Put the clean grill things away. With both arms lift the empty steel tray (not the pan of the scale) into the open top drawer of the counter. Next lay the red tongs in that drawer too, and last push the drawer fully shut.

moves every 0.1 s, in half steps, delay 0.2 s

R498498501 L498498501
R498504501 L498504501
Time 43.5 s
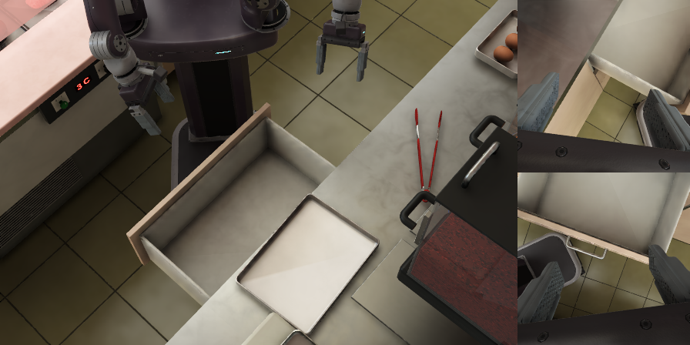C561 R430836479536591480477488403094e401739543 L538847511491581442409516537094e508742558

R498516501e500518500 L498516501e500518500
R500532500e499534503 L500530500e498534501
R500544500e500544500 L500542500e500544500
R498552501e501544494 L498552501e508548497
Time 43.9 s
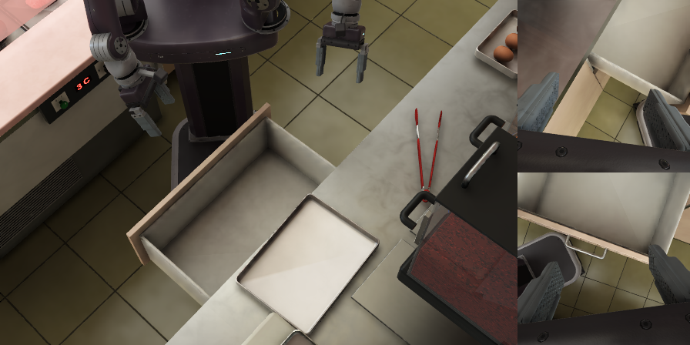C561 R430839479536591480477488403094e401741542 L538849511491581442409516537094e508744557

R498550501e501544494 L498550501e506546498
R498542501e500542500 L500542500e500542500
R498540501e500542500 L498538501e500540500
R498538501e500540500 L498538501e500540500
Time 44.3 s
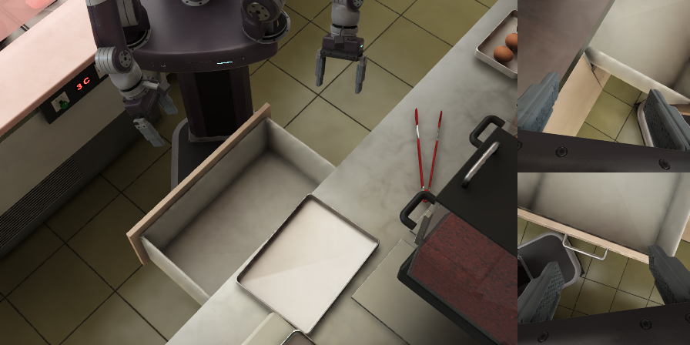C561 R430850479536591480477488403094e401750541 L538860511491581442409516537094e509754557

R498536501e499538503 L498536501e498540501
R498526501e498538508 L498526501e488534503
Re498522508 L498510501e488520503
R498500501
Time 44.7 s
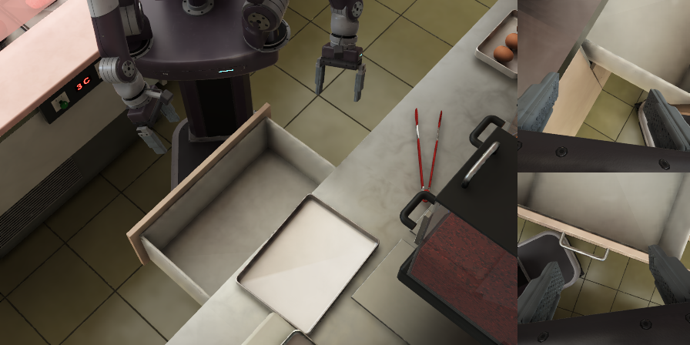C561 R430859479536591480477488403094e401762542 L538869511491581442409516537094e508764557

hold
hold
hold
R511504478499502498500 L506502481503494501500
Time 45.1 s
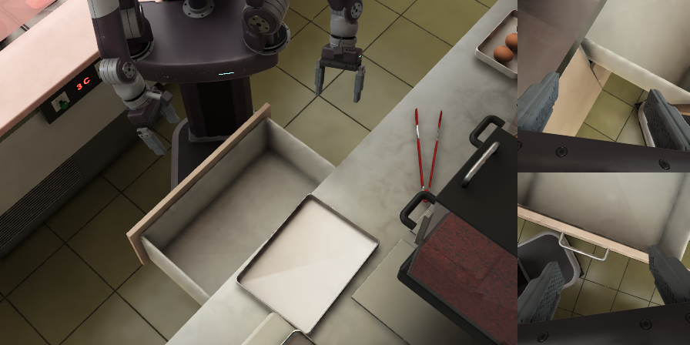C561 R430859479536591480477488403094e401762543 L538869511491581442409516537094e508765558

R523510453498506497500 L512504458504488499500
R534514433499510496500 L516506438509480499500
R539514423498514494500 L516506431512472499500
R539514423497516492500 L512504432509468499500
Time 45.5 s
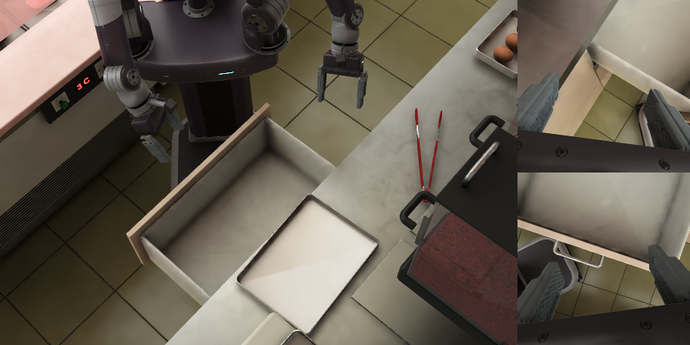C561 R433861472536591478474488404094e402763538 L540870505495583444406515532094e509765556

R537512429498516489500 L508502437506466498500
R534510436496516491500 L504500442503464498500
R532510437496516491492 L503500444501464497492
R532510440497516488500 L500500447498464497500
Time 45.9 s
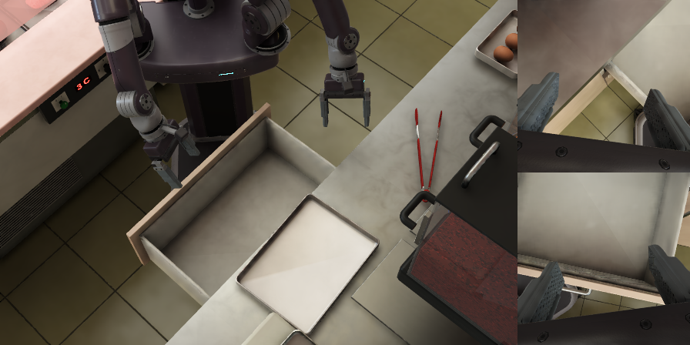C561 R443865454539588473461489409094e408770522 L542872488510587451401514506094e509766546

R530508441497516488494 L497500449498462497493
R528508445496516491500 L493500451496464498500
R528508445496516491492 L491500451492464498493
R528506445498516489500 L489498452489464498500
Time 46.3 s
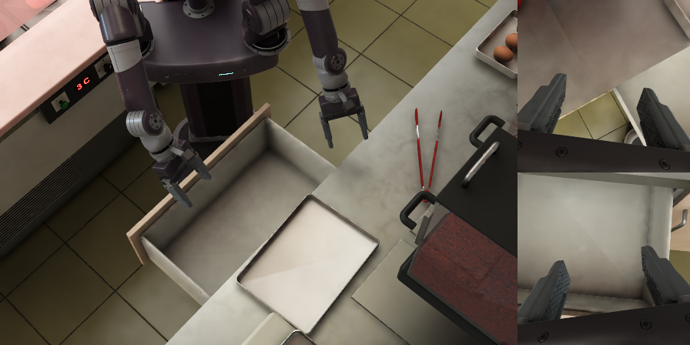C561 R448867442541585468451490413080e410775515 L542872477523586454403516481079e507768541

R528506445498516489493 L486498451489466498492
R529508444498514489500 L482498449487468499500
R532510440498514489493 L480500449486468500494
R532510437497514488500 L474500448486468500500
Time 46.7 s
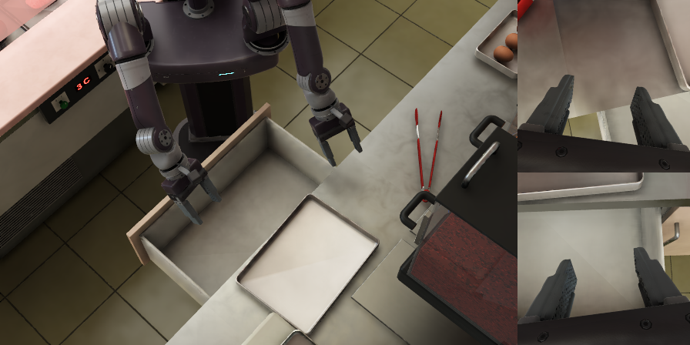C561 R455869430543582462441493419065e414782507 L539873466535582456412514455064e503774536

R534510436497514488500 L470500445484468498500
R536508432498514489500 L465500441483470500500
R537510429498512489500 L461500442484474501500
R532510437497508492500 L461502449487480502500
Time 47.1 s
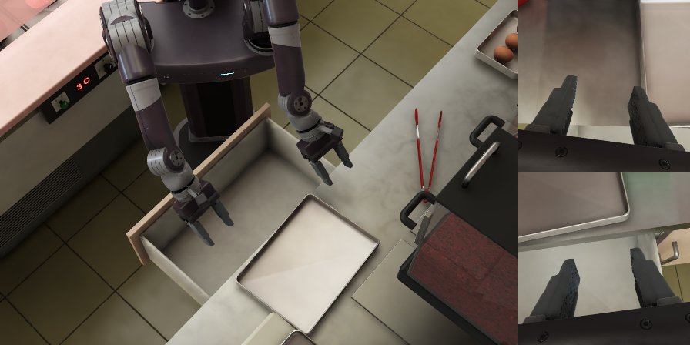C561 R463872413545578456432498427058e419795497 L532873452547577457428506431058e498782527

R527506450497506495500 L466500460490486500497
R515502473498504497500 L479498480494494499497
hold
R498496501
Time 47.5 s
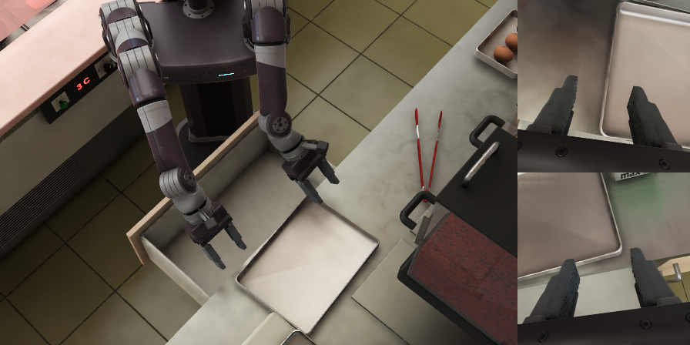C561 R469875402546576454429500430058e422806491 L526874443552574458436501423055e494786521

hold
hold
hold
hold
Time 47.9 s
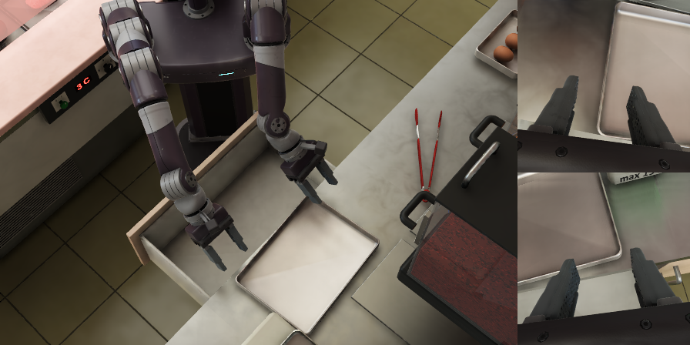C561 R469874402546576453429500430058e422806491 L526874443551574457436500423055e494786521

R498496504
L498496504
R498496504
L499496503
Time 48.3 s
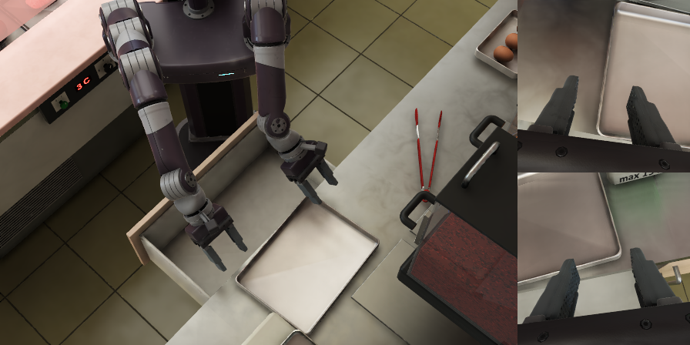C561 R469874402546576453429500430058e422806491 L526874443551574457436500423055e494786521

hold
hold
L507516493500500500495
L516534482500500500489
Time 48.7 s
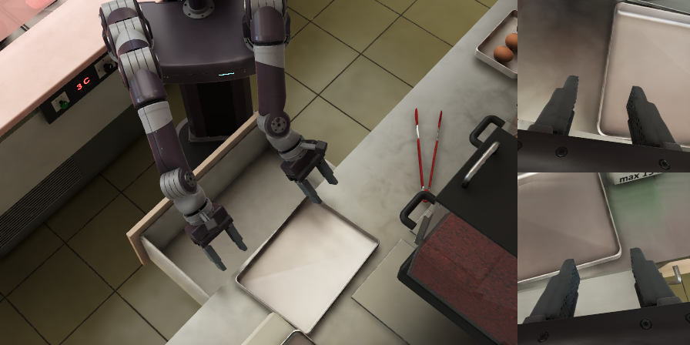C561 R469874402546576453429500430058e422806491 L526874443551574457436500423055e494786521

L520546479
L518548483500500500497
L512540489
L507530496
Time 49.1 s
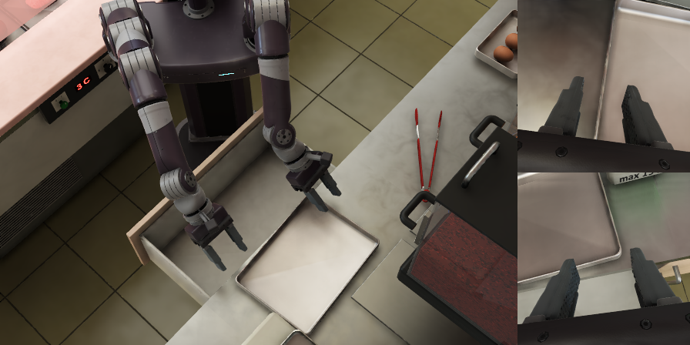C561 R469874402546576453429500430058e422806491 L529882439551575458436501423041e496791516

L503522501
L501514502
L500506500
hold
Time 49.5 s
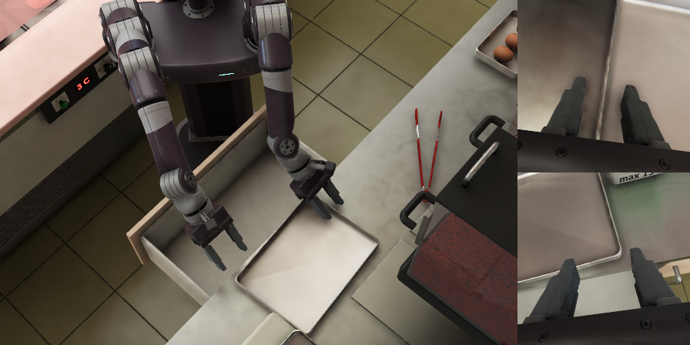C561 R469874402546576453429500430058e422806491 L531888438551575458436501423041e497797512

hold
L499502503500500500460
hold
L499502503500500500500
hold
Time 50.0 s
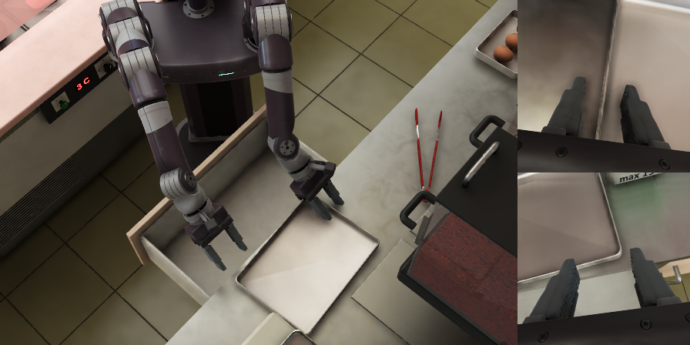C561 R469874402546576453429500430058e422806491 L531889438551574457436500423024e497797512

L498502504
L495502513502502499500
L488502525502504499500
L484502537502510499500
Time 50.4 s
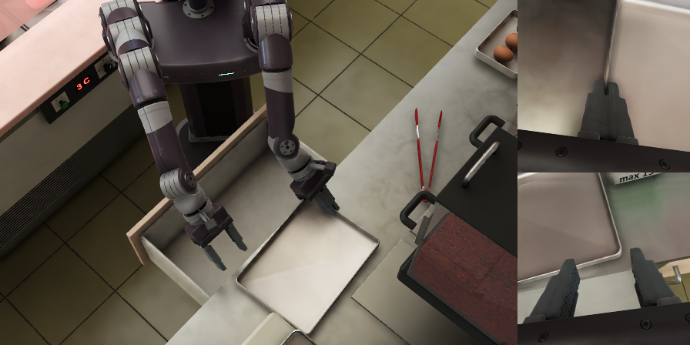C561 R469874402546576453429500430058e422806491 L531888438551574457436500423003e497797512

L485502542502514499500
L488502535502514499500
L492502524502512499500
hold
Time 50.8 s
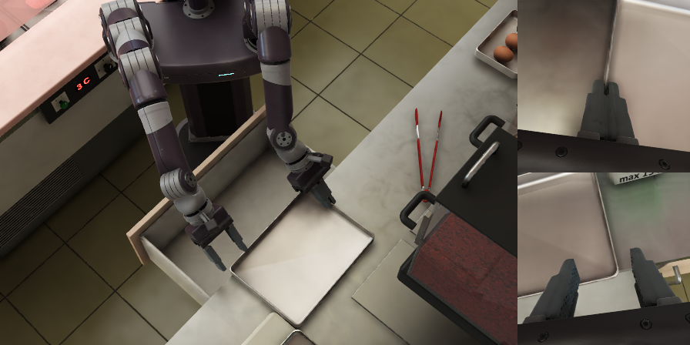C561 R469874402546576453429500430058e422806491 L529888444549574454432499427003e496795518

hold
L498502504
L498502504502502499500
R500500500499500498493
R507516493
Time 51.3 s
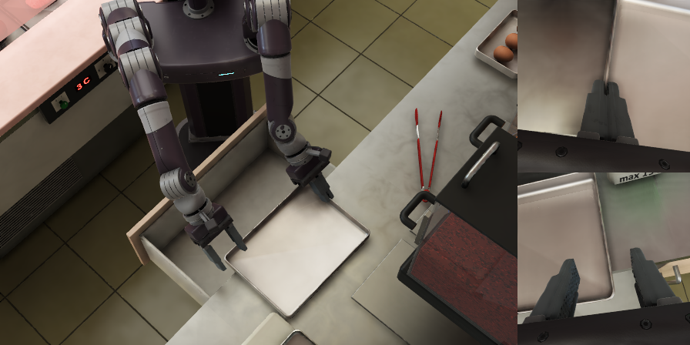C561 R469874402546576453429500430058e422806491 L528888446547574452429499430003e496795521

R516534484499500498488
R520546479
R518548480499498498497
R513542487
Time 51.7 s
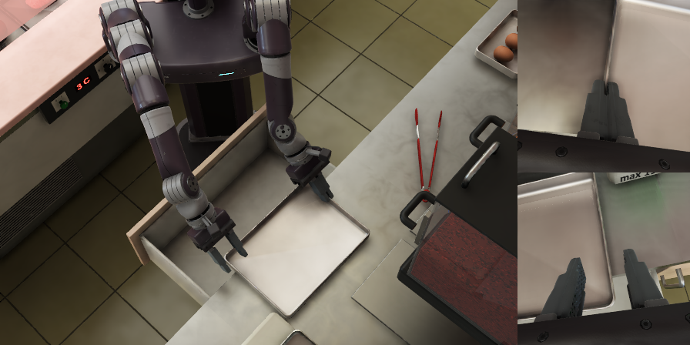C561 R471879400546575453429500430044e424815488 L528888447547574452429499430003e496795521

R507532493497500499500
R503522498
R503514501
R501506502
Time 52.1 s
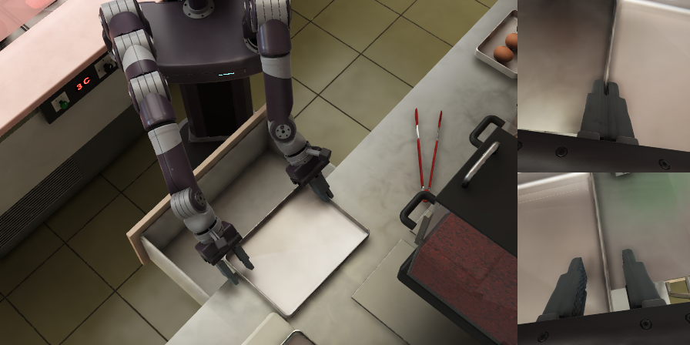C561 R473888397547575453429500429041e425823486 L528888447547574452429499430003e496795521

hold
hold
R498500501500500500460
hold
hold
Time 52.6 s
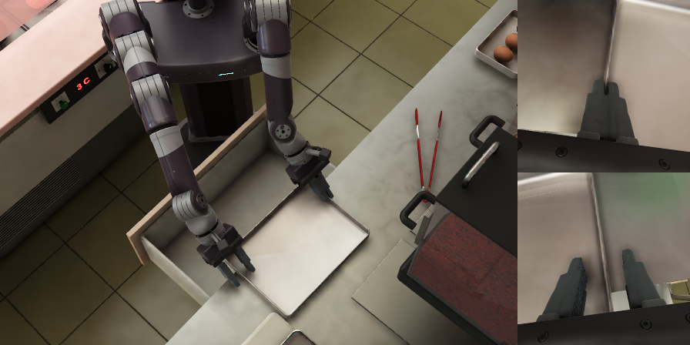C561 R474890396547574453429500430041e425825486 L528888447547574452429499430003e496795521

hold
L498500501
R499492503 L498490501
R496478505 L495478503
R492462510 L490464510
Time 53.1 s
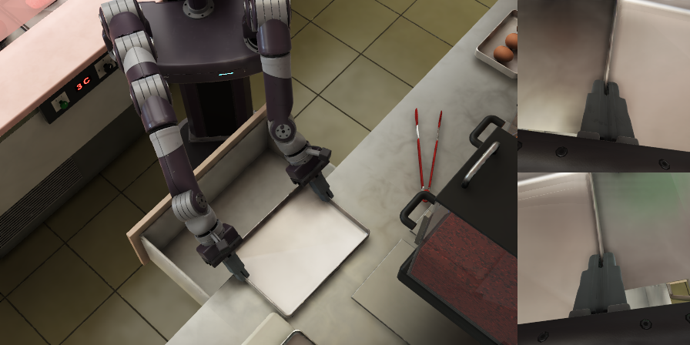C561 R474889396547574453429500429003e425825486 L528888447547574452429499430003e496795521

R487452516 L484456516499500498500
R480456521500498500500 L476458521
R477464520 L473464521
R485478513 L482478512501500497500
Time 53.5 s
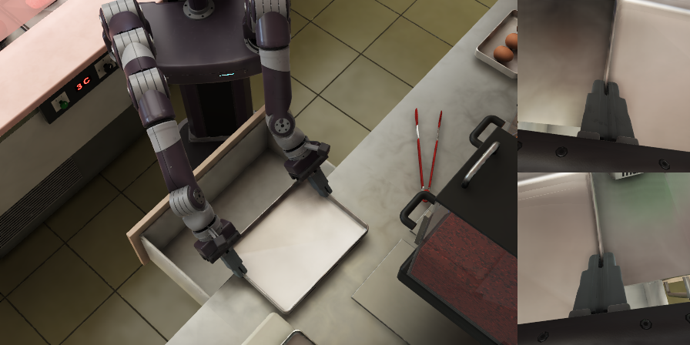C561 R472883398547575453430500429003e423815488 L526882449547575453429500429003e495788525

hold
hold
L497496499499502498500
hold
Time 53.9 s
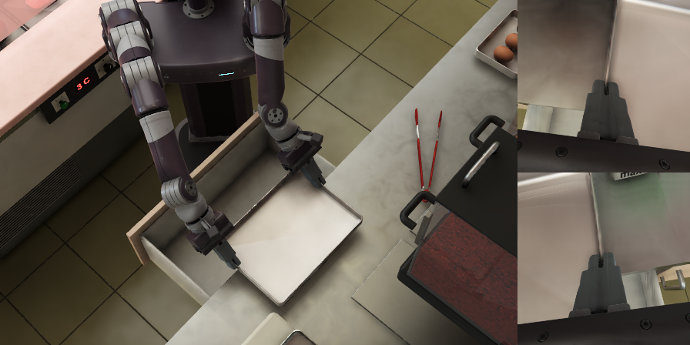C561 R469880400547575454430500429003e422812489 L523879451547575454430500429003e494786527

hold
R482484517 L480486516499500498500
R465476531500498500500 L459478533
R445474544 L440476548500498500500e477474530
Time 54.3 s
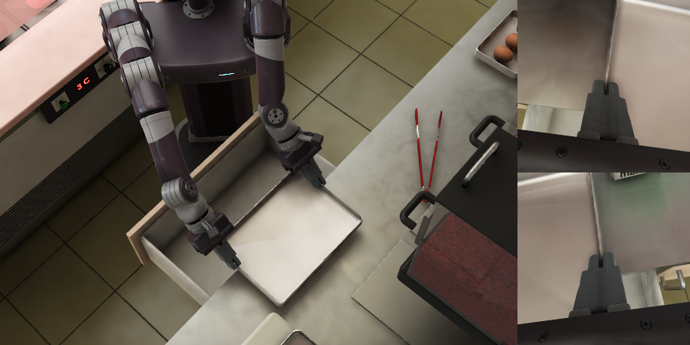C561 R469880400547575454430500429003e421809490 L522878452547575454430500429003e493785528

R434478552501498502500 L429480556
R427488557505498504500e480464513 L423488557503500501500e470464516
R421498558506500505500 L420498557504500502500e468464502
R418510558506502505500 L421510554504502502500e467482508
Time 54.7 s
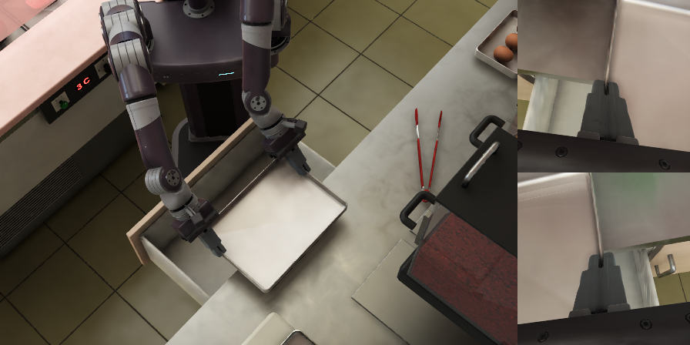C561 R457875410548575455432500427003e414796495 L509874463547576455431499427003e488778534

R420522557506500505500e465466516 L423522554504502502500e483496507
R429544556507500507500e472486505 L431542552505502504500e466516496
R441560545507500507500e479506495 L443562544505502504500
R462578533506502505500e489528481 L465580531504502502500
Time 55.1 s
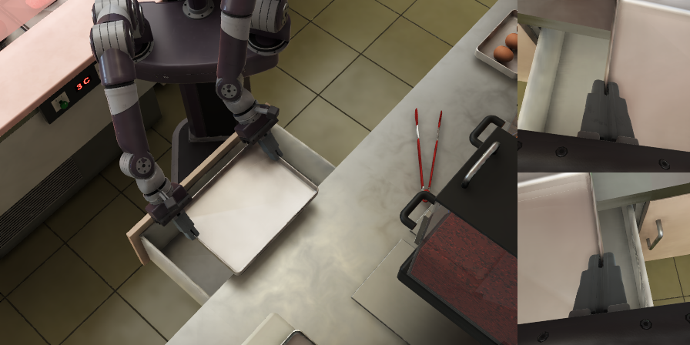C561 R443878421546578457432500427003e408790499 L494877473545579458431500427003e483776536

R483590521506500505500 L486590519503502501500
R505592511 L507592507
R521588503 L524588500
R534582496500500500500 L537582494
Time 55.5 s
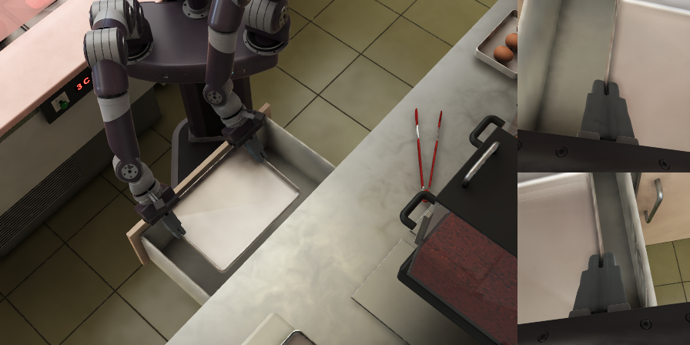C561 R434895427543581460432500427003e405796496 L486894480541582460431500427003e476786530

R542574491 L544574490497502495500
R546566486497500499500 L548566485496500493500
R549558483496500498500e518536490 L550560481496500493500e523568480
R549554483497500495500 L548556482496500493500
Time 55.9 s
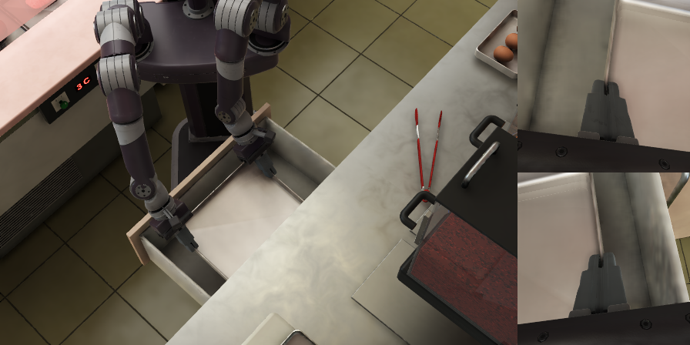C561 R441914425543581460431500427003e410811489 L493913478541582460431500428003e477801522

R548552482497498495500 L546550483494500492500
R545548481494498495500 L544548482494500492500
R541544482494498495500 L539544483494500492500
R536538485495498496500e509538499 L533540488494500492500e513550477
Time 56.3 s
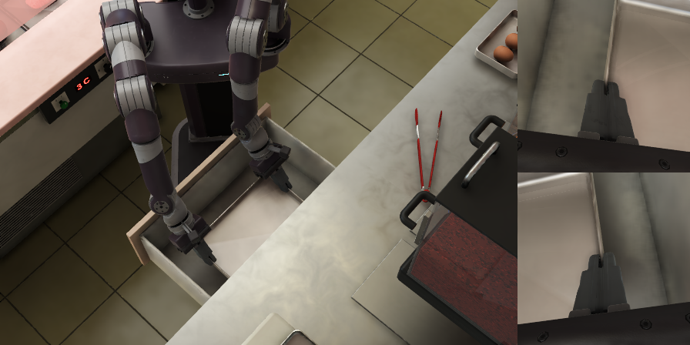C561 R453929420545578458432500427003e418829485 L504928472544579458431500428003e483818517

R528534488495498496500 L527534489496500493500
R522530493 L520530491496500493500
R514524495496500498500e502552513 L513526494e506534481
R509520499 L509520496
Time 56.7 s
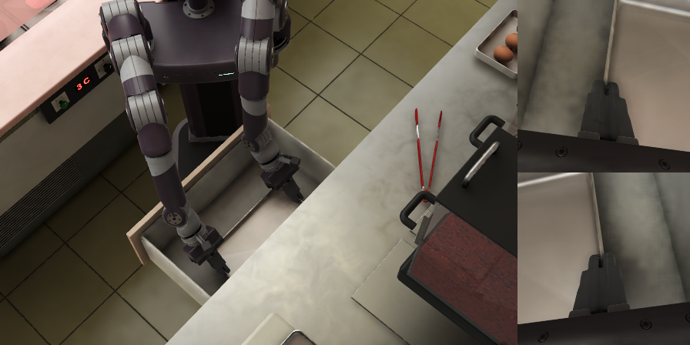C561 R460938417548576456432500427003e421841484 L511938469547576456432500427003e486828513

R507516500499500498500 L506516498498500497500
R504512499 L503514501
R501510502 L498512501
R499508506501500502500 L499506503
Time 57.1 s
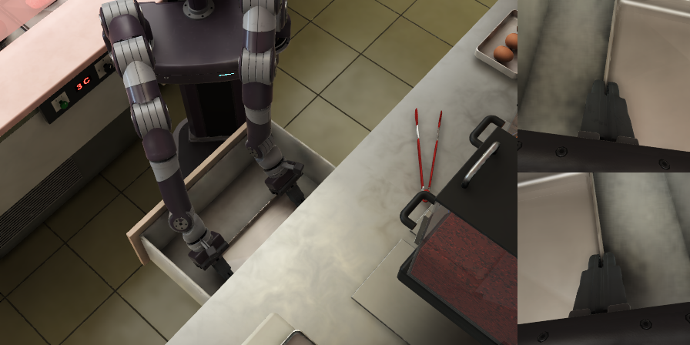C561 R462943416549575455432500427003e421847486 L513942468548575455432500427003e487832511

hold
hold
R499504506504500502535 L499502503504502502535
hold
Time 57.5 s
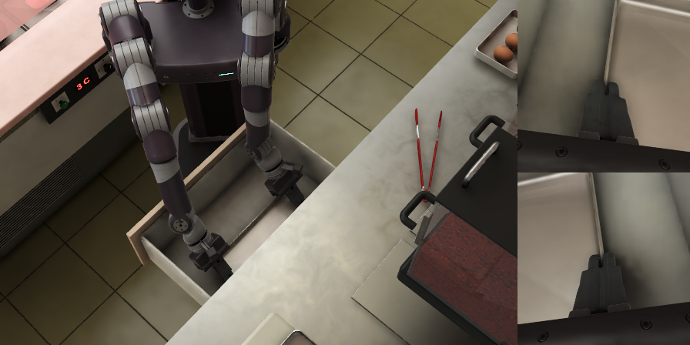C561 R462944415550574454432500426003e421849486 L513944468550573453432499427003e486834511

R501502504501500502500
hold
R499498506 L498498501
R491482511 L495486506
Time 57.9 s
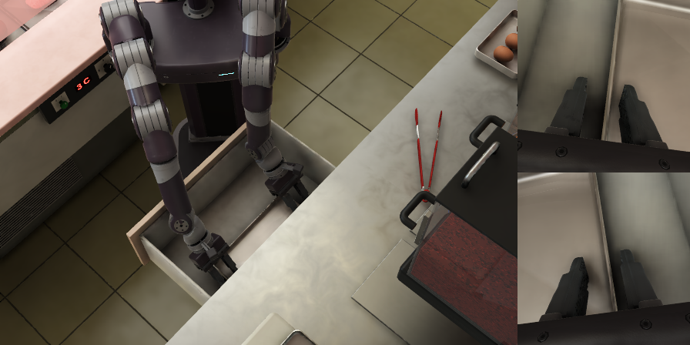C561 R462944415549574455432500426038e421849486 L513944468549574454431500427038e487834511

R482462517 L491472511
R477436523 L486456515
R473422528 L484444516
R473410531 L488434515
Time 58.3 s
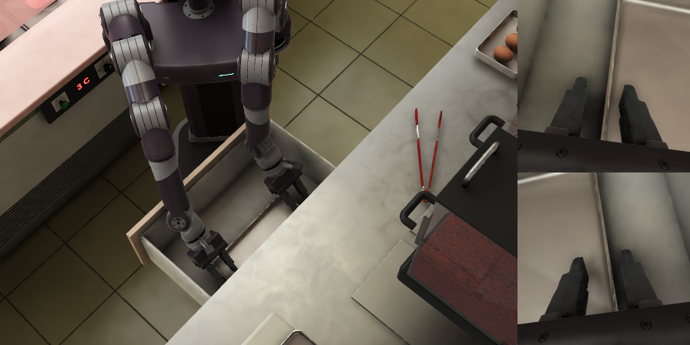C561 R460939418549574455432500427038e419840486 L512940470548575454431500427038e485829513

R473404531 L492426513
R473400531 L500420510506500501500
R473402531 L504416507512504504500
R470404535 L514410503517508508500
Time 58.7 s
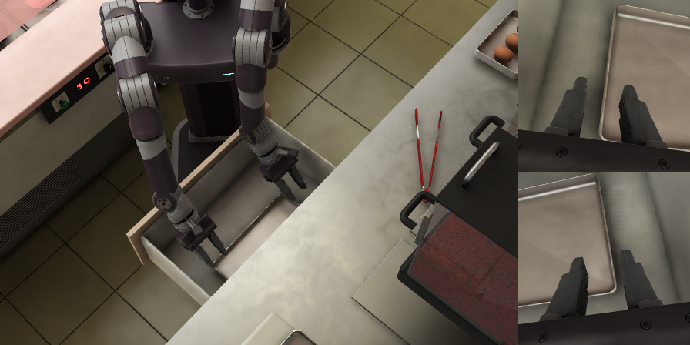C561 R454922423549574454432500427038e416824489 L510927472548575454431500428038e484818516

R465410541 L523408501520510511506
R456424549499500498500 L532408498519514514500
R449438556 L540410495517520515511
R443454563 L547416495516524516500
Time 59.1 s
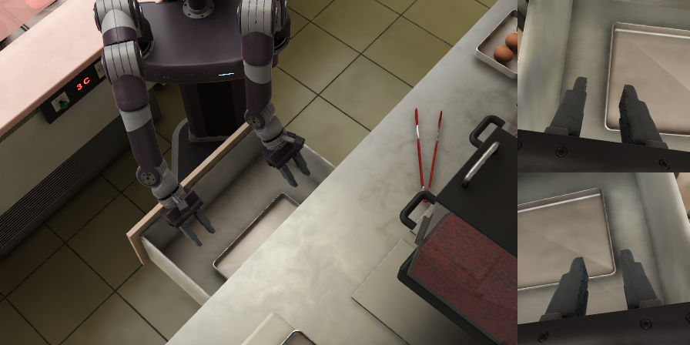C561 R447902431549574454432500427038e411803497 L512908473541582460427504432042e490797522

R441470562501498497491 L550426495511526517511
R455484548 L540448495505522511500
R471494532 L529470497502514506500
R477498523 L523480499502510503500
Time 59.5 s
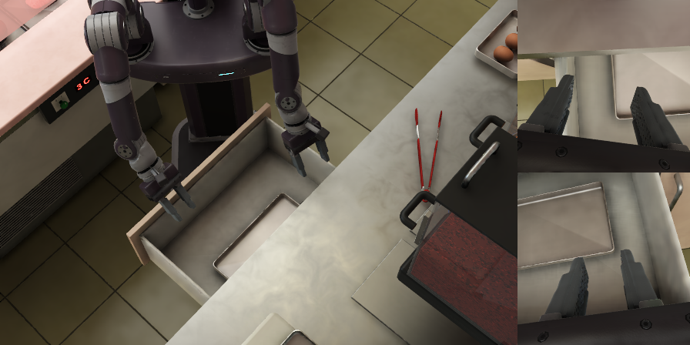C561 R434892445550573453432500427029e402790508 L523889472523590464414501448064e502776527

R480498521 L521480498501510502500
R481500522500500500500e489492502 L521480498499512503500e507490500
R480500523500500500489 L522478500498512504509
R471502529 L535472498496516505500
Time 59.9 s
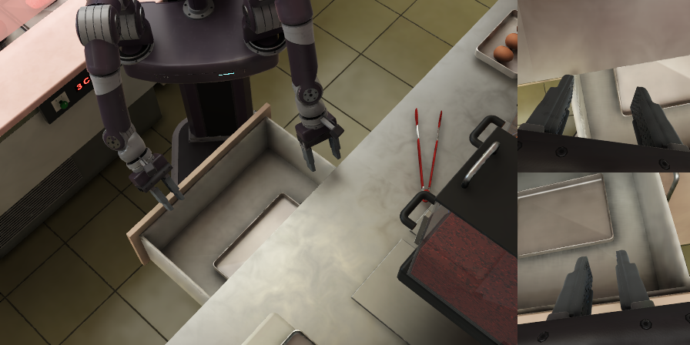C561 R430892449551573454432500427029e399789510 L528885471517591463410499456064e507772527

R462508540499500498500 L553470500496526505500
R458516545499500498491 L569466506496530505507
R460522544 L581466513493532504500
R466530540500500500492 L588472513488534501500
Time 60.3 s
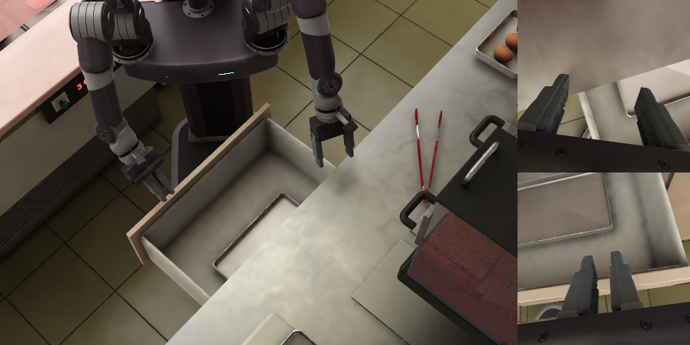C561 R423893457551572453432500427008e394789513 L537879471508591458405495471081e514770530

R474534532500502500500 L594478514488532496500
R479536526499502498500 L598484516488526496500
R485538520 L597490521488522496500
R488538515 L597494526488520493500
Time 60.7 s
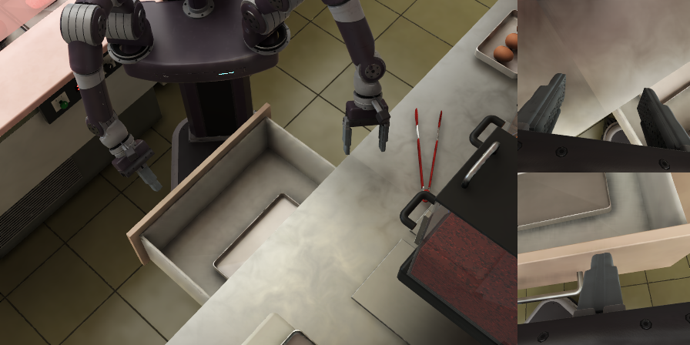C561 R416900464551571452432500427000e389794512 L558873473496587451400493495080e527773534

R492538513 L597498529490516492500
R493536507 L592500529493514493500
R495534506500500500500 L586502526495510496500
R496528505 L575504524495506496500
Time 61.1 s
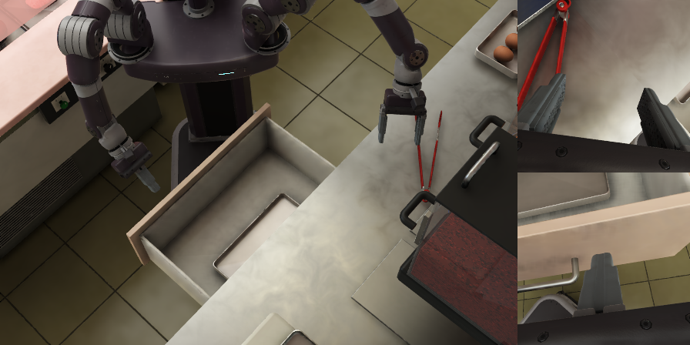C561 R414907467551571452431500427000e387799510 L577872478492584446400497509080e538778537

R498522504 L558504521495504496500
R498514501 L536502514
L514498507
hold
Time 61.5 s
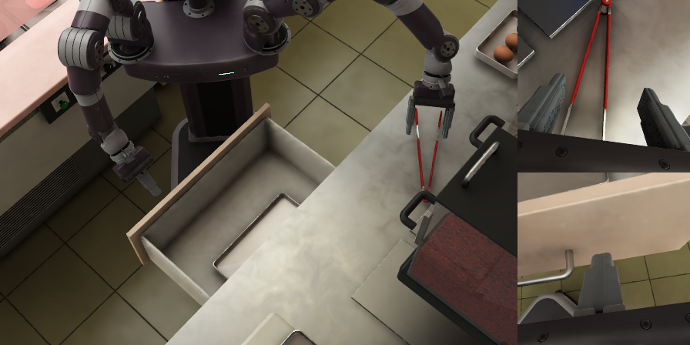C561 R414915468551571452432500427000e386806507 L595874484490582443401500516080e549788540

hold
hold
hold
hold
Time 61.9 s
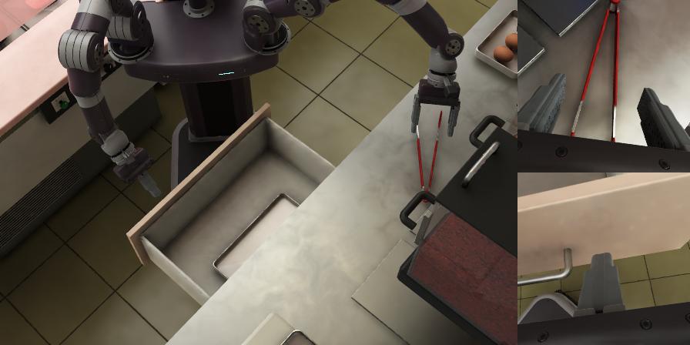C561 R414915468551571452431500427000e386806507 L596874484491582443401500516080e549788540

L496498501
hold
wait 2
L495516489
L493534476500500500495
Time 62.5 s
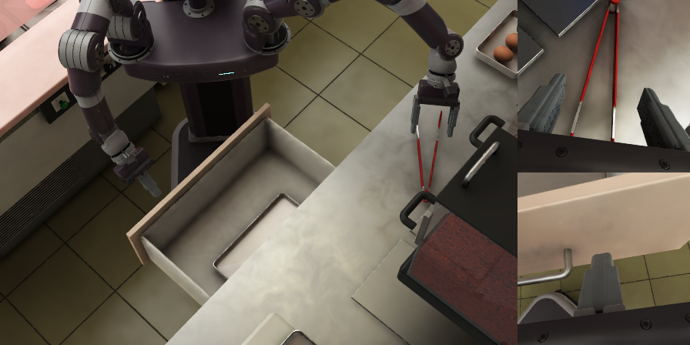C561 R414915468551571452431500427000e386806507 L596874484491582443401500516080e549788539

L493546471
L494548477
L493542486
L496530493499500498497
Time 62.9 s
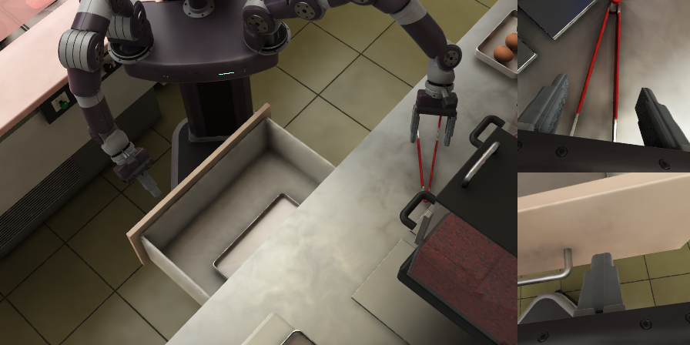C561 R414915468551571452431500427000e386806507 L595881479491582444401500516075e551792536

L498520497
L497514499
L497506499
hold
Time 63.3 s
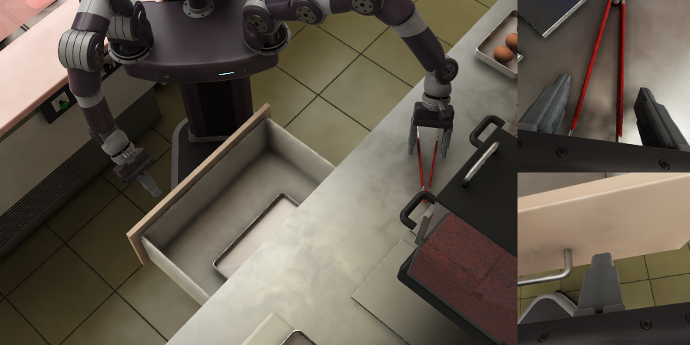C561 R414915468551571452431500427000e386806507 L594889476491582443401500516072e553796533

hold
L498496504500500500460
L498496504500500500460
L498498501500500500460
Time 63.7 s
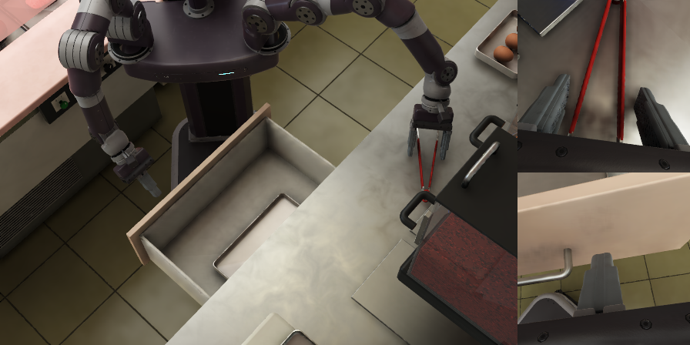C561 R414915468551571452431500427000e386806507 L594890476491582443401500516072e554797533

L498500501500500500463
hold
hold
L498496501
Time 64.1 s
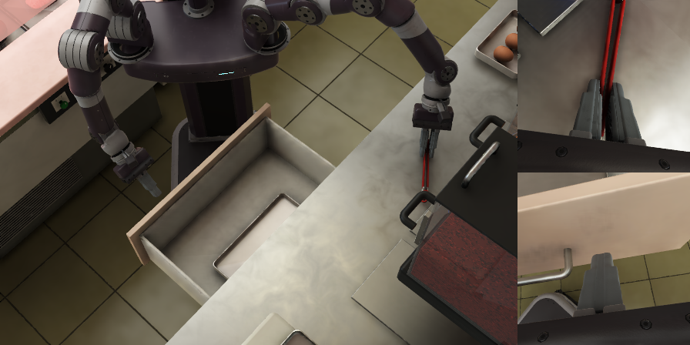C561 R414915468551571452431500427000e386806507 L594890476491582443401500516011e554797533

L497484499
L496468501
L491454501
L487446502
L479446502
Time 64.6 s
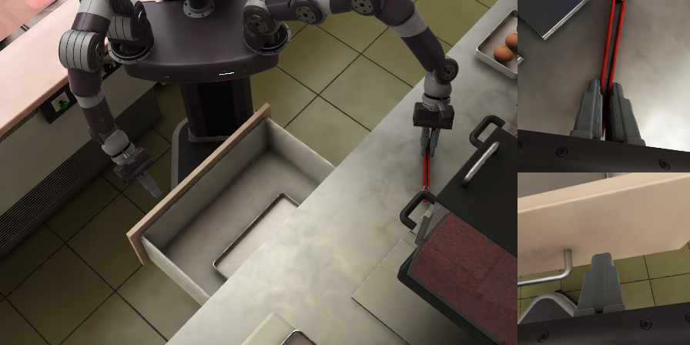C561 R414915467551571452431500427000e386806507 L594887476491582443401500516011e552795534

L476454500
L483474500
hold
L498496501
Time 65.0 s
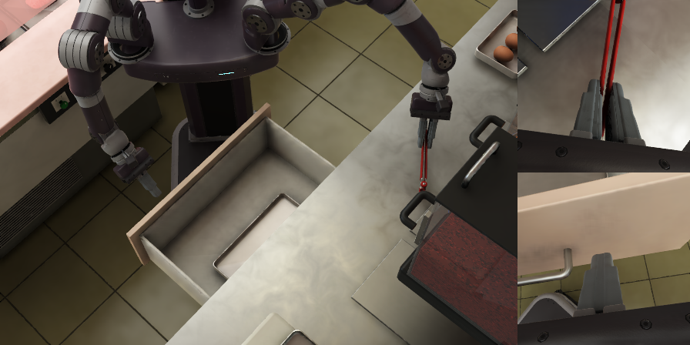C561 R414915468551571452431500427000e386806507 L590875476491582443401500516011e546787535

hold
hold
hold
L498496504
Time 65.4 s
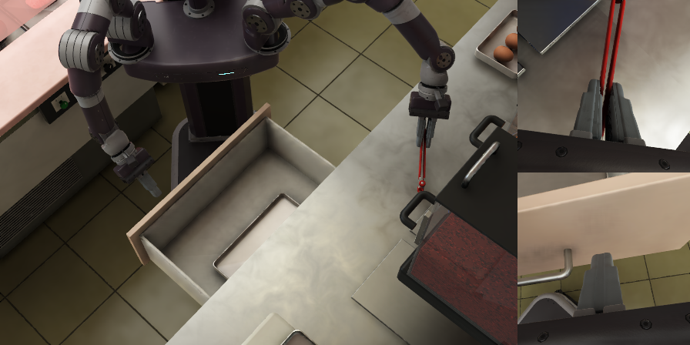C561 R414915468551571452431500427000e386806507 L590875476491582443401500516011e546787535

hold
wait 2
L470494501500502500500
L437492499
L412490499502504499500
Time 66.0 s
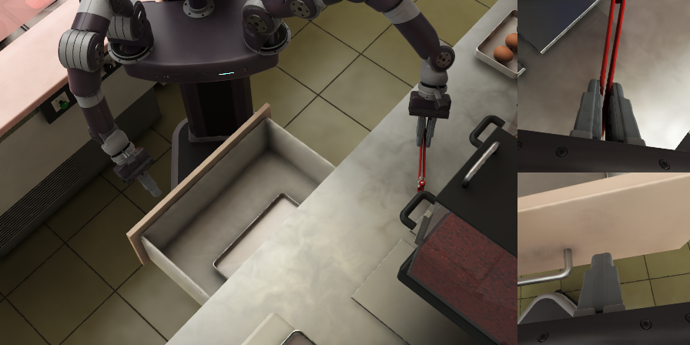C561 R414915468551571452431500427000e386806507 L589875476491582443401500516011e546787535

L400492498503506501500
L392496498501508502500
L390498498501510502500
L391502496501512502500
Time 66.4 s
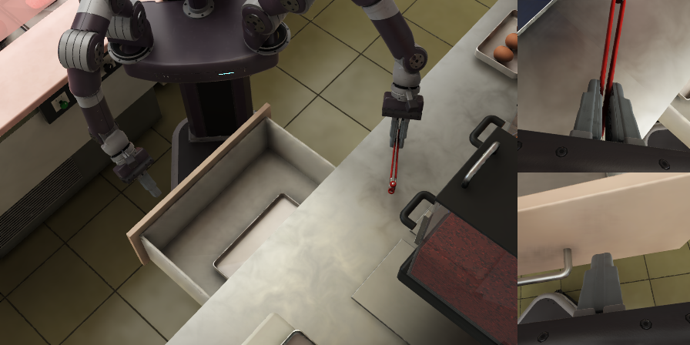C561 R414915468551571452431500427000e386806507 L567874475489582444402501520011e534777535

L390504495500514500500
L389510493500516500500
L389516493501518502500
L391522492501520502500
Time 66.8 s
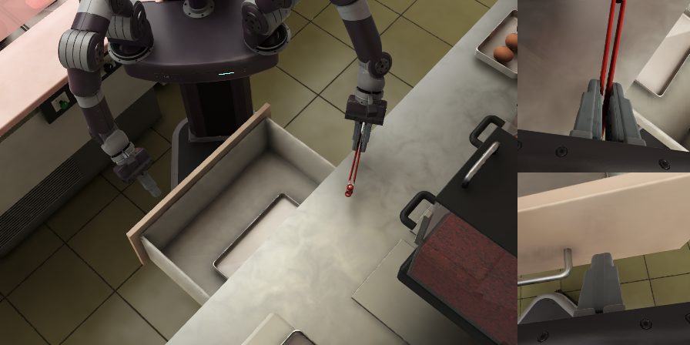C561 R414915468551571452431500427000e386806507 L543876474485583446404501529011e524772533

L392526491501522502500
L396532489499522503500
L398538489498522501500
L398544489498524501500
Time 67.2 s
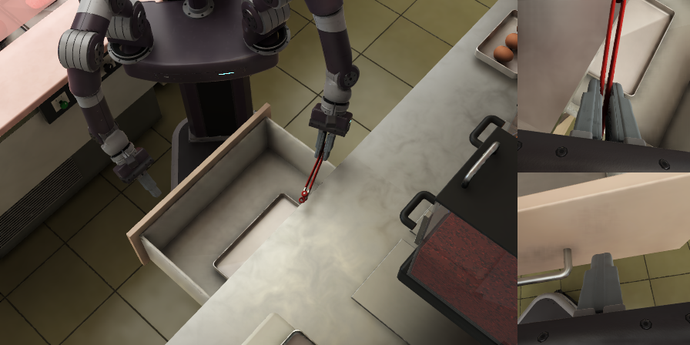C561 R414915468551571452431500427000e386806507 L520882472476583450410500543011e517773527

L401546490498522501500
L404552490498520501500
L407556488498520501500
L410558489498518504500
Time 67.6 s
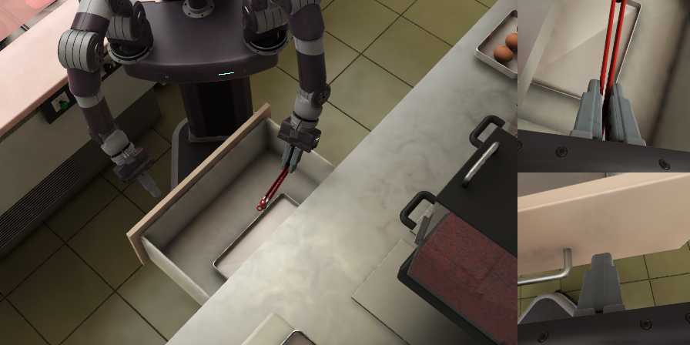C561 R414915468551571452431500427000e386806507 L501892470469583454417500556011e512777519

L414562491497516502500
L420570489497512502500
L426576490498508501500
L434582492
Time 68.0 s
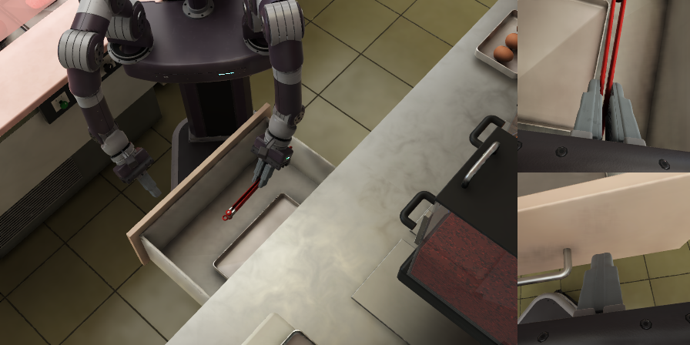C561 R413915468551571452431500427000e386806507 L479908467462582458425500567011e500793503

L442586493
L456586496
L469584497
L479572497
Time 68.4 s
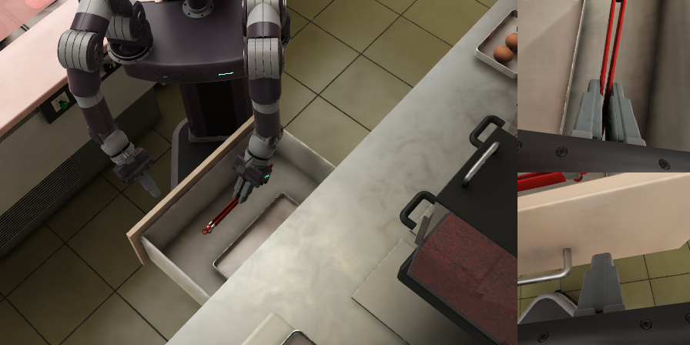C561 R413915467551571452431500427000e386806507 L466927465461582458426500568011e490811494

L488558501
L496542501
L497532499
L498524501
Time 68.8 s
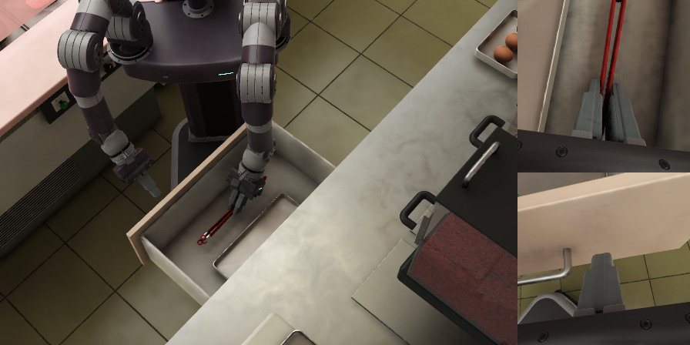C561 R413915467551571452431500427000e386806507 L463940465461582458426500568011e487822491

L499518503
hold
hold
hold
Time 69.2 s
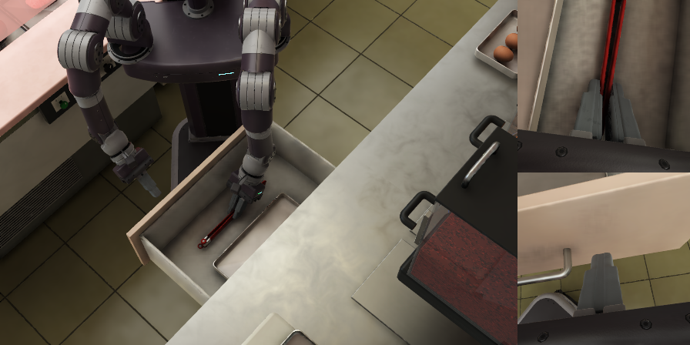C561 R413915468551571452431500427000e386806507 L463945464461582458426500568011e486829490

hold
hold
L503500501
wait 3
L503500501500500500540
L503500501500500500540
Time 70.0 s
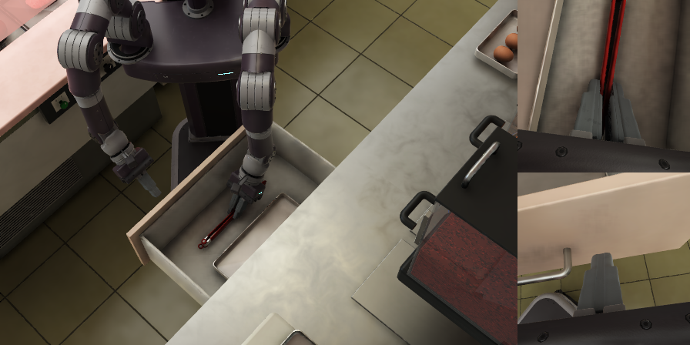C561 R413915468551571452431500427000e386806507 L463945464461582458426500568011e487829490

L501502502500500500535
hold
hold
hold
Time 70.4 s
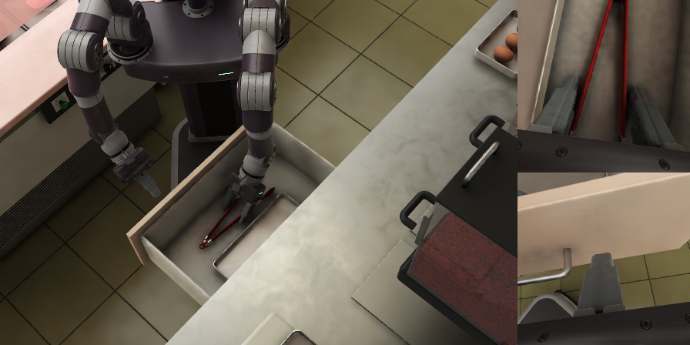C561 R413915467551571452431500427000e386806507 L463945464461582458426500568064e487829490

L501484502
L501462502
L506438498
L512418492
L520406487500500500505
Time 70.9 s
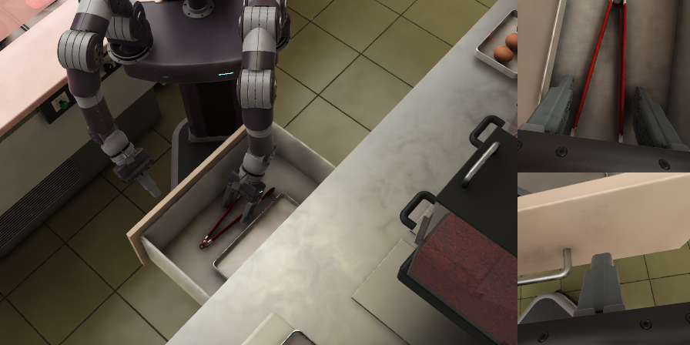C561 R413915467551571452431500427000e386806507 L463942464461582458426500567064e487825491

L533402480
L536400482500502500518
L532396490
L524394496500500500507
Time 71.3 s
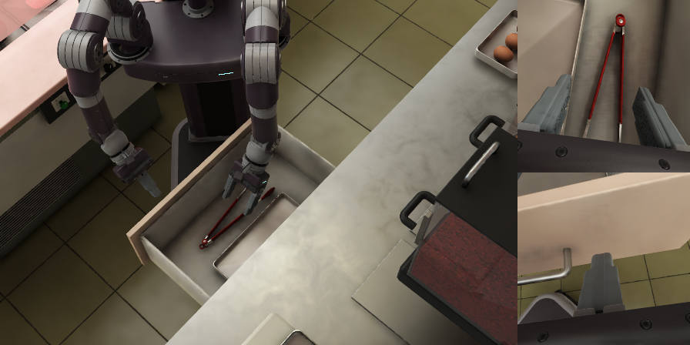C561 R413915468552571452431500427000e386806507 L469919461462582458426500568083e493802498

R499498503 L520394501
L517404500
L516422499
L513448498
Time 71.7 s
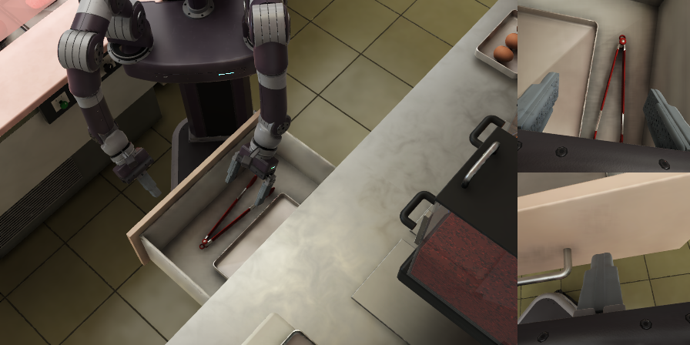C561 R413915468552571452431500427000e386806507 L474899460461582458426500568094e496787507

L507476500
L503494501
hold
hold
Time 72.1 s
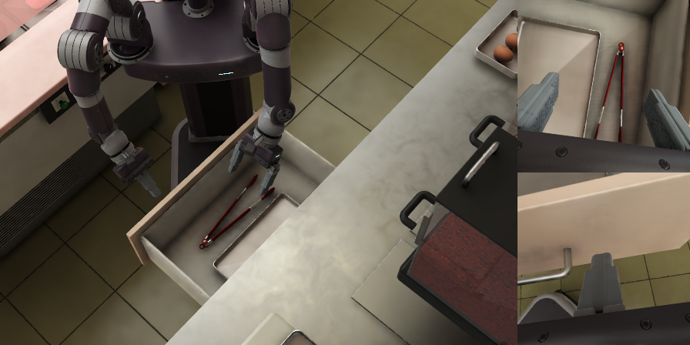C561 R413915468551571452431500427000e386806507 L476888460461582458426500568094e497778514

R518498488
R534498472
R536498468
R535498469
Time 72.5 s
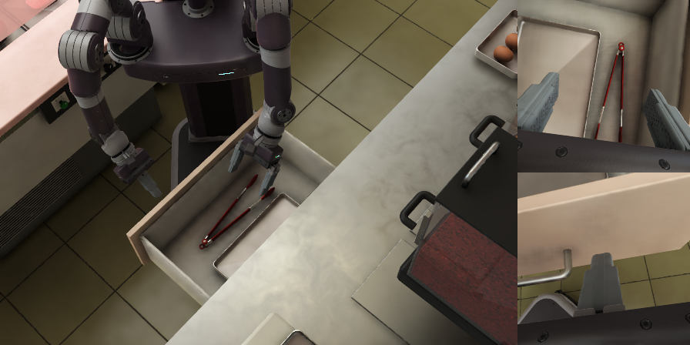C561 R416915465551571452431500427000e389806505 L476888460461582458427500568094e497778514

R538498467
R543498461
R554498451
R564498442
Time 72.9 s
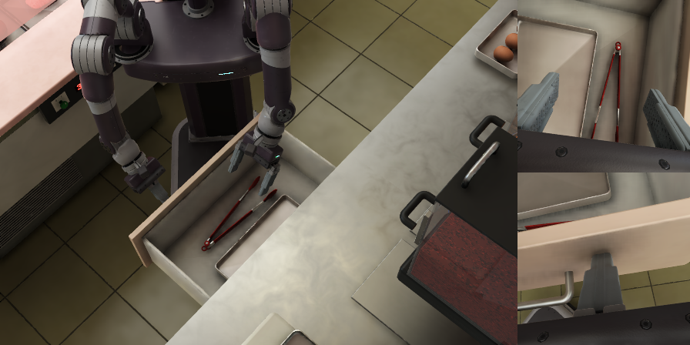C561 R424915458551571452431500427000e396808503 L476888460461582458427500568094e497778514

R573496433
R577496431
R580496429
R580496429
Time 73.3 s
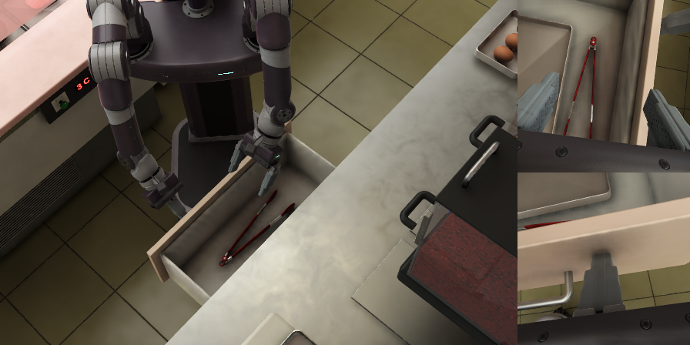C561 R438915444551571452432501427000e407811498 L476888460461582458426500568094e497778514

R580496429
R578496430
R572496434
R563496443
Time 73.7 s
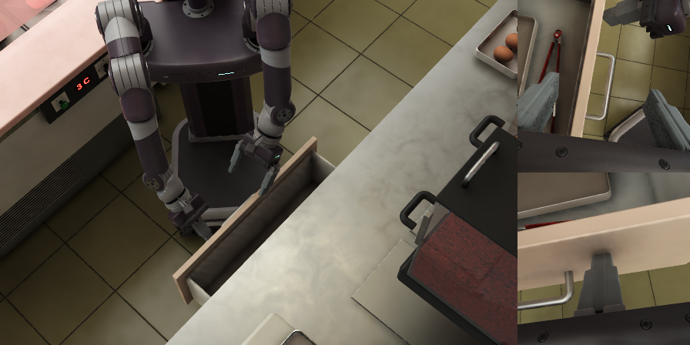C561 R454915430551572453432501427000e415816494 L476888460461582458426500568094e497778514

R552496452
R542496459496500498500
R532496469
R523496477
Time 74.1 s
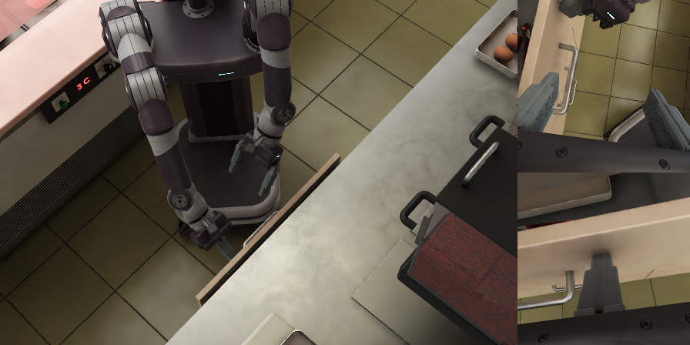C561 R469916416551571453432501427000e424825488 L477888460461582458426500568094e497778514

R518496483
R512498489
R505498494
hold
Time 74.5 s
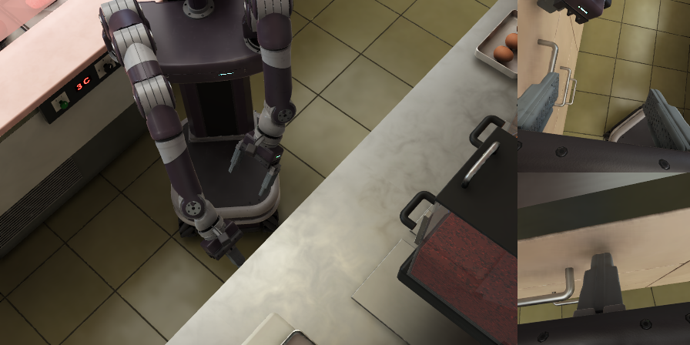C561 R474915411552571452432500427000e426828487 L477888460461582458427500568094e497778514

hold
hold
R485492513
R469486529500502500540
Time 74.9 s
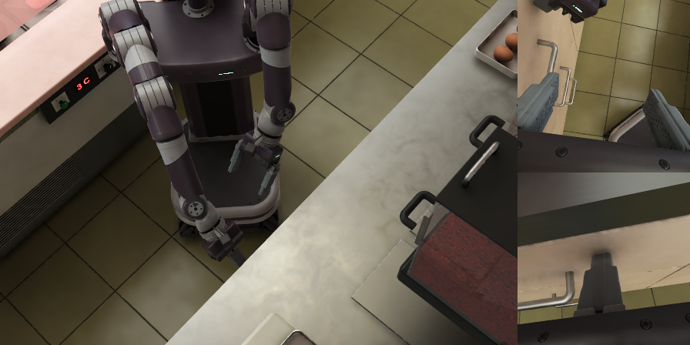C561 R475915410552571452432500427000e427829487 L476888460461582458427500568094e497778514

R454482543500500500540
R447478550500500500540
R445476554500500500540
R446480551501500502536
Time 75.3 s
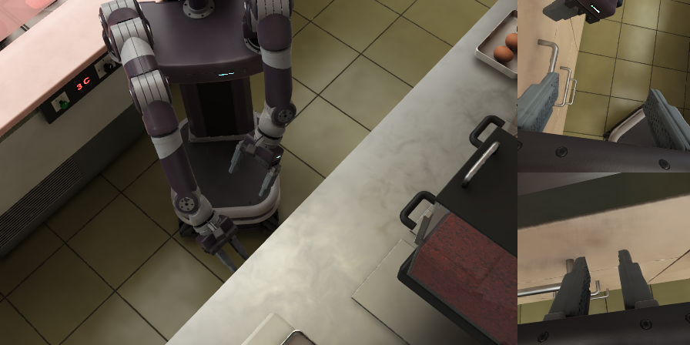C561 R469913415552570451432500427040e424822489 L477888460461582458427500568094e497778514

R453484544
R463486535
R479492522
hold
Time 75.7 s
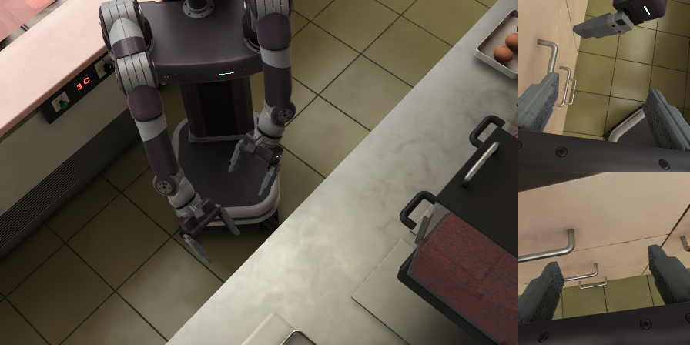C561 R457908426551570451431500427094e416811495 L477888460461582458427500568094e497778514

hold
hold
hold
hold
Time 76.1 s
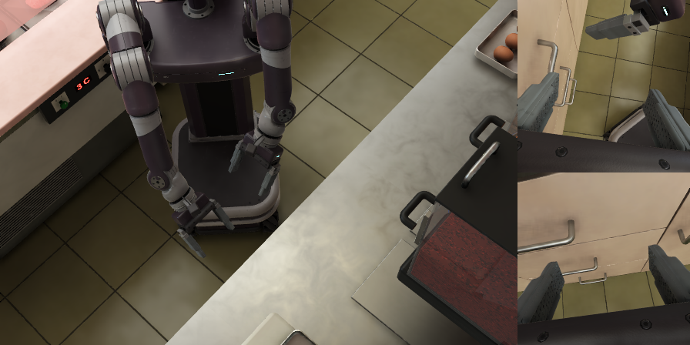C561 R456908428551571451431500427094e416811495 L477888460461582458427500568094e497778514

hold
hold
hold
hold
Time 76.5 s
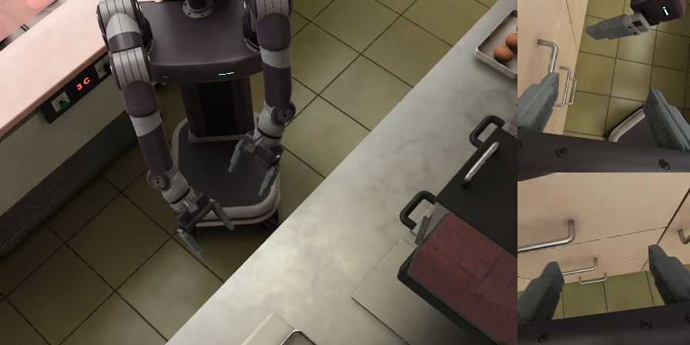C561 R456908428551571452431500427094e416811495 L477888460461582458427500568094e497778514

hold
hold
hold
hold
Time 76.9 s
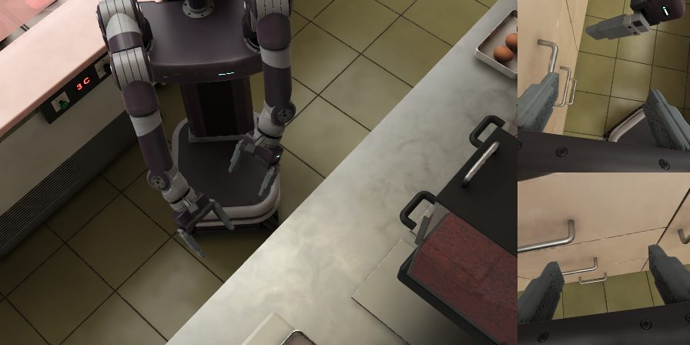C561 R456908428551571452431500427094e416811495 L477888460461582458427500568094e497778514

done
